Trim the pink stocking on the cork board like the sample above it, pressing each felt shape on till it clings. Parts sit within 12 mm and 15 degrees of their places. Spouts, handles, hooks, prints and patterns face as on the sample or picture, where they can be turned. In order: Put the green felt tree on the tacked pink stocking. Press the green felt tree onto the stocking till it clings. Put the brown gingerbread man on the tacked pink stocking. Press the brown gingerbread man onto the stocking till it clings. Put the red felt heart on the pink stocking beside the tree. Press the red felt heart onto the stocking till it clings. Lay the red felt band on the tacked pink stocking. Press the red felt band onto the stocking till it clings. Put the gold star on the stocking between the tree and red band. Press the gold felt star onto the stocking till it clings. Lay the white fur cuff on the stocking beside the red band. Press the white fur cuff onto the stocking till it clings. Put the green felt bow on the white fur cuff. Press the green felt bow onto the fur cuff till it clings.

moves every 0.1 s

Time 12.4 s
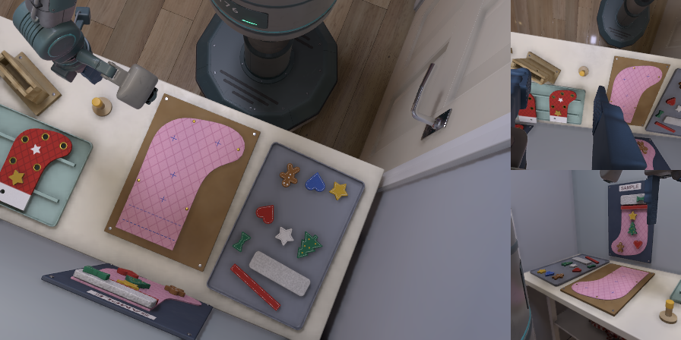C583 R417768331500600500586500449090e463630369

R501499500
R507501495500502500500
R516505487499506500500
R526511478498510501500
R533515471498513501484
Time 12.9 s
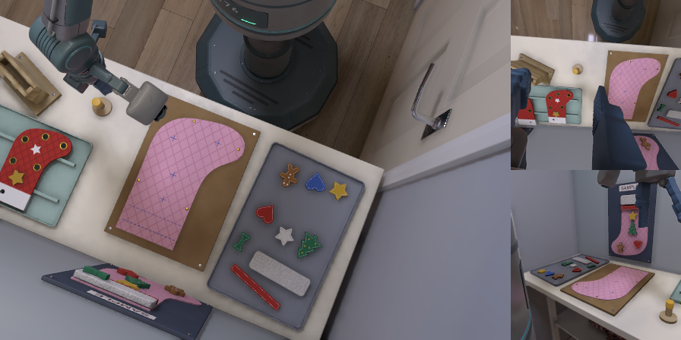C583 R424772325499600499580500440085e464630366

R538517467498515500500
R540517464497515500500
R541518464496516501500
R541518464496516501500
R541518464497516501500
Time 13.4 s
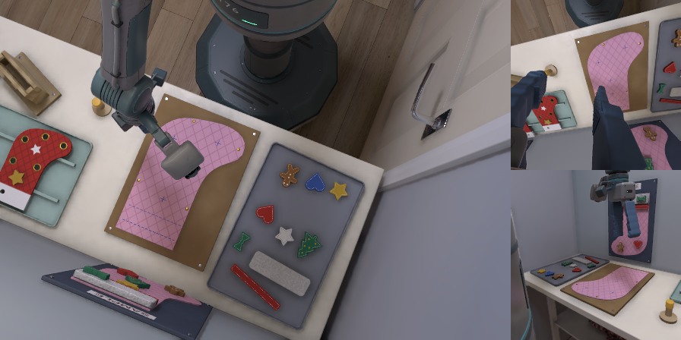C583 R444782306497600495560498420074e471635352

R541518464497516501500
R541519464497516501500
R541519465497515501500
R541519465497515501500
R540519465497516502500
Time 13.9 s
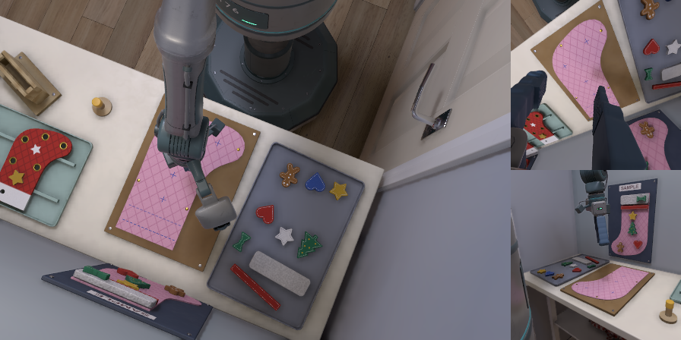C583 R465792287492599493536496407074e482643337

R540519465497516502500
R540519466497516502500
R540519466497516502500
R540520466497515502500
R539520466497515502500
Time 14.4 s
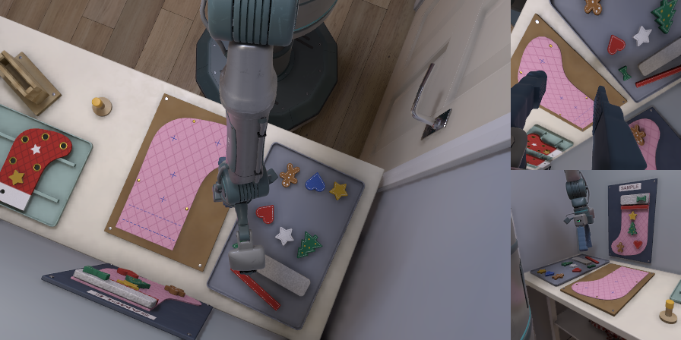C583 R485803268486599492508493401074e498655323

R539520467498515502500
R539520467498516502500
R539520467498516502500
R539521467498515502500
R539521468498514502500
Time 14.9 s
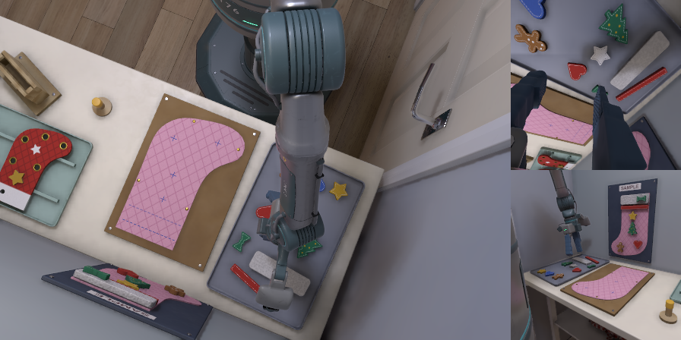C583 R506814251480598495481491402074e513673313

R538522469498514502500
R536523470498514502500
R530523474498512502500
R522522481499509501500
R513515489499505500500
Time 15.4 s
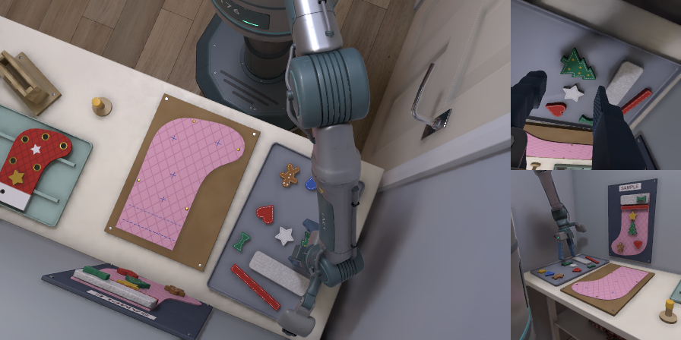C583 R521826237476597499460490409074e524696307

hold
hold
hold
hold
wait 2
R500497502
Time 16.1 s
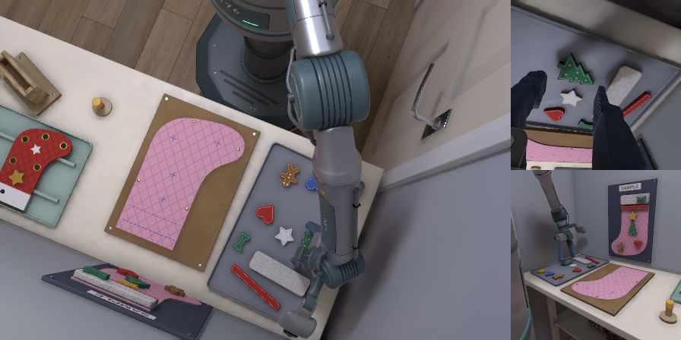C583 R522827236477597498460489409074e525699306

hold
hold
hold
R498508501
R498516500
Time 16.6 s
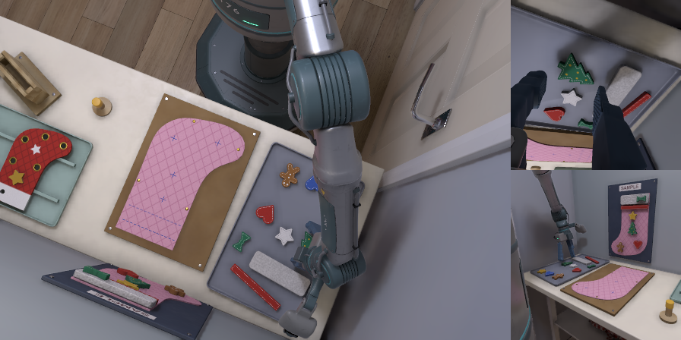C583 R522827236477597498460489409074e525699306

R498518501
R499512501499500501500
R500506502
R501503503500500500485
R500501503
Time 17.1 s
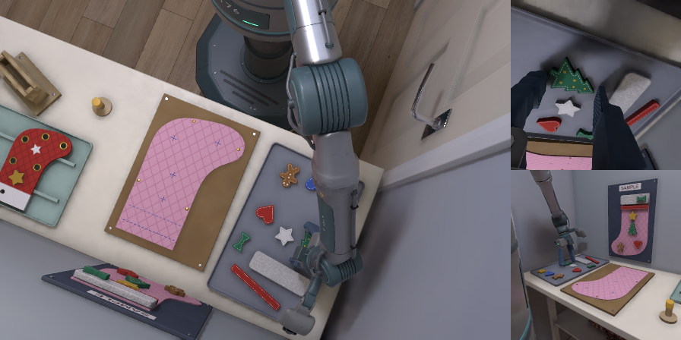C583 R522834237476597498460488409071e525705306

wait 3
R500499502
hold
hold
R498493503
R496487504
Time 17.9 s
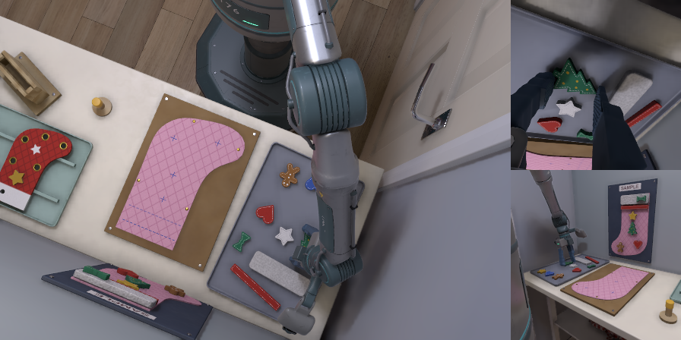C583 R521834237476597498460489409064e525705306

R490479506499499500500
R481476511500498500500
R469476517500496500500
R460479523500495500500
R454483526500495500500
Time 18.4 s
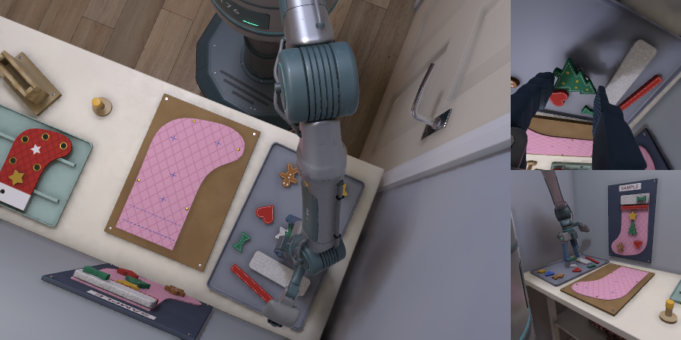C583 R510824243476597496465488407064e518688308

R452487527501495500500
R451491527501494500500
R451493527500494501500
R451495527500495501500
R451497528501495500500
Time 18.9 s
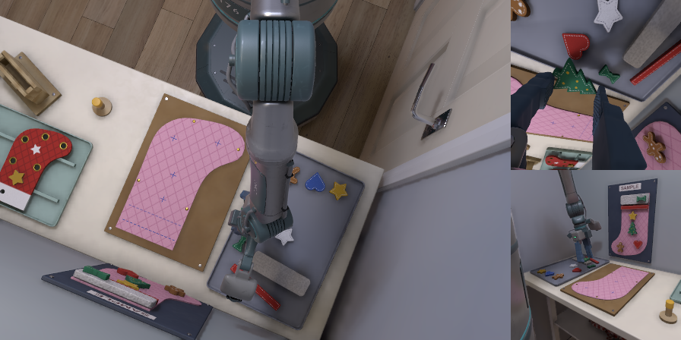C583 R485820257477597494475488404064e503676311

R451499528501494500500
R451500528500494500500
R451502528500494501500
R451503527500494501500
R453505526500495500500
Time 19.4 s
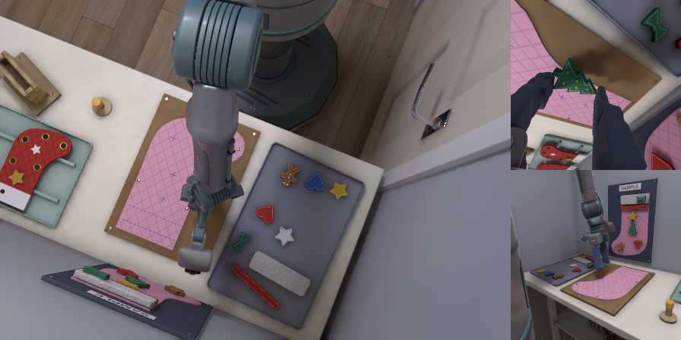C583 R459821270477597492486488402064e484672315

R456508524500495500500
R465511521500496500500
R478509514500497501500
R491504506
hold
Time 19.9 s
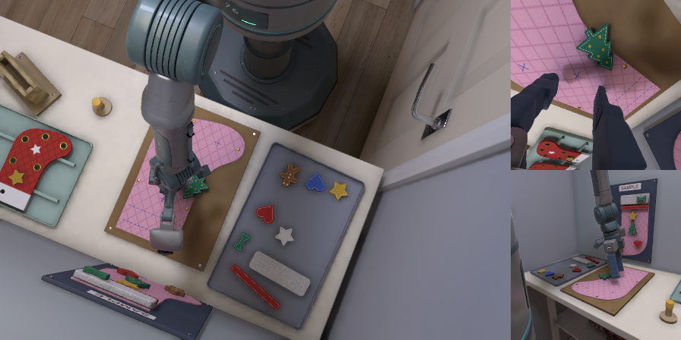C583 R444825279478597490492488401059e472674318

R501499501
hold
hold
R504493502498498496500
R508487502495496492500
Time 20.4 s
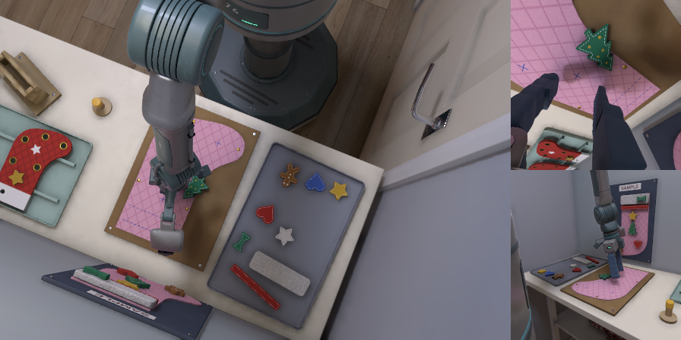C583 R445825278480597490493488401059e472674318

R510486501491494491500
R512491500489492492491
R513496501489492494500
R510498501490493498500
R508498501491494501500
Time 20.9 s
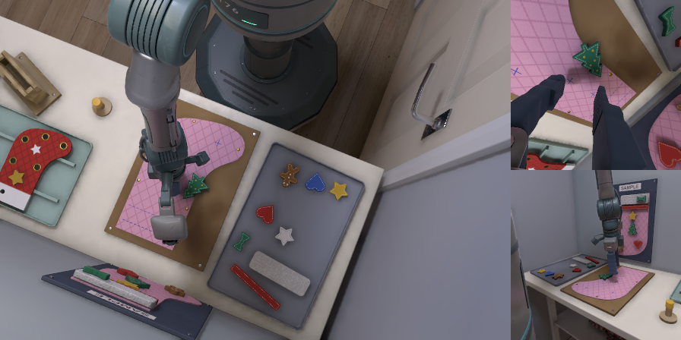C583 R450820277493596471503472404050e468668323

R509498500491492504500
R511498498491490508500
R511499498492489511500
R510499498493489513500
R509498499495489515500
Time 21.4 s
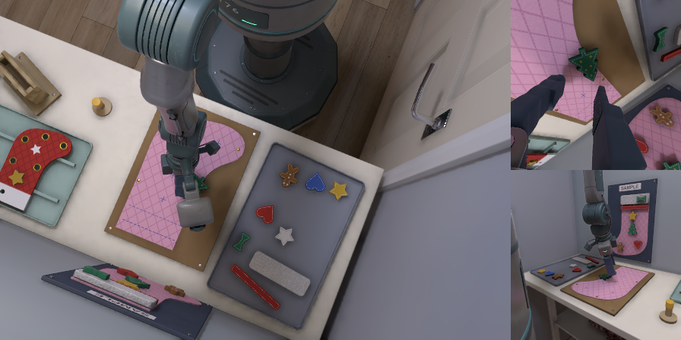C583 R455820276486589456524460412050e471670321

R509499499497490516500
R509500499499491516500
R508500499500491516500
R508500499500491516500
R508501500501491516500
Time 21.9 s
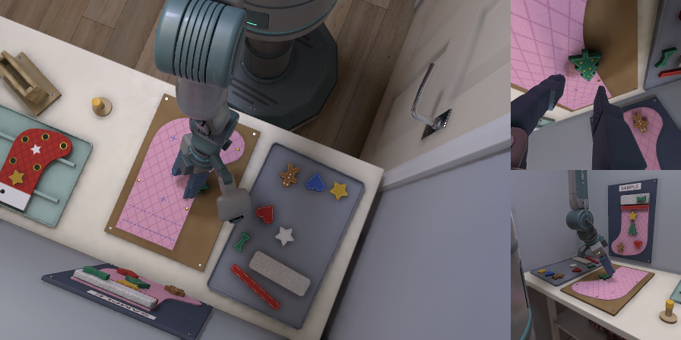C583 R459820275470581450549469419050e482673315

R508502500502492516500
R507502499503492516500
R506504499503493515500
R506506500503494513500
R504505501502496509500
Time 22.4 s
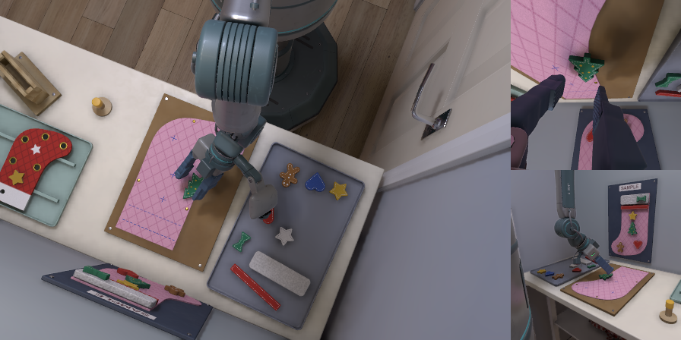C583 R463823274456574449566488426050e493681310

R502502501
hold
R499499501500500500500
hold
hold
R500503501
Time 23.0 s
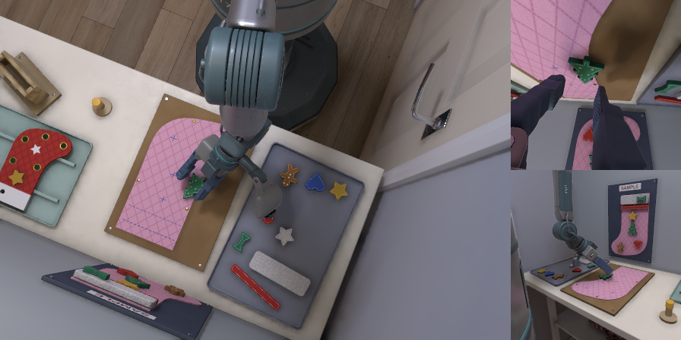C583 R463824274454573449567492427050e494682309

R499509500
R499513500
R499513501
R499509502
R499505502499500500485
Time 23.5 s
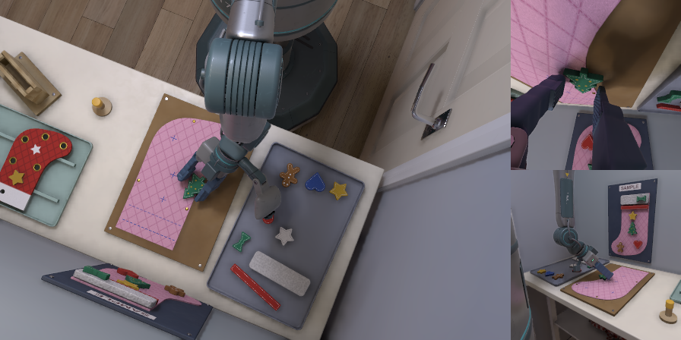C583 R463830274454573449567492427050e494688307

R499502503
hold
hold
R499493502
R499486503501499500500
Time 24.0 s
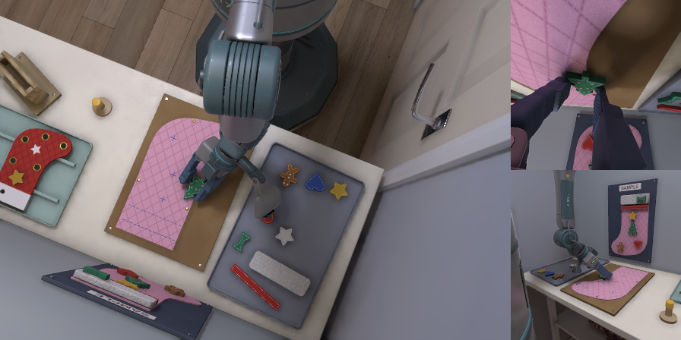C583 R463830274454572449567491427040e493689307

R497475504500497500500
R494470506500494500500
R488472511500489500500
R483481514500484500500
R480494517500482500500
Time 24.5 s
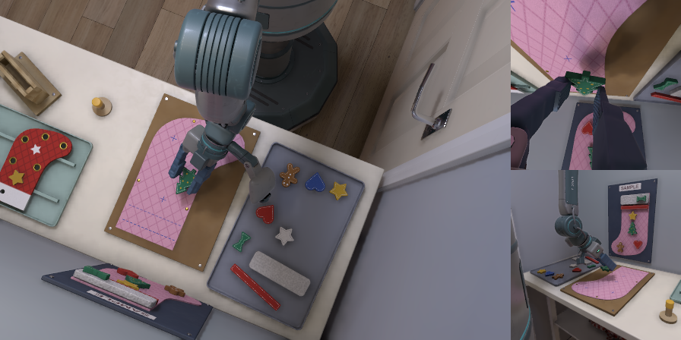C583 R458818278462572443578492438040e483677313

R481506516500482499500
R485517514500485499500
R490521510499489500500
R495515506
hold
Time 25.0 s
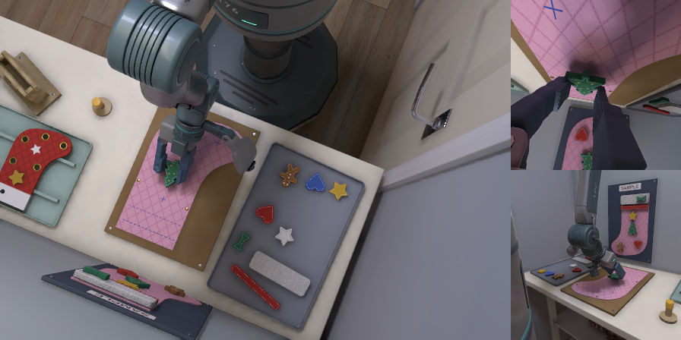C583 R451825284476572435590491457040e463685317

R501499501500500500500
hold
hold
R499504500
R499509500
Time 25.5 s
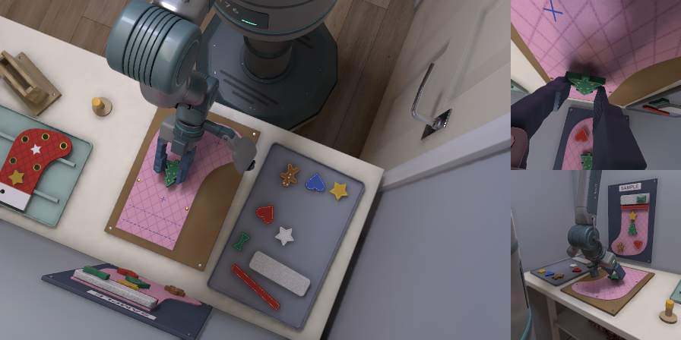C583 R451826284476572435590491457040e463685317

R500510501
R500508501
R500505501
R500503501500500500510
R501500501500500500507
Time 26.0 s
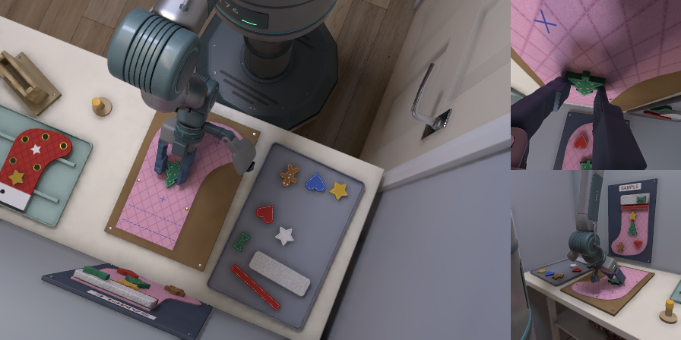C583 R451830284476572435590491457040e462690316

hold
hold
hold
hold
hold
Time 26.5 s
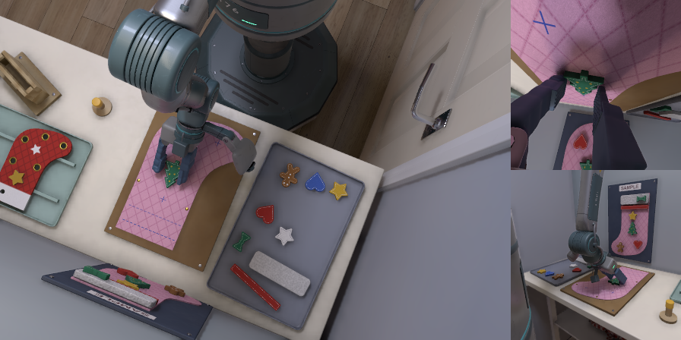C583 R451830284476572435590491457047e463690316

hold
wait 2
R501497500
R501494500
R501491500500500501500
R499490502501500502500
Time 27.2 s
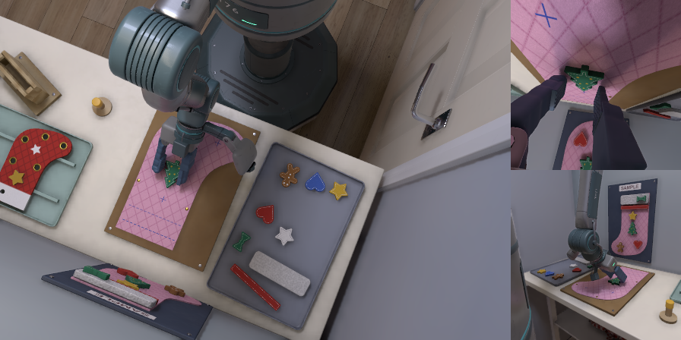C583 R451828284476572435590492457047e463688316

R489492507502500504500
R479496511502500504500
R482501509
R492504504
R500507501
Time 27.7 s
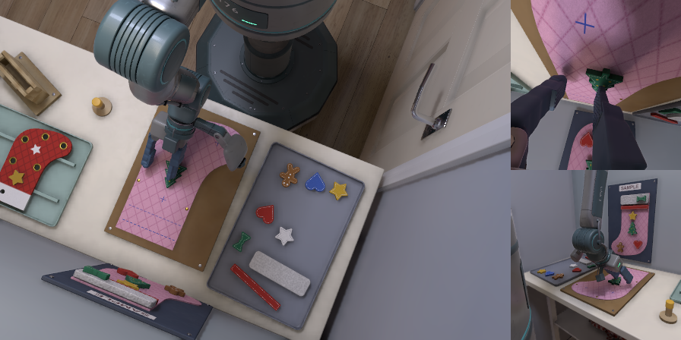C583 R445828287473573437590497457047e459687319

R502508501
R501507501
hold
hold
R502498501
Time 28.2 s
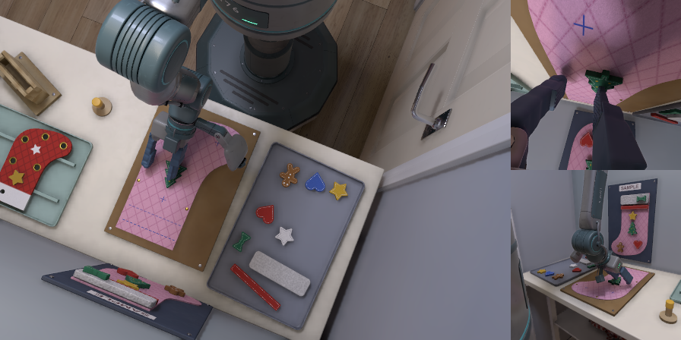C583 R445828287473572436590497457047e459688319

R503489502501501500500
R510481501
R519478501500503500500
R533482498500505499500
R544487496500507499500
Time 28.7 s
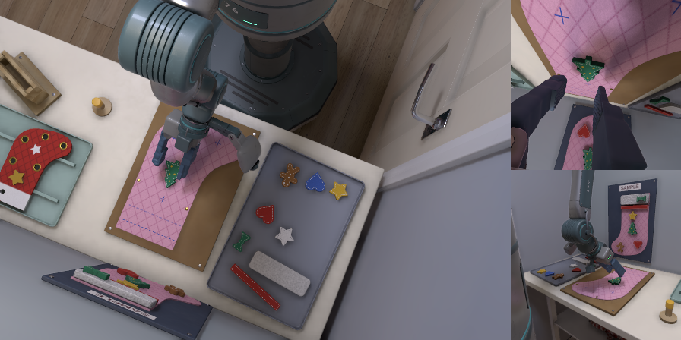C583 R455821286470573438588496452047e468680317

R551491495499507500500
R554494496499507500500
R554497496499508499500
R554499496499508499500
R554501495499508499500
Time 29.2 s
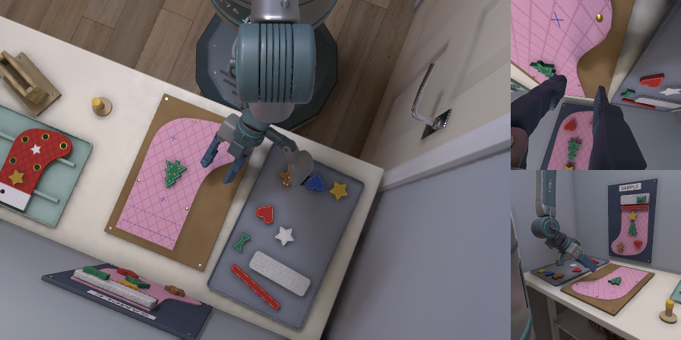C583 R483819283462573442580494441047e504679310

R554502496499507499500
R553503496499508499500
R552505496499508499500
R551507496499507499500
R548509497499506499500
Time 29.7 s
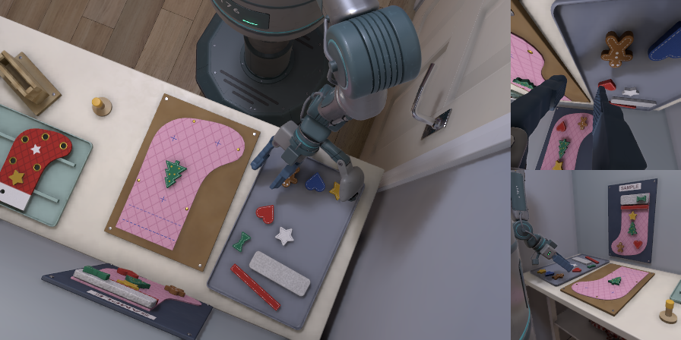C583 R510823281456572447571492430047e537681315

R539511498500505499500
R528512499500504499500
R513508499
R504503500
hold
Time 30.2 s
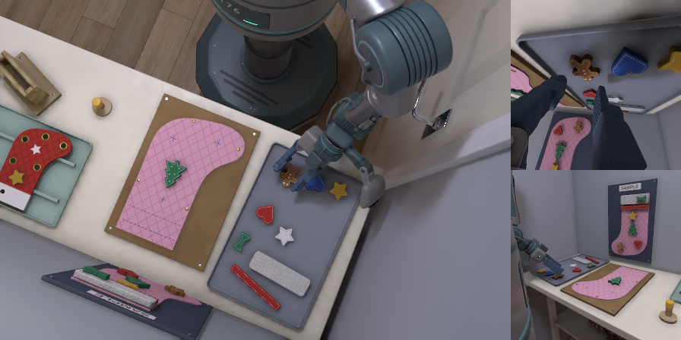C583 R520827279454573449568491427047e549686318

hold
R501504501
R501510501
R501513501499500499500
R500510501
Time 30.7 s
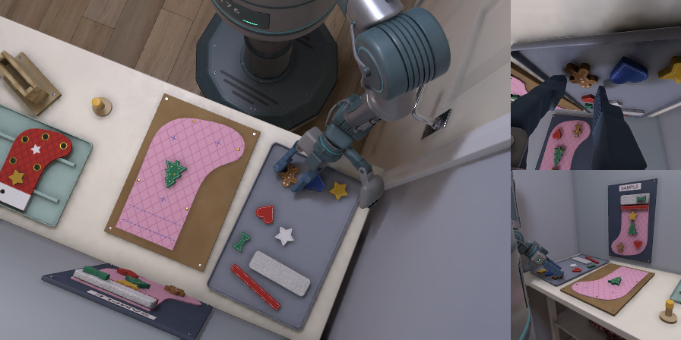C583 R521831279454573449567491427047e549689317

R499507501
R499504501500500500484
R499501502
R499500503
hold
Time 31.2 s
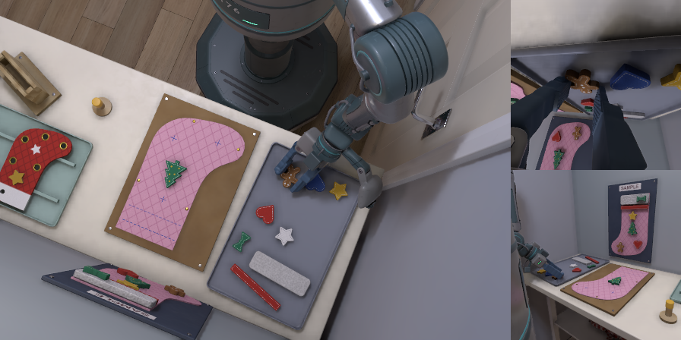C583 R520833280454573448568490427041e550692316

R499499502
hold
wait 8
R499493502
R497487502
R494479503
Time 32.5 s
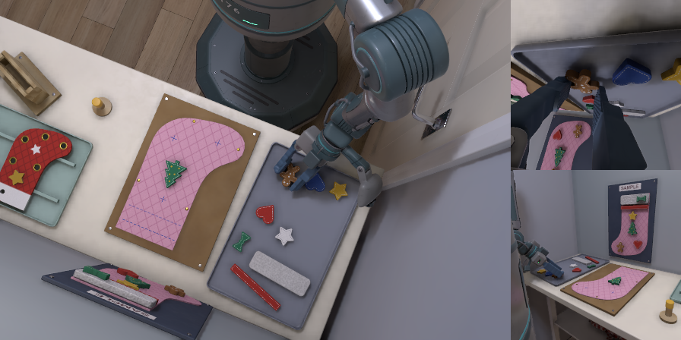C583 R520830280455573449568491427041e549690317

R488475506
R476474512500499500500
R465476517500498501500
R457482520500498500500
R454488522500498500500
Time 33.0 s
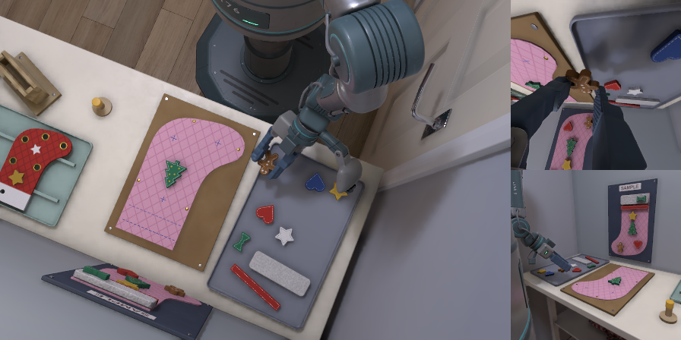C583 R504819287456573448570490429041e538678316

R452495523
R452500523499498501500
R455506522
R459510520500498500500
R468513516
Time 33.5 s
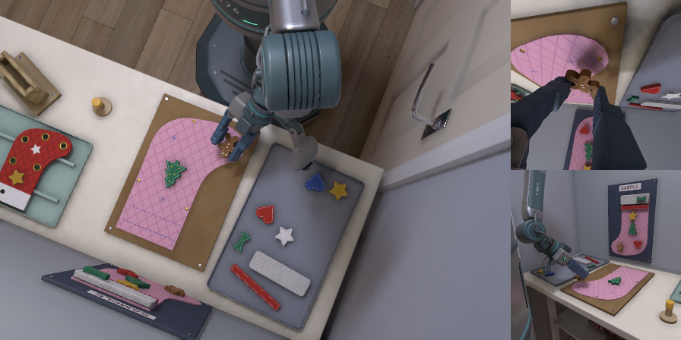C583 R481822298458573446572490431041e513683309

R477514512
R489510506
R496503503
hold
hold
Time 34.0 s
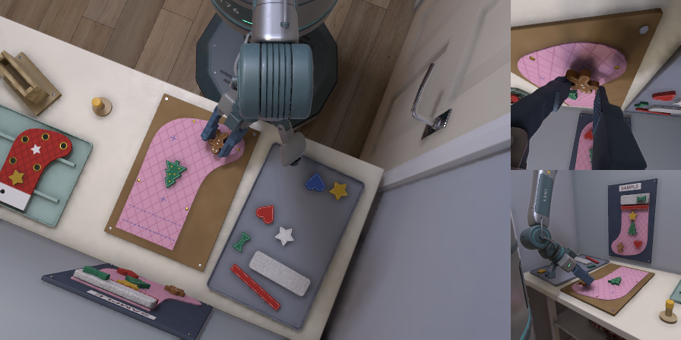C583 R477826300458573446572491431041e505689307

R499504501
R498509501499501500500
R498510501
R499507501
R500505501
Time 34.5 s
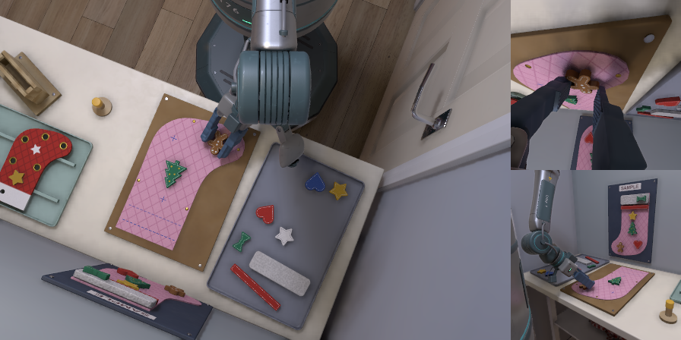C583 R476830300457572446572490431041e504693306

R500503501500500500510
R500501501500500500507
hold
hold
hold
hold
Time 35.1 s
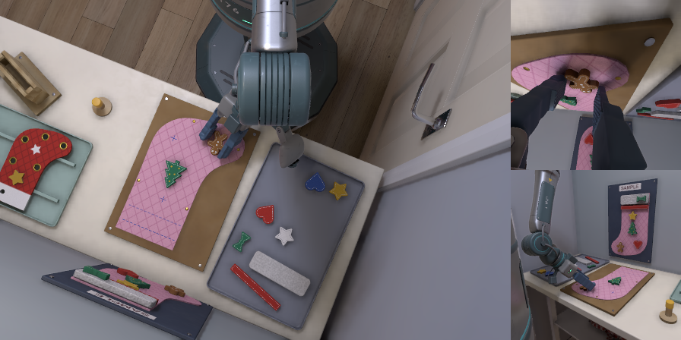C583 R476831300457572446572490431048e505694305

R500497500
R501494500
R501491500501500502500
R499489503503500503500
R490491512504500504500
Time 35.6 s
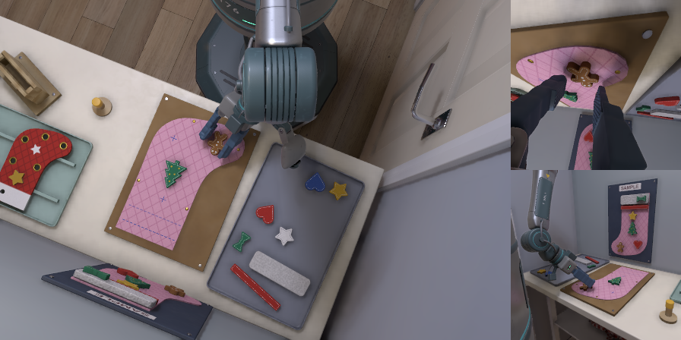C583 R476827300455573448572494431048e506691306

R483495521504500504500
R485500518
R494504508
R500508502
R500509501
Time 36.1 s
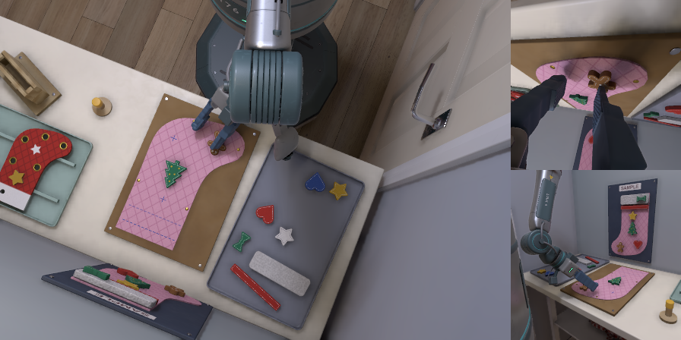C583 R472829305453572449572498431048e502693306

R500506501
hold
hold
R500497501
R501488501
R505480496
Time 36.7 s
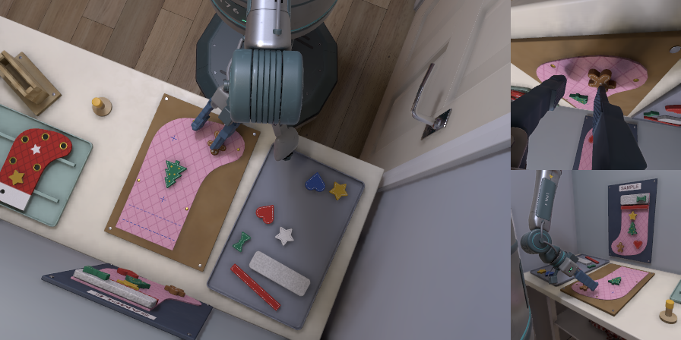C583 R472827305453573450572498431048e502692306

R510478489499499500508
R517482477499499499500
R522486468499499499500
R527491461499499499500
R529495459499499498500
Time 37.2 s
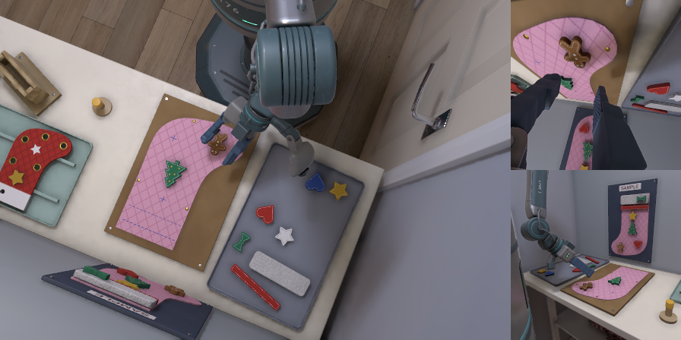C583 R481819292455572448573497432056e513680310

R530498457499498498500
R530500457498498498500
R530502458
R529504459498499498500
R528506460499498498500
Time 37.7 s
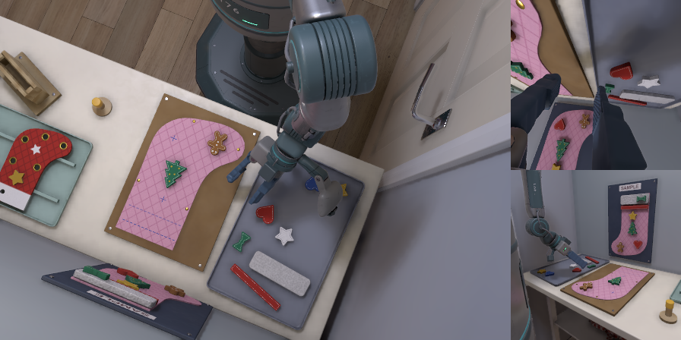C583 R497820270457572446574494433056e524679311

R525509463499498498500
R520512471
R515513480499499499500
R508508491499499499500
hold
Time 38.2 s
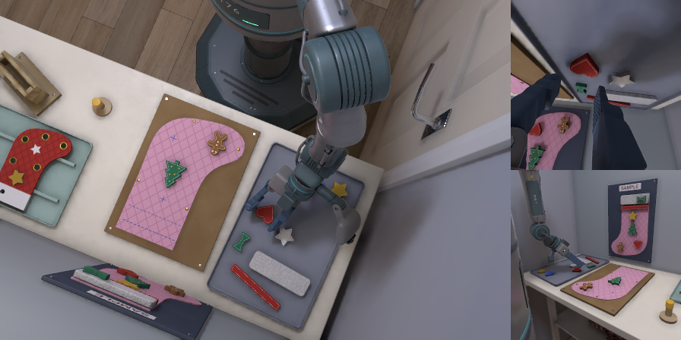C583 R506826256460573444575492435056e529686310

hold
R499498501
R500500501
R500505500
R499511500499500500500
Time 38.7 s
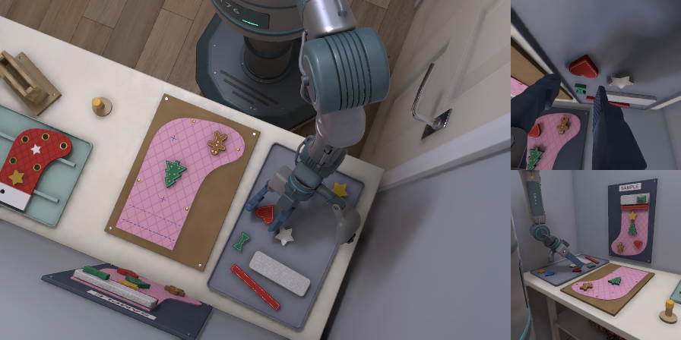C583 R506827256460573444575491435056e529687310

R499513500
R499512502
R499507502
R499504503500500500487
hold
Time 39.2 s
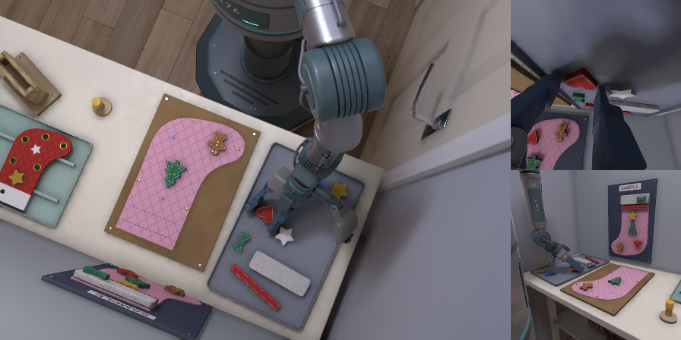C583 R506833256460572443575491435056e529693308

R499499502
hold
hold
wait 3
R499493502
R497486503500499500500
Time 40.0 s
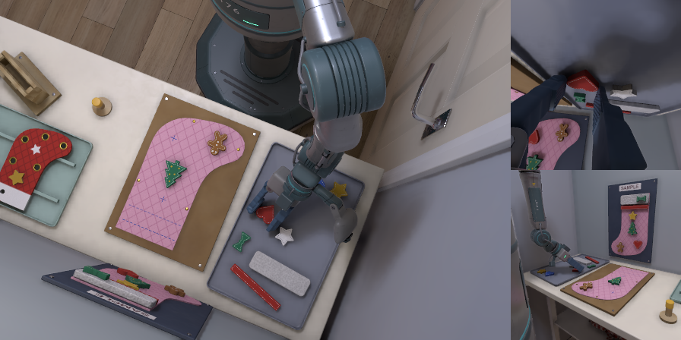C583 R506832256460572443575491435047e529692309

R493480507
R486478513500498500500
R477477520500496500500
R468478527500495500500
R462483533500494500500
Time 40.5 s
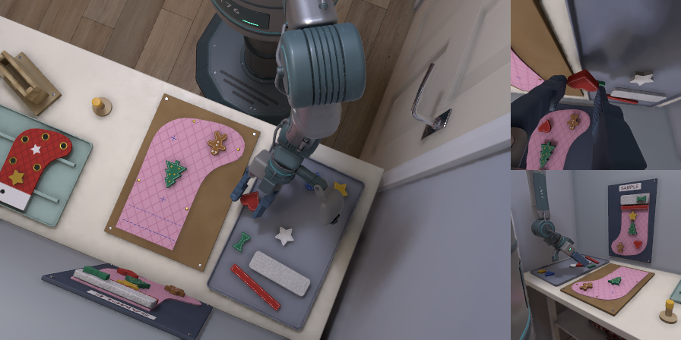C583 R495821265464572441580491440047e520681310

R461488534500494500500
R460492535500494500500
R460495535500494500500
R460498535500494500500
R460500535499494500500
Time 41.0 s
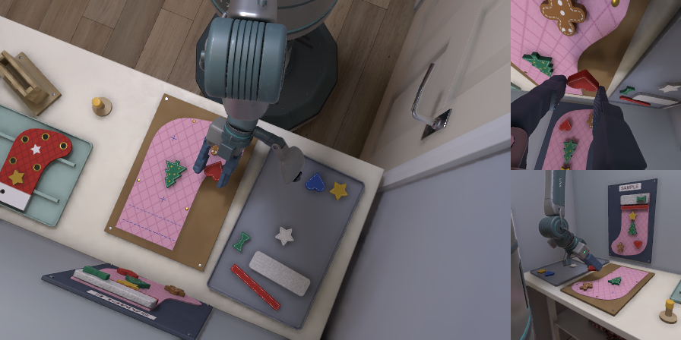C583 R474819283472572437586491450047e495678311

R460502535500493500500
R460505535500493500500
R461507533500494500500
R465509531499495500500
R472512525500496500500
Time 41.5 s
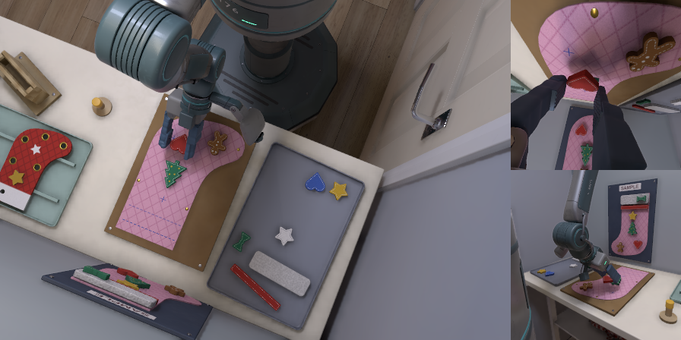C583 R455823299479572434591490460047e460684319

R480513518500497500500
R490508509
R497502504
hold
hold
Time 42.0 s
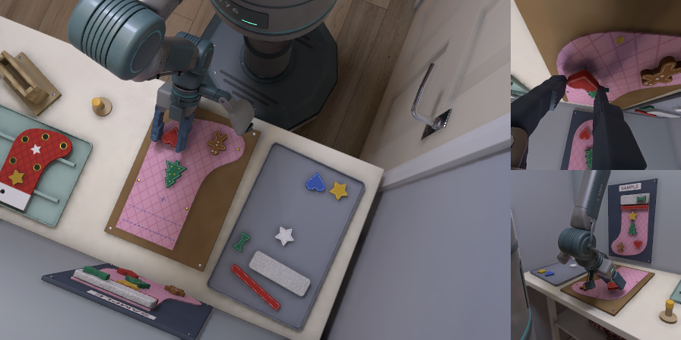C583 R451826303480572433592490462047e449689324

hold
hold
R501500500
hold
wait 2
R500504501501500501500
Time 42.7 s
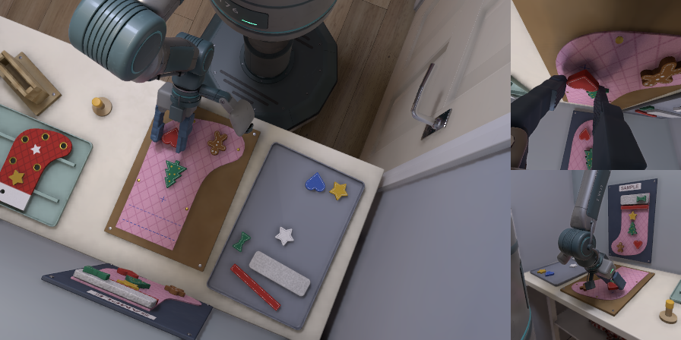C583 R451826303480572434592491462047e449689324

R499508501501500502500
R500510501
R500507501
R500505501
R500503501500500500510
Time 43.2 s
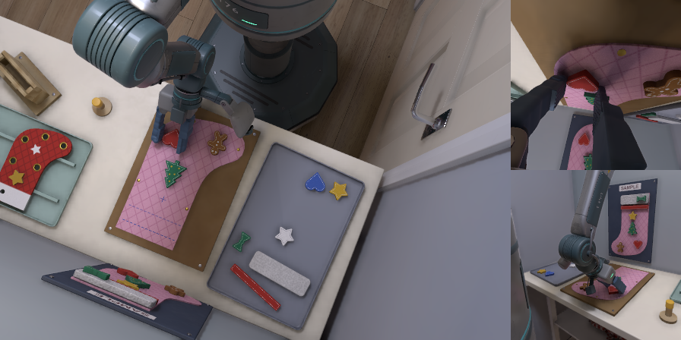C583 R450831303479572434592492462047e449693323

R501501500500500500507
hold
hold
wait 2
R501497501
R502494501500500501500
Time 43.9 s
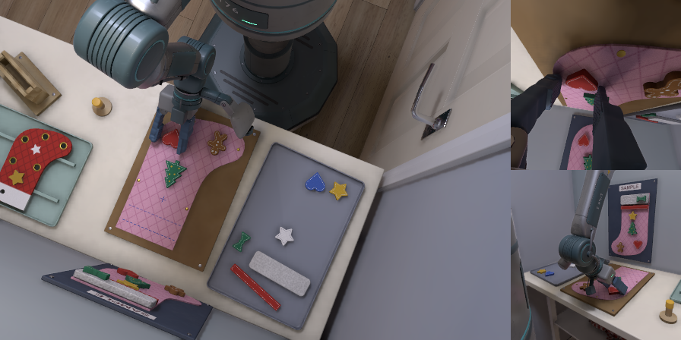C583 R451831303479572434592492462054e450694323

R502491500
R499489502501500502500
R488491509501500503500
R479494515501500503500
R482500512
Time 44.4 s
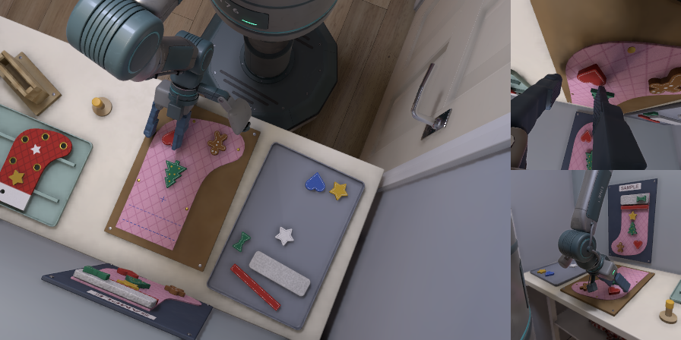C583 R447827306476572435592496462054e446690326

R493504506
R501508501
R501509500
R501507500
hold
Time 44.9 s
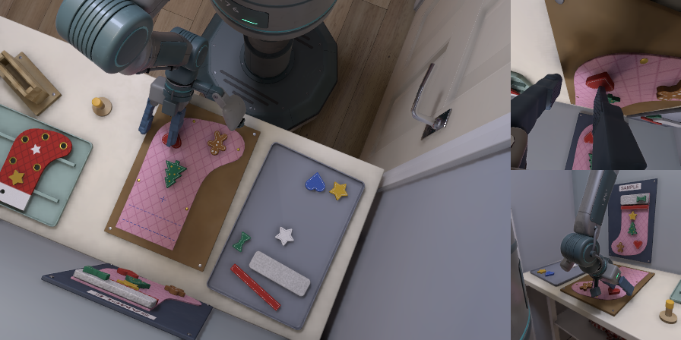C583 R445829307476572435592497462054e444692327

hold
R501498500
R502489500
R507481493500497500500
R513479484499493500470
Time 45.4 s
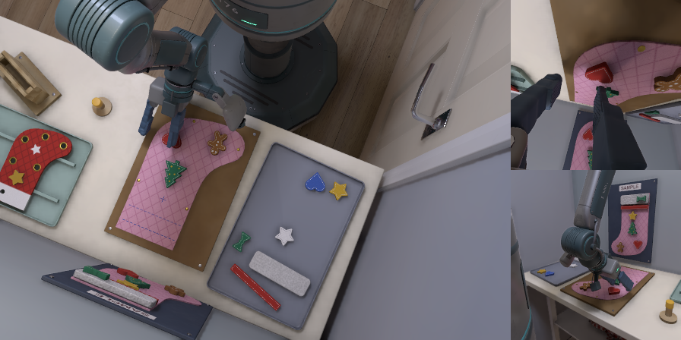C583 R446824305478572434593496464054e445688328

R521483470499488499500
R527488459499484499500
R532491453499481498500
R533493452498480498500
R533495452498480498500
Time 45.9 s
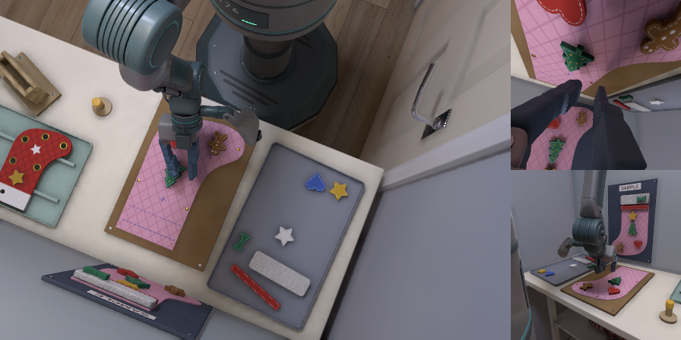C583 R461819283500571430600494494024e457679323

R533497452499480498500
R533498451499480497500
R532498452499480497500
R532500453499480497500
R532500453499480498500
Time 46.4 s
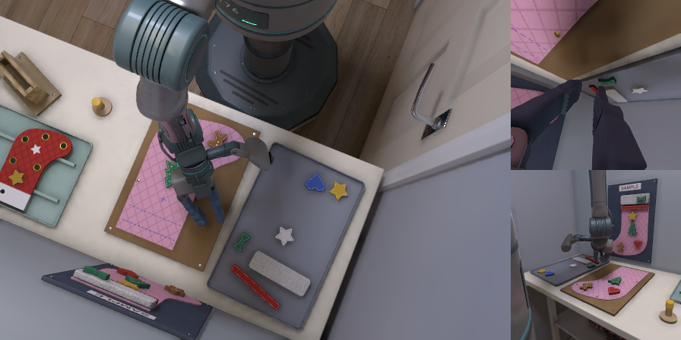C583 R477819258527570434595490529024e467680317

R532501453499480498500
R533502453500480497500
R532504453500480497500
R531504454500481498500
R530506456500482498500
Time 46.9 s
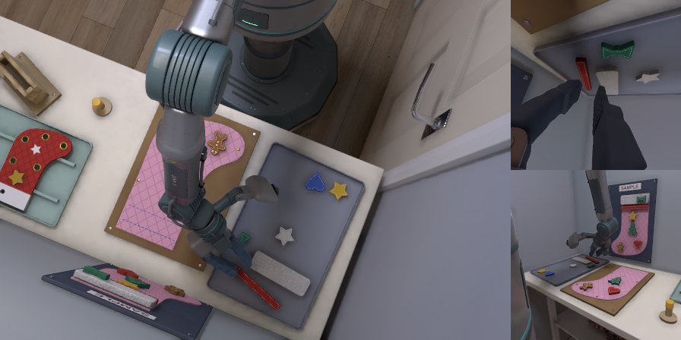C583 R494821233551569448579487560024e475692311

R529507458500483498500
R523510467500486498500
R517511476500490498500
R508507489499495499500
hold
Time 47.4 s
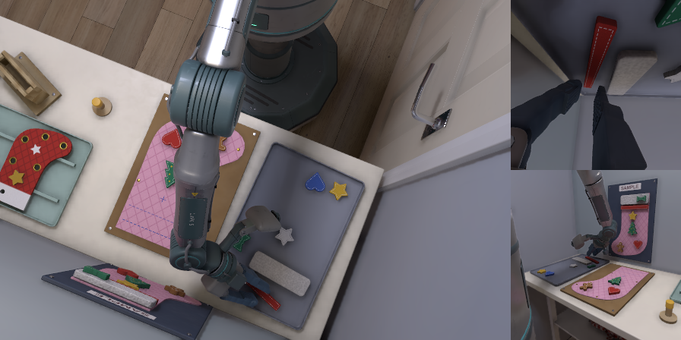C583 R503826219561568459566485574024e480711306

R500498502499500500500
hold
hold
R499505501
R499511501
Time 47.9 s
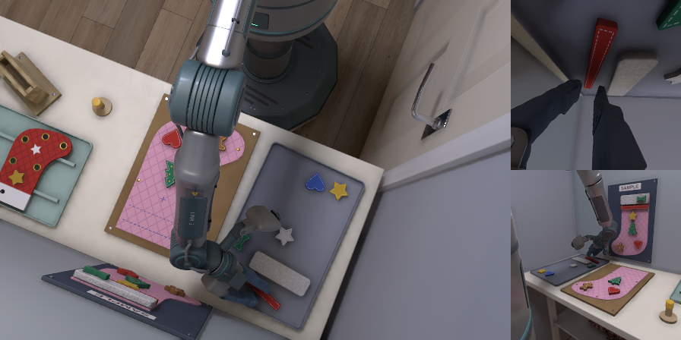C583 R502828219561568459566485574024e480712306

R499514502
R499511501
R499507501
R499503500500500500487
R499501501
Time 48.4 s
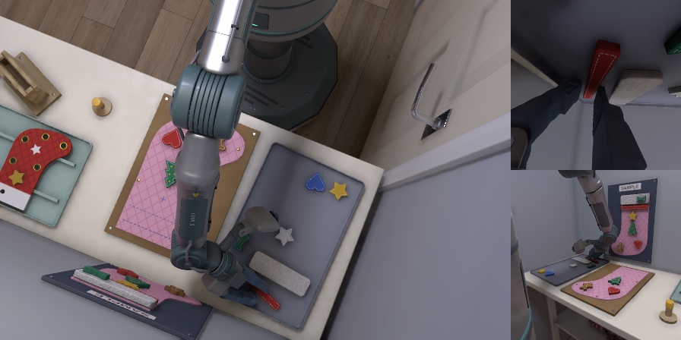C583 R502833219561567459566485574020e480718307

hold
R499498501
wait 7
R499498502
hold
hold
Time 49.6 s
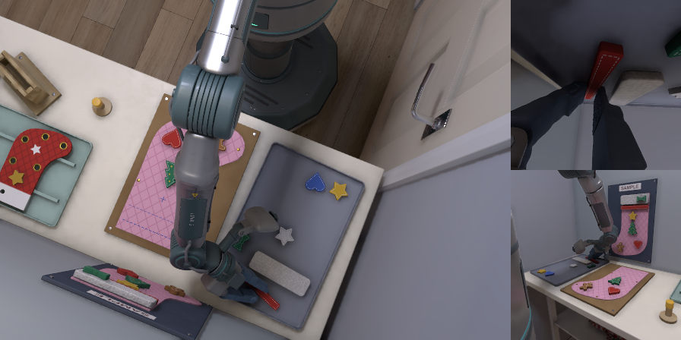C583 R502833219561567459566485574016e479718307

R500498502
hold
R500497502
R499492502
R497486503
R492479508500499500500
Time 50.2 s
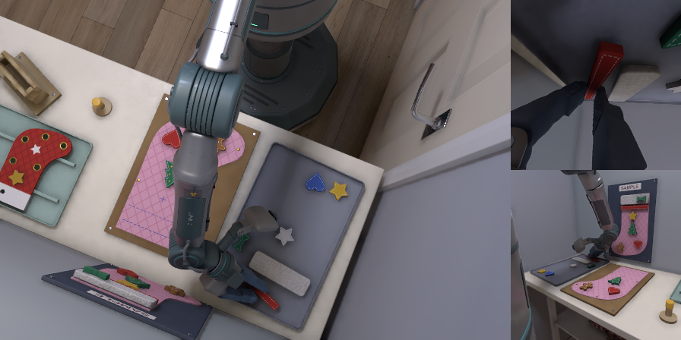C583 R501830219561568459566485574016e479715307

R485476513500497499500
R474476521500496499500
R465478527500494500500
R459482532500493500500
R457487533500492500500
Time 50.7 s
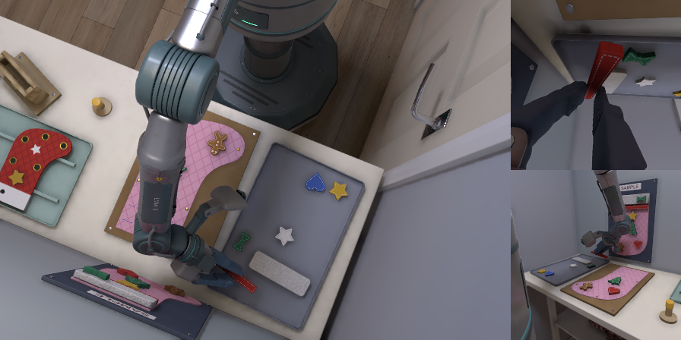C583 R485819231565567464559485579016e469704311

R457492534500492500500
R456495534501493500500
R456497535501493500500
R456500534500493500500
R456502534500492500500
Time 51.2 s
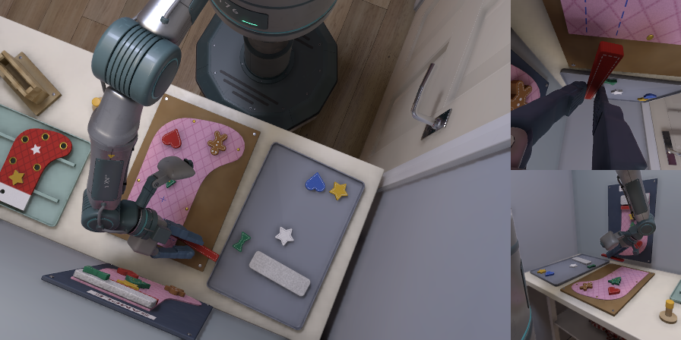C583 R462818248569567473548485586016e453703318

R457504533500492500500
R458506532500493500500
R462509530500494500500
R469512525500495500500
R479513518500496501500
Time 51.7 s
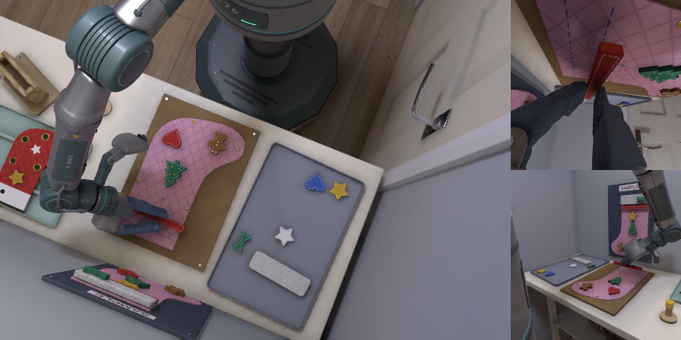C583 R443823263572567481538485591016e441712326

R489509509
hold
hold
hold
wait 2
R502499500
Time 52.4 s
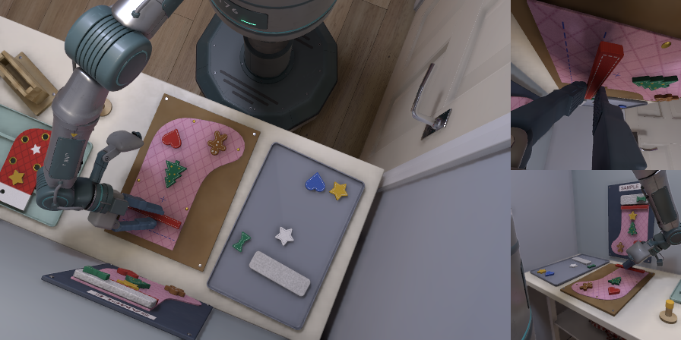C583 R441825264572567482538485591016e439715327

hold
R502499500
hold
hold
R502504501501499500500
R502510502
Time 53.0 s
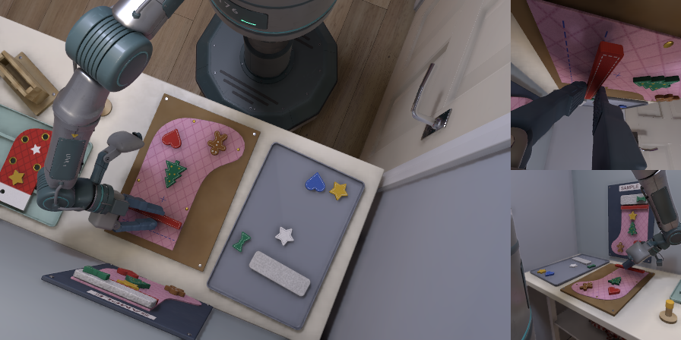C583 R441826264572567482537485592016e440716327

R502512502
R501508502
R501504501
R501502501500500500510
R501501500500500500507
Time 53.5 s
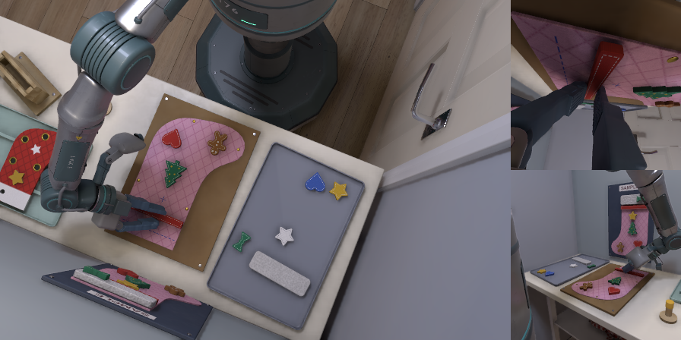C583 R441830264572567483537484592016e440721327

hold
hold
hold
hold
hold
hold
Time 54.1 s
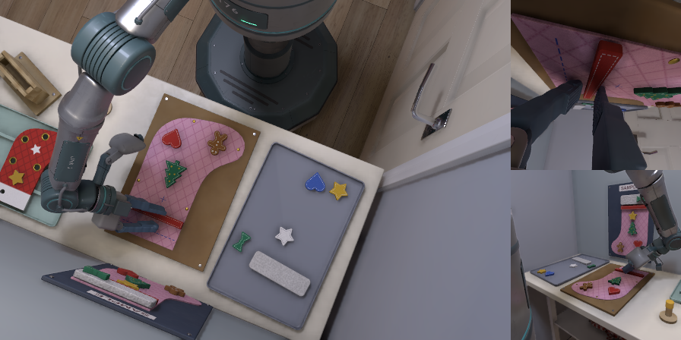C583 R441831264572567483537484592023e440721327

R501497502
R502494503
R502490502498500501500
R500488501495500502500
R494490497494500503500
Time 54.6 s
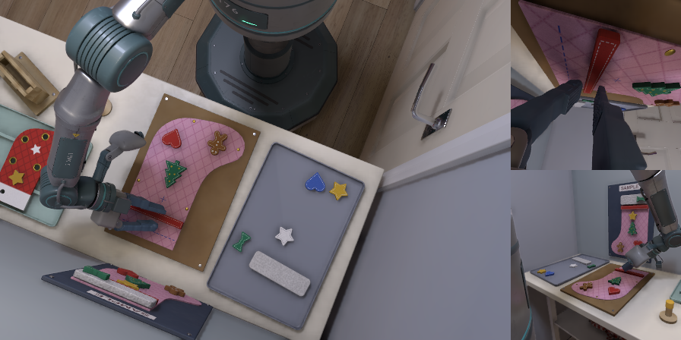C583 R441827265571568480537489592023e439716327

R489495493494500503500
R492500494
R497504498498500500500
R501507500
R501509501
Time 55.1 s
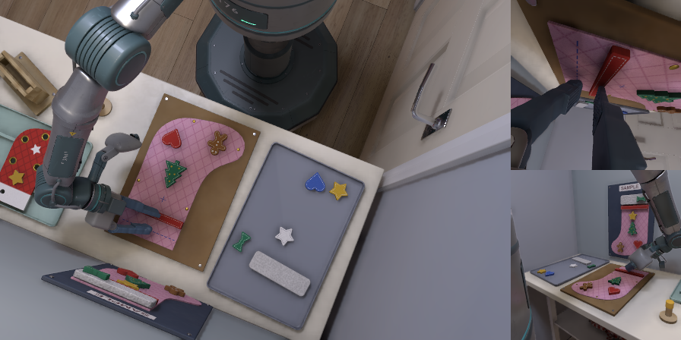C583 R438828262570568477537494593023e438718328

R502507501
hold
hold
R501498501
R502489501
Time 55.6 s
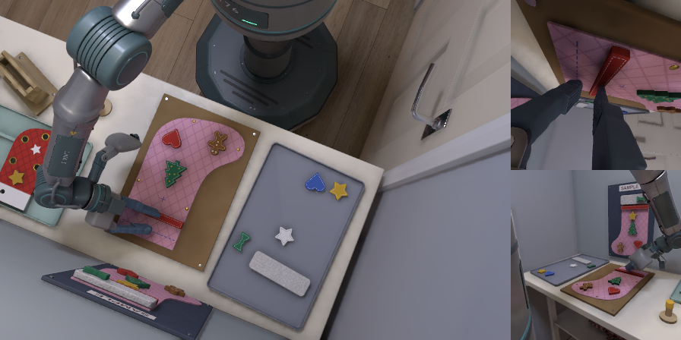C583 R438828262570568477537494593023e438719328

R510481503
R522479505500499501513
R536483508
R546488509
R553491510
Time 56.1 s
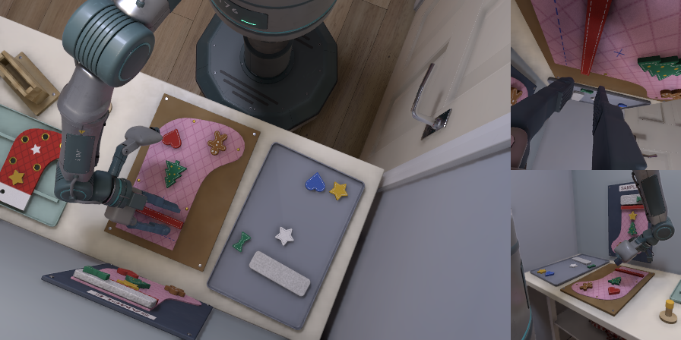C583 R453820265569568477537494593036e443702326

R555493511501500500500
R556495511
R556496511501499499500
R556498512
R556499512
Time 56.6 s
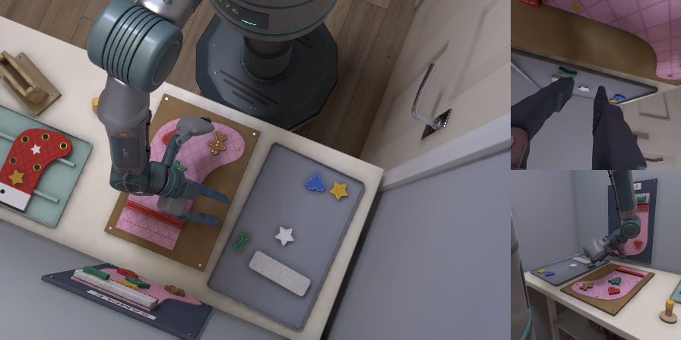C583 R482819271570568478536493593036e456690320

R556499511
R556500511
R555501511501499500500
R555501511
R555502511
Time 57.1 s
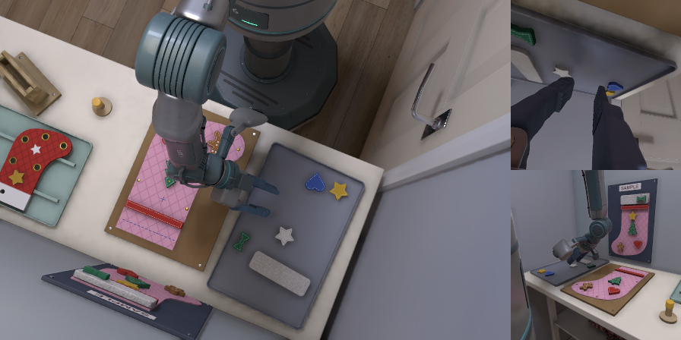C583 R511820275570569479536492593036e473685313

R555503512
R555504512
R554504512501500499500
R553505511
R549507510
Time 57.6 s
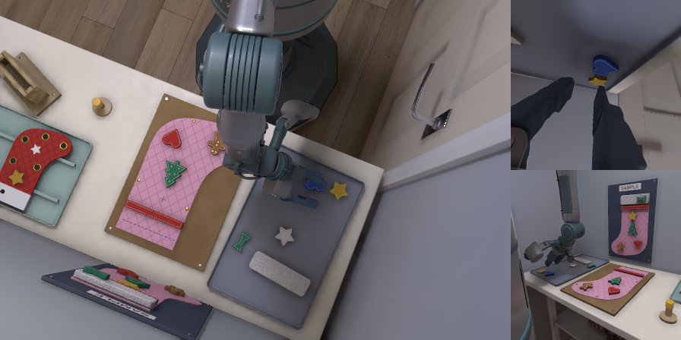C583 R539823280570569480536491593036e494685308

R540510510
R529511508
R515506504
hold
hold
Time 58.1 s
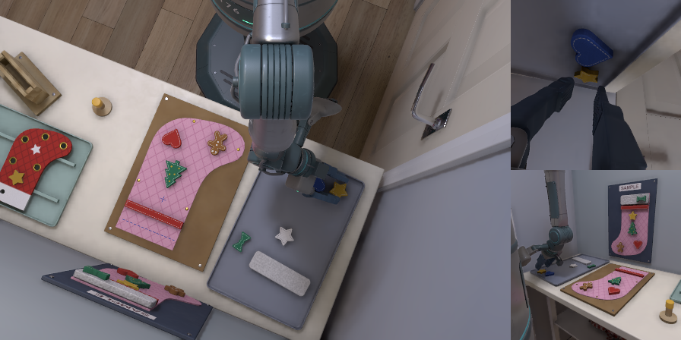C583 R550827283570568480536491593036e505689307

hold
R500499501
hold
R500499502
R499499502
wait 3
R501504501
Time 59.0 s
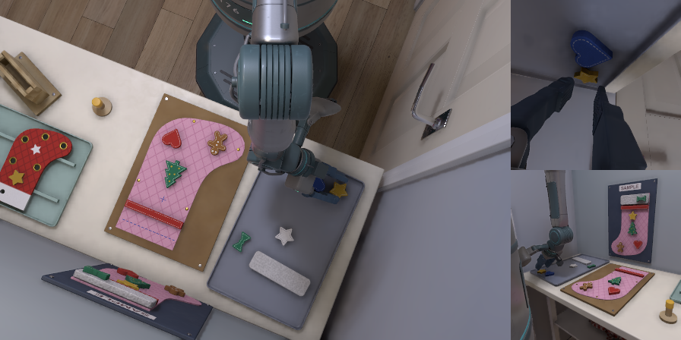C583 R549827283570568480536491593036e505689307

R502509501
R501511501
R500510501
R499507500
R499504500500500500487
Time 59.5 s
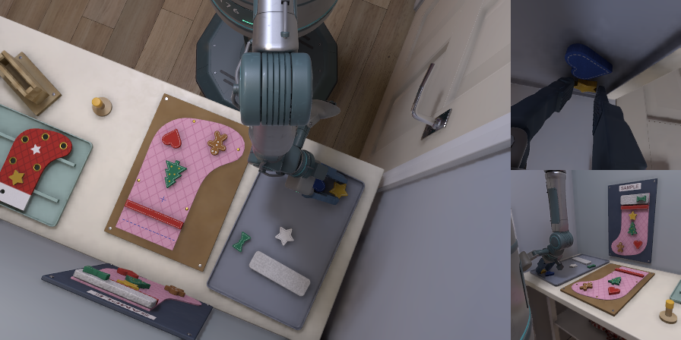C583 R550833282570568480536491593036e505694305

R499501500
hold
hold
R500499501
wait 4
R498493501
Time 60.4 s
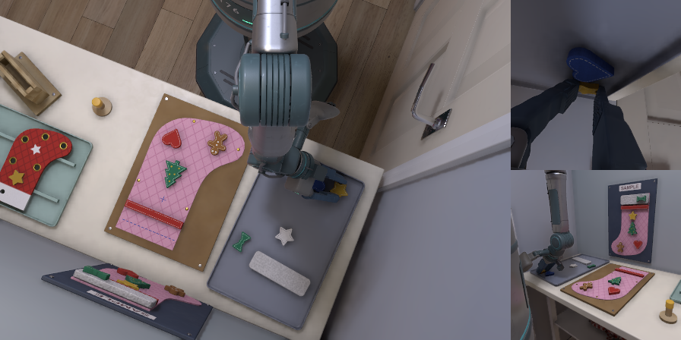C583 R550833282570568480535491593028e505695305

R495486500499502500500
R487479500499505500500
R477477499500509500500
R465478497500514500500
R457481496500517500500
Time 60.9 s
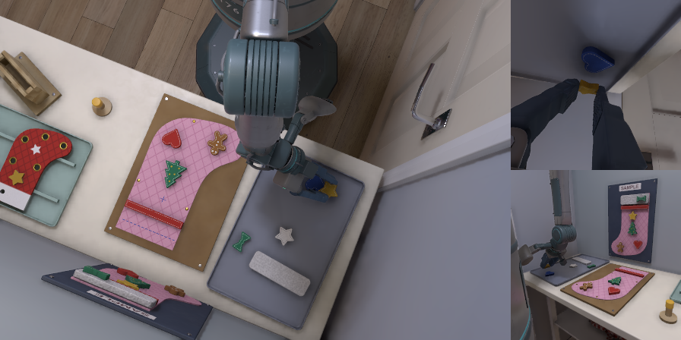C583 R541824281567568471547491588028e498686308

R452485496500519500500
R451488495500520500500
R451491495500520500500
R451493496500520500500
R451495496499520500500
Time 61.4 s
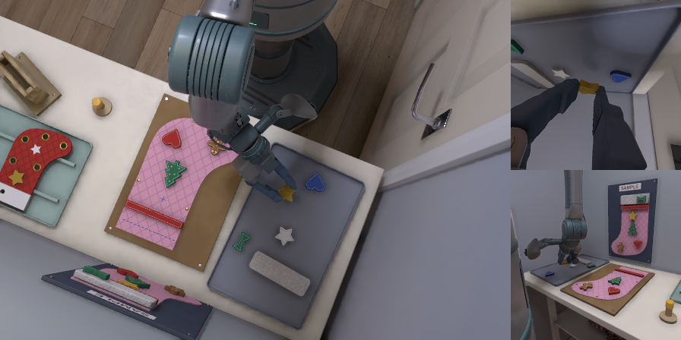C583 R516819278554568450574491566028e482680312

R450496496499520501500
R450497496500520501500
R450497496500520500500
R451499496500520500500
R451500496500520500500
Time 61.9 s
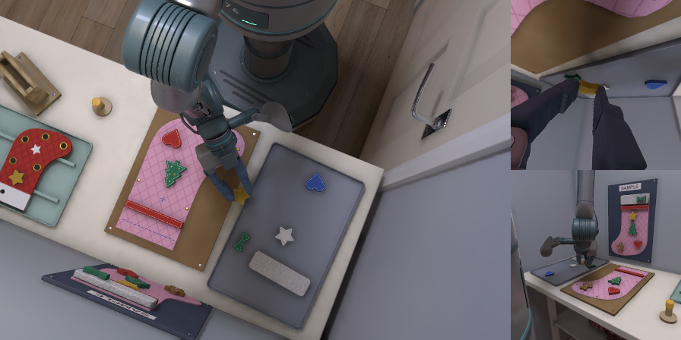C583 R490818276533568434593491537028e468680317

R451501496500520501500
R450501496499520501500
R450502496499520501500
R450503496500520500500
R452505497500520500500
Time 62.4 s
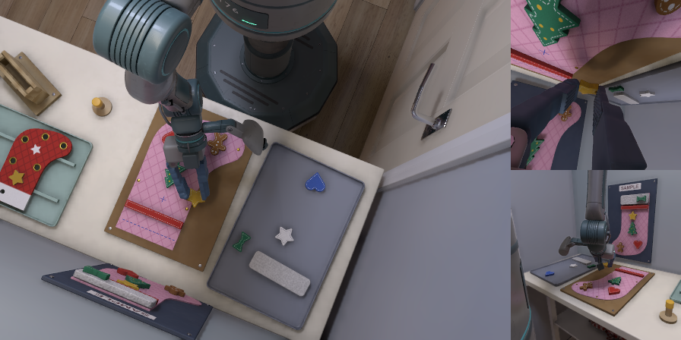C583 R464819274508567427600490502028e459681321

R453507497500519501500
R460510498500516501500
R469511498500512501500
R484507500500507500500
R495502501500503500500
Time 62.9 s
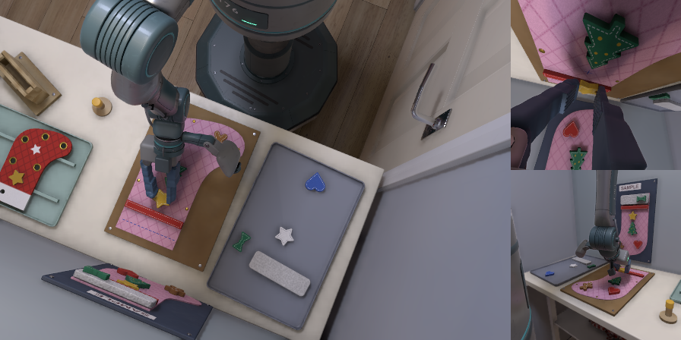C583 R445824272490567427597491478028e454686322

hold
hold
hold
hold
R500506500500499499500
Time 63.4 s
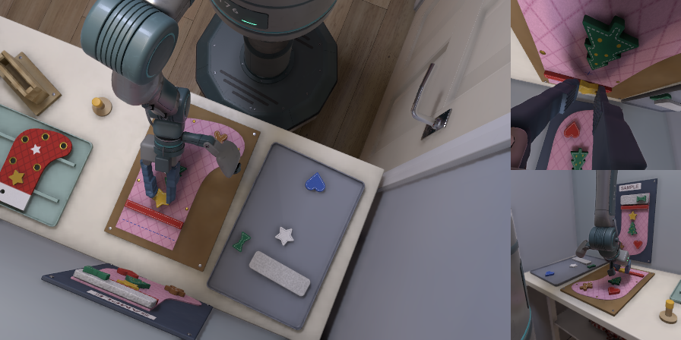C583 R446824272490567427597491477028e454686322

R500512501499498498500
R500513501499498498500
R500509501
R501504500
R501502501500500500510
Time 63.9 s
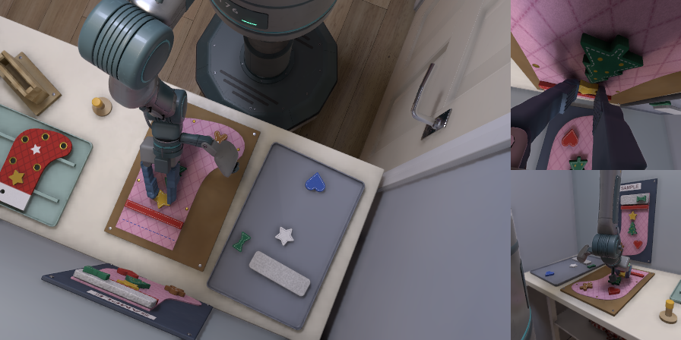C583 R445830272493567426597488480028e452692321

R501501501500500500507
hold
hold
hold
hold
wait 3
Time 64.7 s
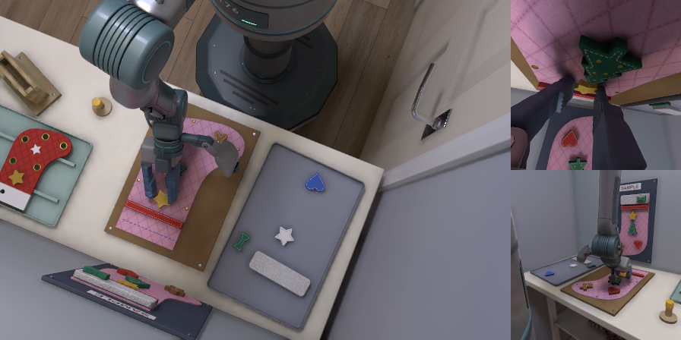C583 R446830272492567426597488479034e452692321

R501497500
R502494500
R502491500501500502500
R499489500501500505500
R489491497501500507500
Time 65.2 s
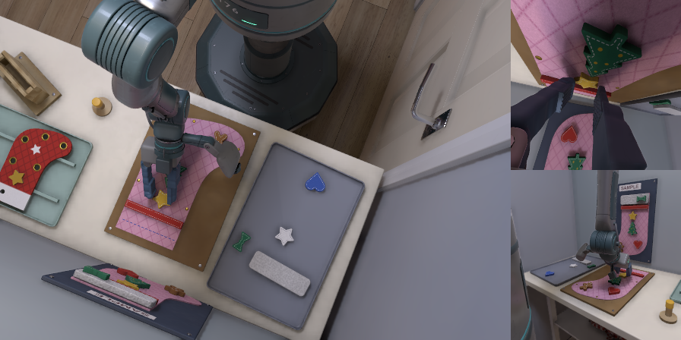C583 R445827272490568427598493479035e454689321

R479495494501500507500
R482500495
R492504498
R500508501
R501508501500500501500
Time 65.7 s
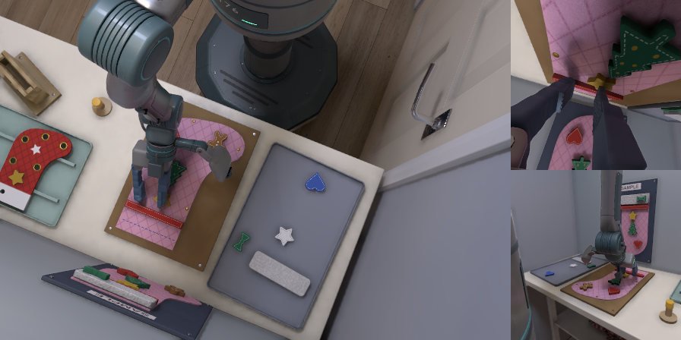C583 R439828270486567427598498479035e452690322

R501507501
hold
hold
R501498501
R503489501
R510481497501496499500
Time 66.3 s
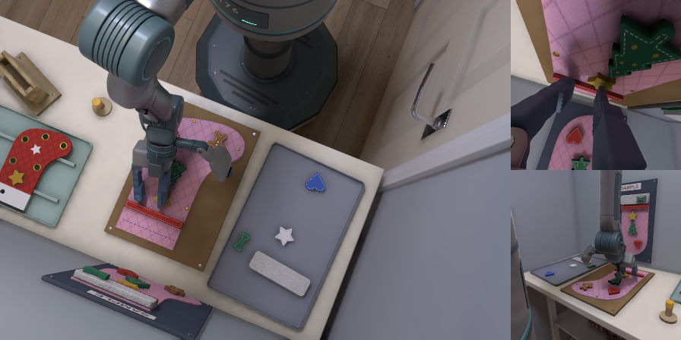C583 R440827270486568428598498479035e453689322

R520477493500492499518
R531482486500487499500
R540488481501483498500
R544491477501481497500
R545493478501480497500
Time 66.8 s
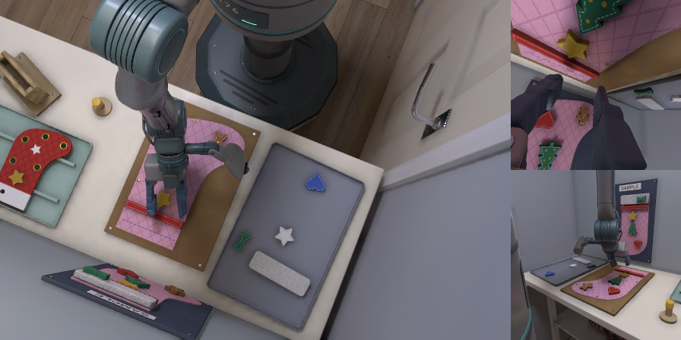C583 R455819262505569428600496503053e459681321

R546495478501480498500
R546496478501480498500
R546497478502480498500
R545499479502479498500
R545499479502480498500
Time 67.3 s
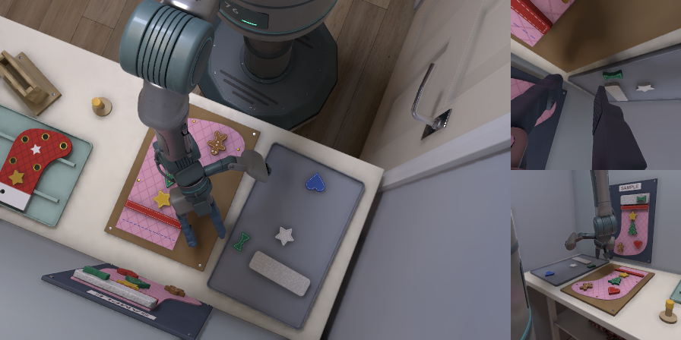C583 R479818250532570436592492537053e469682316

R545500480502480498500
R546501479502480498500
R545502479502480498500
R545503480502480498500
R544503480502480499500
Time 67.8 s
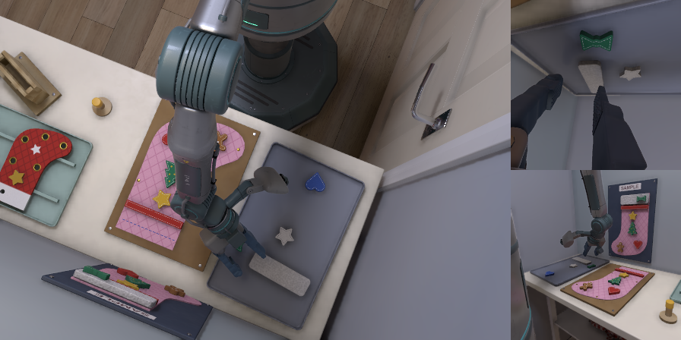C583 R502820239554571455573487567053e480689310

R544505481502480499500
R542506481502481499500
R535510485502485499500
R526511489501489500500
R514507495500494500500
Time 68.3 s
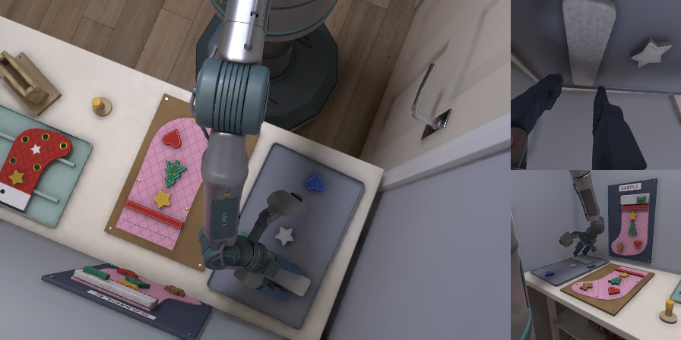C583 R522825229565572476550483585053e490704305

R505501499
hold
hold
hold
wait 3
R500497501
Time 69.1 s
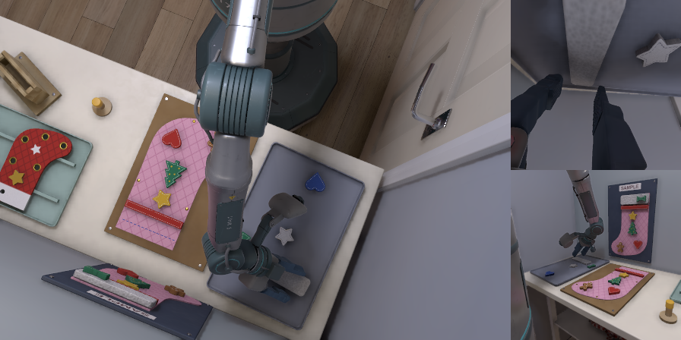C583 R523826229565572477549484586053e491706305

hold
hold
hold
R499503502
R499508502
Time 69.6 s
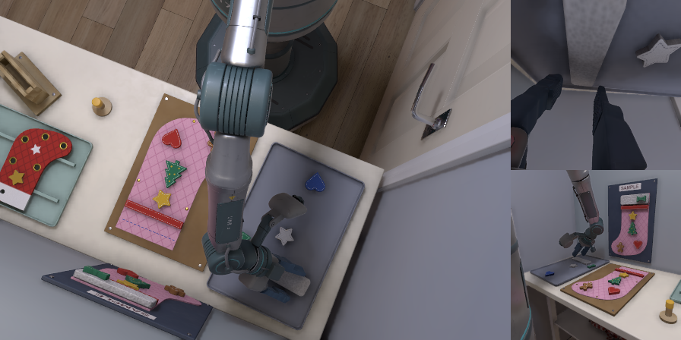C583 R523826229565572477549484586053e491706305

R499512502
R500512501
R499509501
R499505501499500499487
R499501500
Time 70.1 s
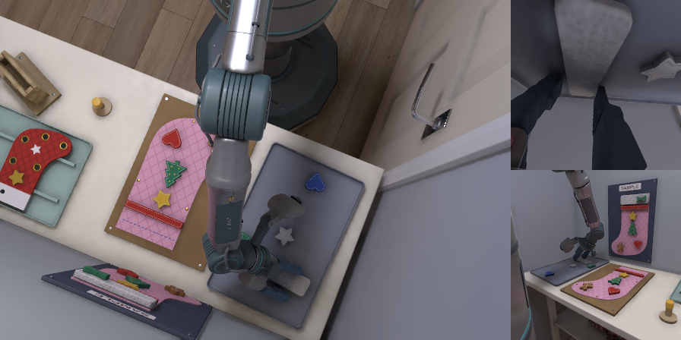C583 R523832228566572476549484586053e490712304

R499499500500500500500
hold
hold
hold
hold
R499493502
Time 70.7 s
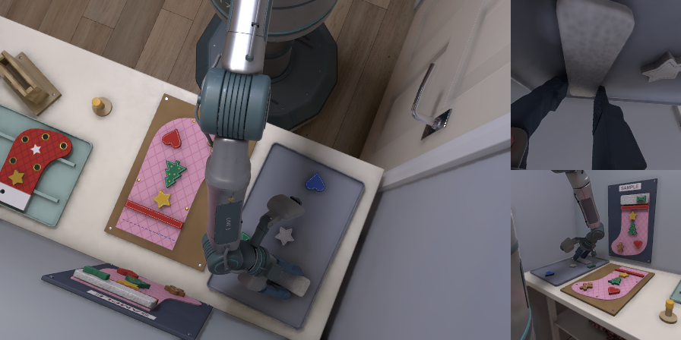C583 R522832228565572477549484586044e490713304

R497487503
R491480505500499500500
R483477507
R470476511500498500500
R460478515500498500500
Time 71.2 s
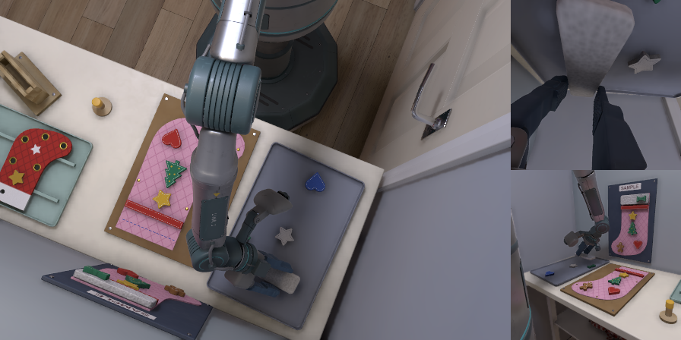C583 R513822231566572478547484587044e486704306

R453482517500498500500
R451487518500498500500
R451491518500497500500
R450494518500497500500
R450496518500498500500
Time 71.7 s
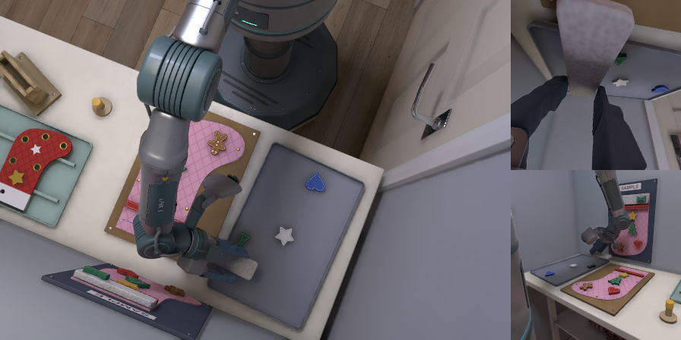C583 R488817240567572480544484589044e470699311

R450497519500498500500
R450498518500498500500
R450501518500497500500
R450503518
R451504518500498500500
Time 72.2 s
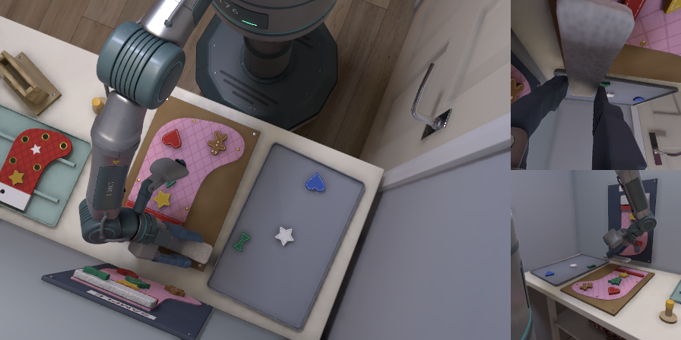C583 R462818249568572483540484590044e455704317

R453506517500498501500
R456509516500498501500
R465511513
R475512510500499500500
R488508505
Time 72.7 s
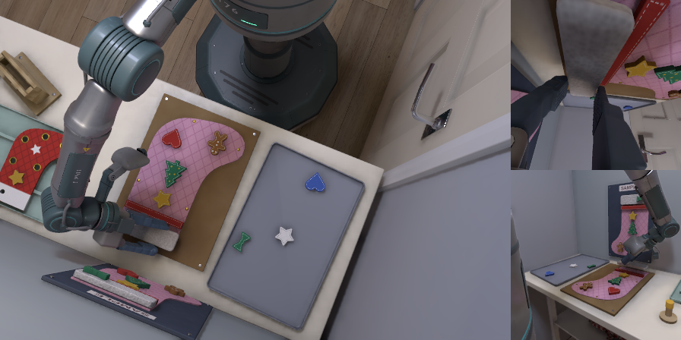C583 R443824256568572485537483591044e444716323

hold
hold
hold
hold
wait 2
R502499500
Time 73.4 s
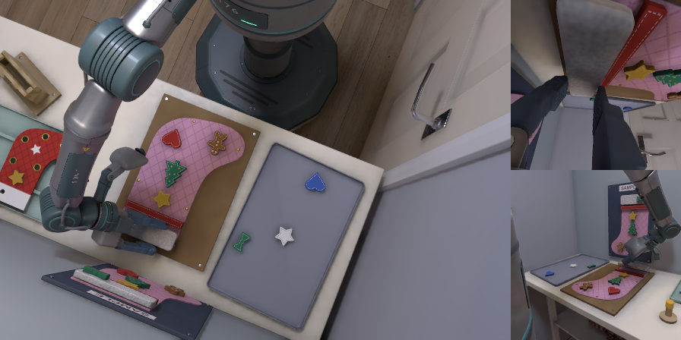C583 R443824256568572485537484591044e444717324

hold
hold
hold
R500501501503500499500
R499504502506500498500
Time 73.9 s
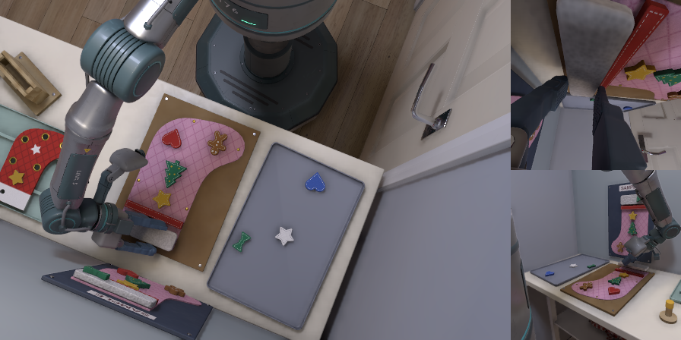C583 R443825255569572487537481591044e444719324

R500508502505500498500
R501508502
R502506502
R501503501500500500510
R501501501500500500507
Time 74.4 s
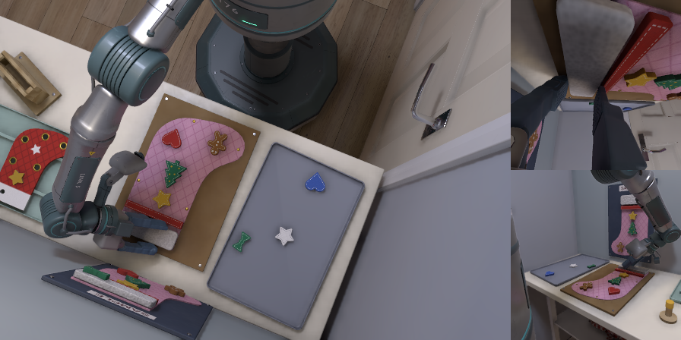C583 R442828256570571490537477590045e445727324

hold
hold
hold
hold
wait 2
R501498502
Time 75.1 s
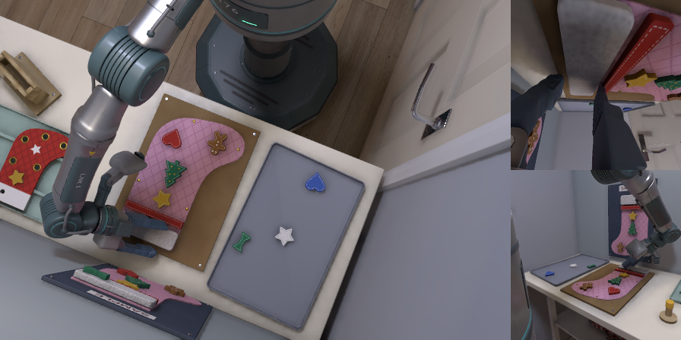C583 R442829256570571489537477590051e445727324

hold
hold
hold
R502497502
R502495503499500500500
R502493503495500502500
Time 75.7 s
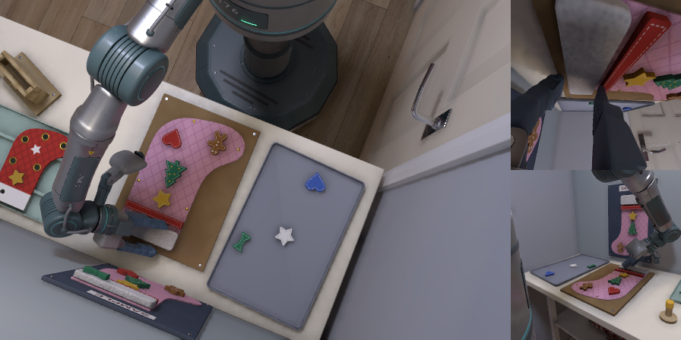C583 R443828256570571489537478590051e445726324

R500493502491500504500
R493492498490500505500
R485494494491500504500
R480497491492500503500
R481500491493500503500
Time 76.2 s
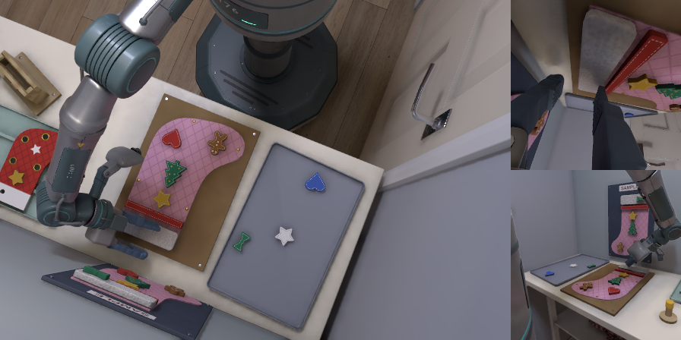C583 R437825254565573478538494592051e442718325

R488502495495500502500
R496504498
R501508501
R501509501
R501507501
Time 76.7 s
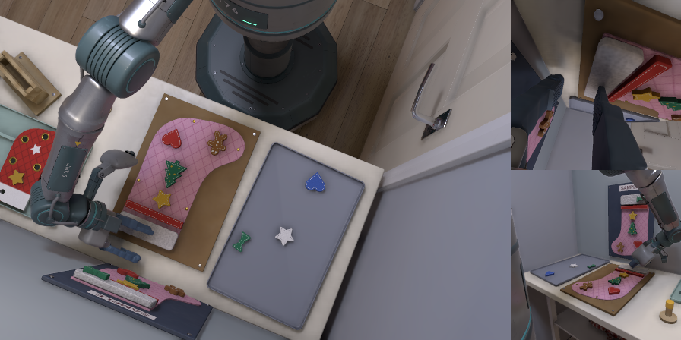C583 R434828252564572475537499593051e441723326

hold
hold
R501497501
R502488501
R508480501500501500500
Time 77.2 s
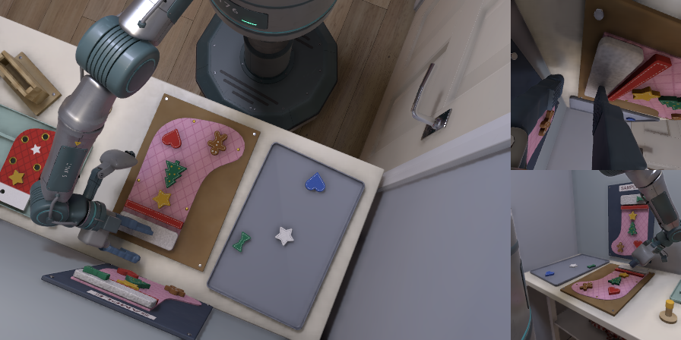C583 R434826252564572475538499593051e441722326

R518477502500502500500
R532481501501504500500
R543486500501505499500
R551492499501505498500
R554496499501505498500
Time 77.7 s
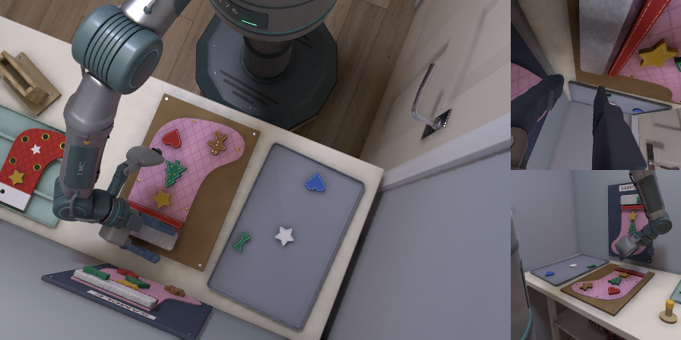C583 R450819252563572471544497590051e447702322

R555499499501505498500
R555501499501506498500
R554503499500506497500
R553504499500506497500
R551507500500505498500
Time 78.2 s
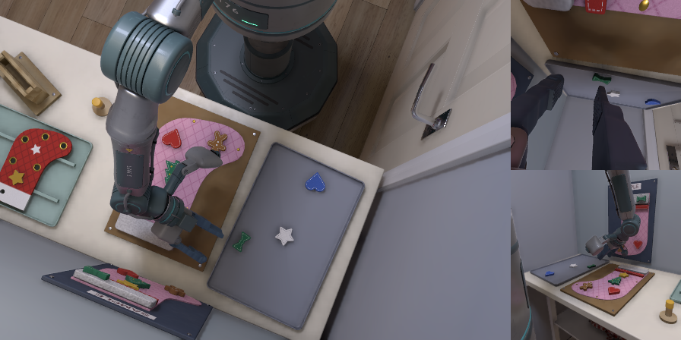C583 R478820250562570465554495584051e460693316

R547509500500505498500
R537513500500504498500
R526514501
R513509501500501499500
hold
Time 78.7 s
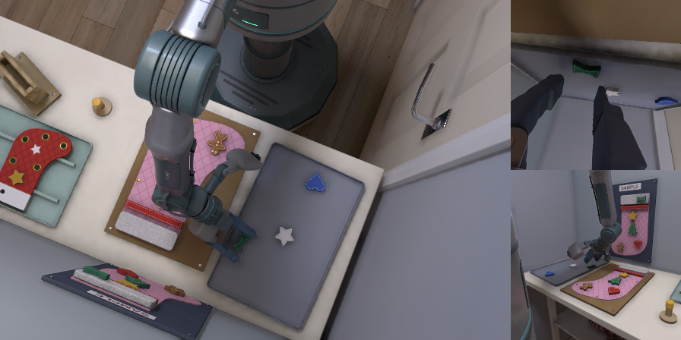C583 R495827250562568461558493581051e470696311

R500498501
hold
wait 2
R499499501
hold
R499498501
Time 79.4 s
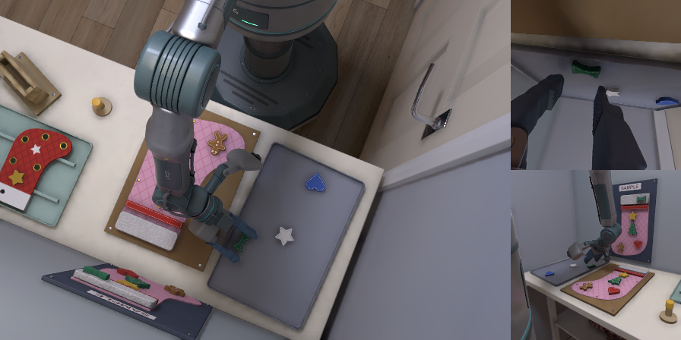C583 R495827250562568461558493581051e470696311

hold
hold
hold
R501505501
R501510501
R501513501
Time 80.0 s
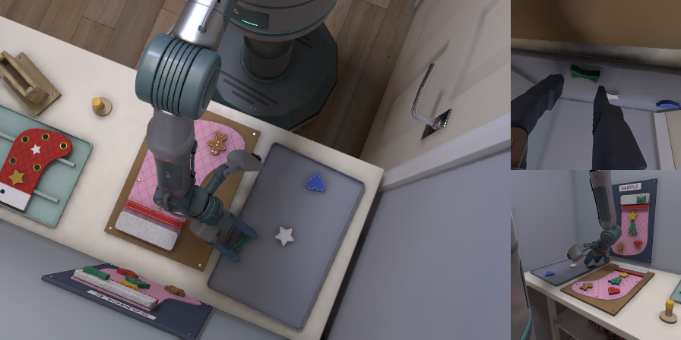C583 R495830250562568461558493581051e470698311

R500511500
R500507500
R500504501500500500482
R499501500
hold
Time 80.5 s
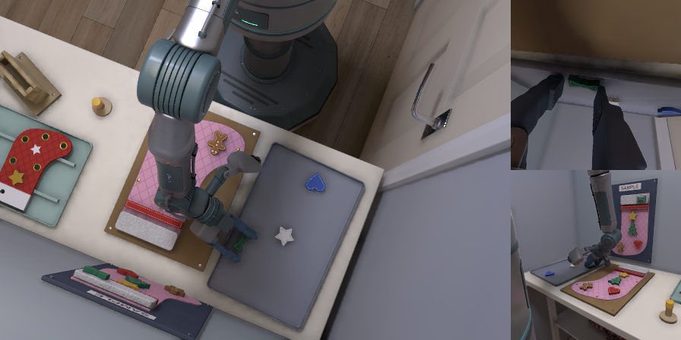C583 R495833249562568461558493581045e470702310

hold
hold
hold
hold
hold
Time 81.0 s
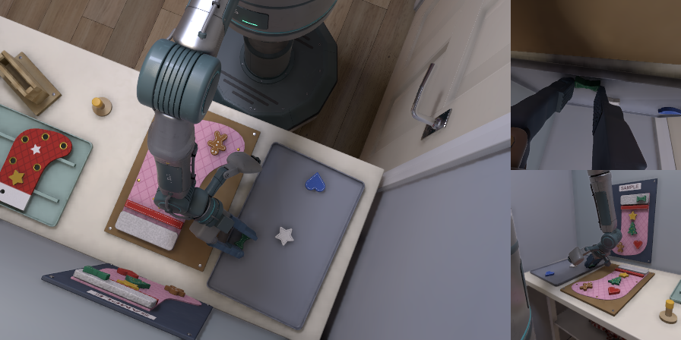C583 R495833249562568461558493581035e470702310

hold
R499492501500501500500
R496485501500502500500
R489478501500506500500
R482475502500510500500
R473475502500514500500
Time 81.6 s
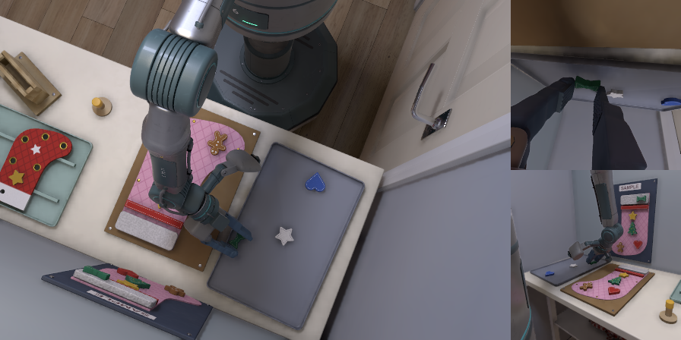C583 R491826249559568456565493576035e468694312

R468479502500518500500
R464484502500520499500
R464488502500520500500
R464491502500519500500
R465492502499519500500
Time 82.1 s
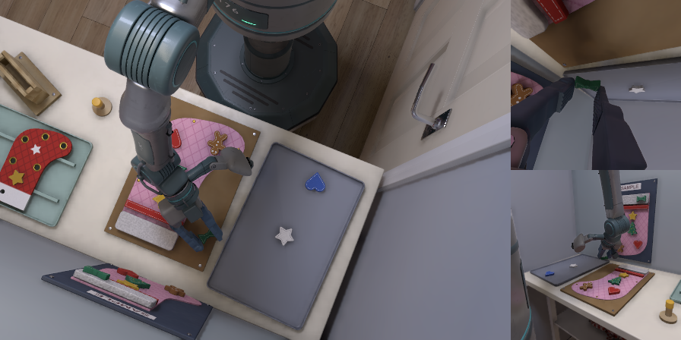C583 R473818250541568439586492550035e462685318

R464494502500520500500
R464495502500520501500
R464496502500520501500
R465497503500520500500
R465498503500520500500
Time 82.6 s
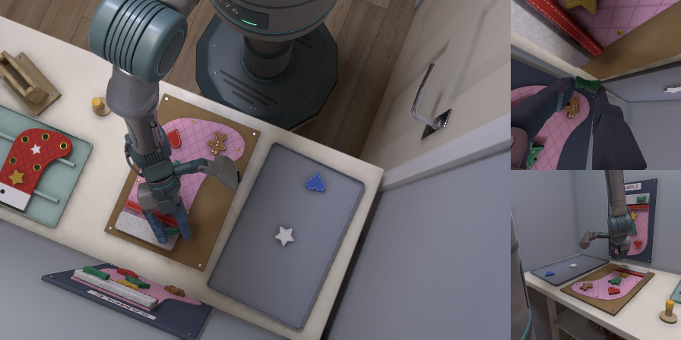C583 R455816251518568429598492517035e458682321

R464499503500520501500
R464501503500520501500
R464502503500520500500
R464503503500520500500
R466505503500520501500
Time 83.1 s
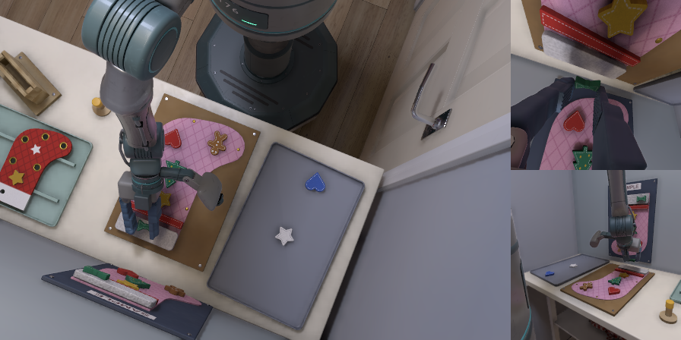C583 R436817252492568427598492481035e456682322

R470509503500518501500
R477511503500514501500
R486507502499508501500
hold
hold
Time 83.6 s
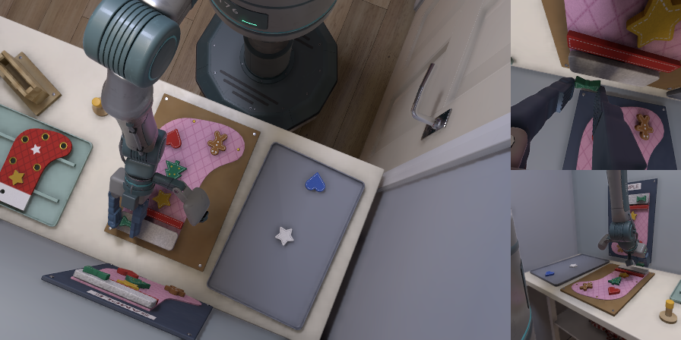C583 R425822253477567430592492462035e455687321

hold
R501499500
hold
R500502501
R498505501
R498509501
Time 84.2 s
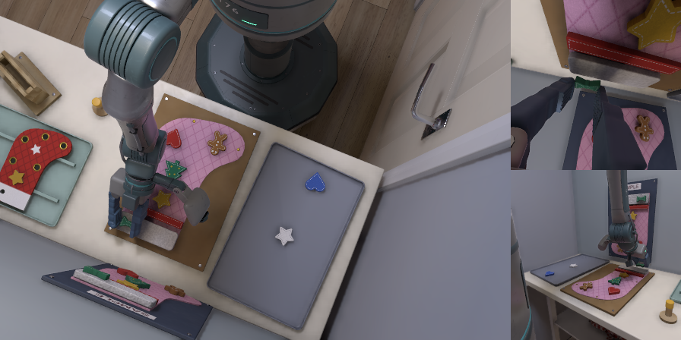C583 R425823253477567430592493462035e455688321

R499510501500500499500
R500509502
R500505501500500500500
R501502501500500500513
hold
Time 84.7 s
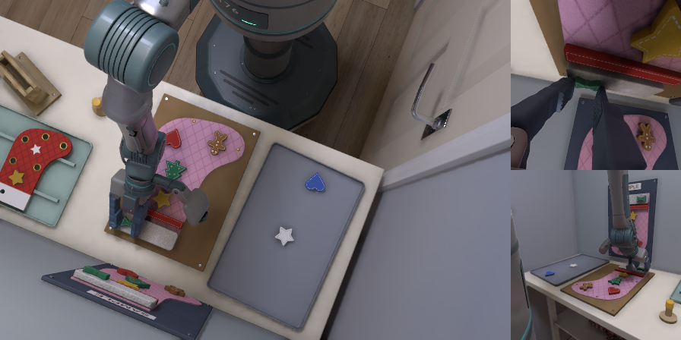C583 R425827253477568430592492462035e454692320

hold
hold
R502499501
R503499500
R503499500
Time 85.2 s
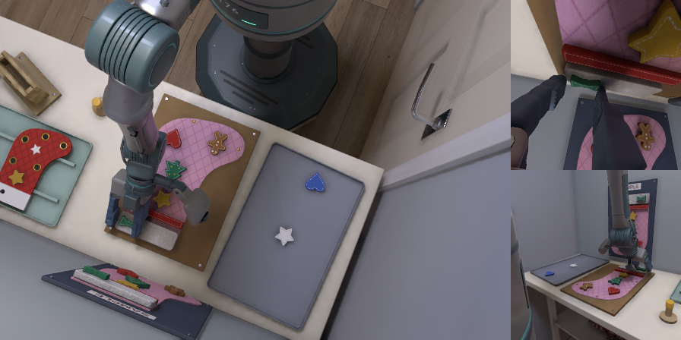C583 R425827252477568430592492462048e454692320

R502498500
hold
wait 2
R502497500
R502495500
R502491500501500502500
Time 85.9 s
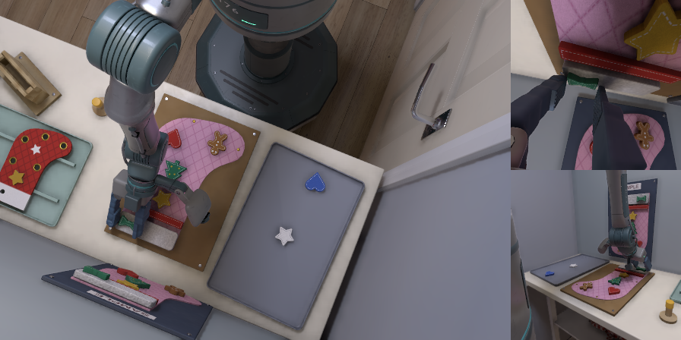C583 R426826252477568430592492462048e455691320

R499489502501500503500
R488490508502500504500
R478494514502500504500
R482500512
R493504505
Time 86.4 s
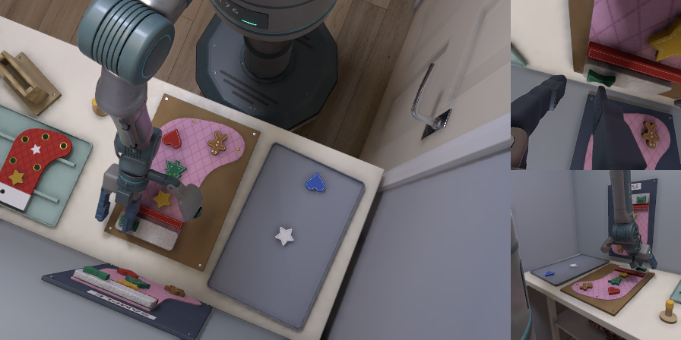C583 R420823256474568432593498462048e452688322

R500507501
R501508500
R501507501
hold
hold
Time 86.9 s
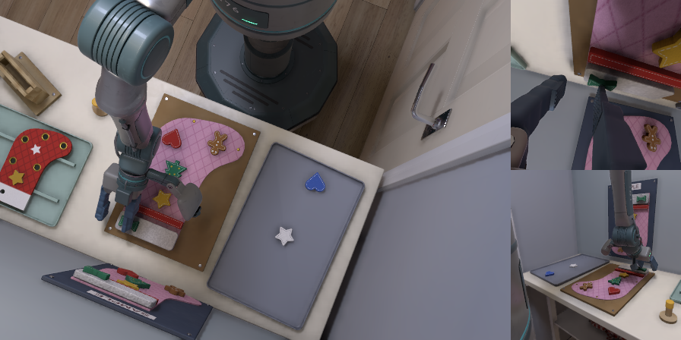C583 R420825256473567431593498462048e452690322

R501497501
R502488503
R503478506
R505471511500500500522
R507467516
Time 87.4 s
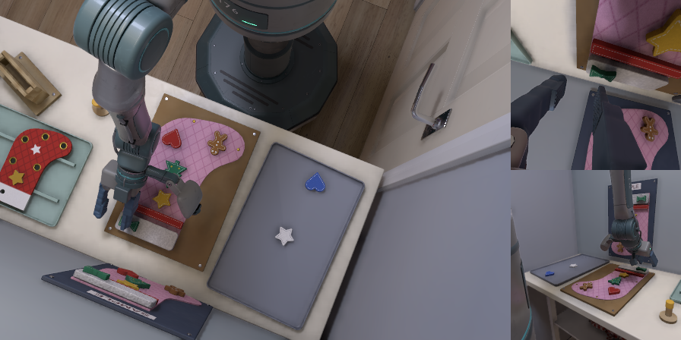C583 R421818258474568432593498462049e453683324

R508466520
R507468518
R505473513
R503484506
hold
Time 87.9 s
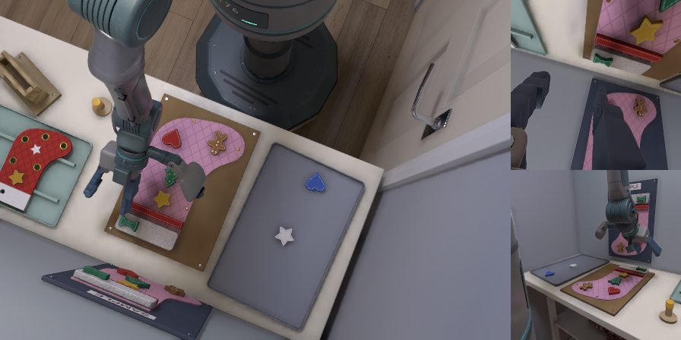C583 R424804265474568432593498462070e455669330

hold
hold
R501498501
hold
R501498501
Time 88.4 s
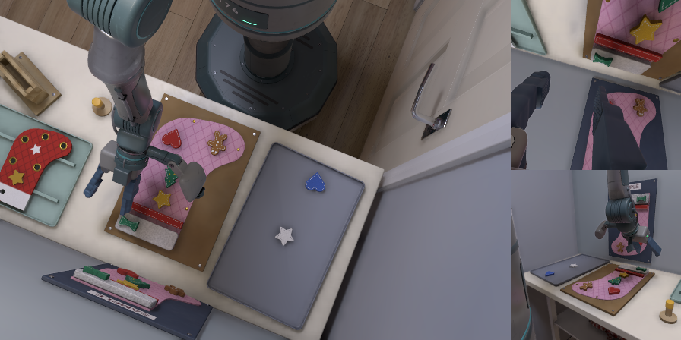C583 R424804265474568432593498462070e455669330

hold
hold
hold
hold
hold
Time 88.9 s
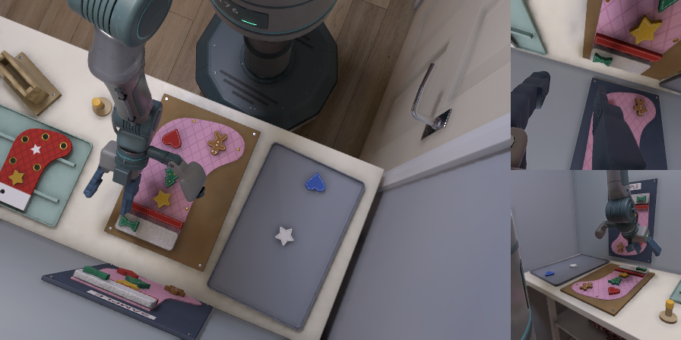C583 R424804265474568432593498462070e455669330

hold
hold
hold
hold
hold
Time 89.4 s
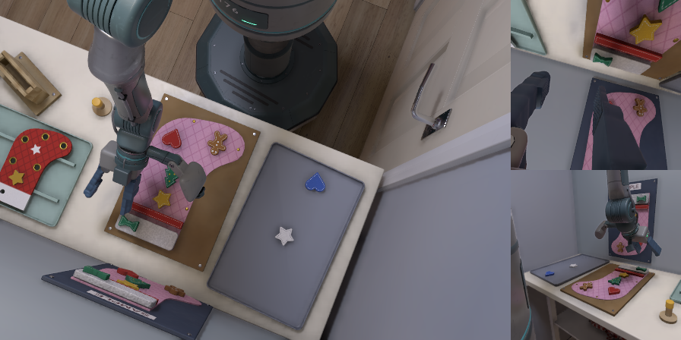C583 R424804265474568432593498462070e455669330

done
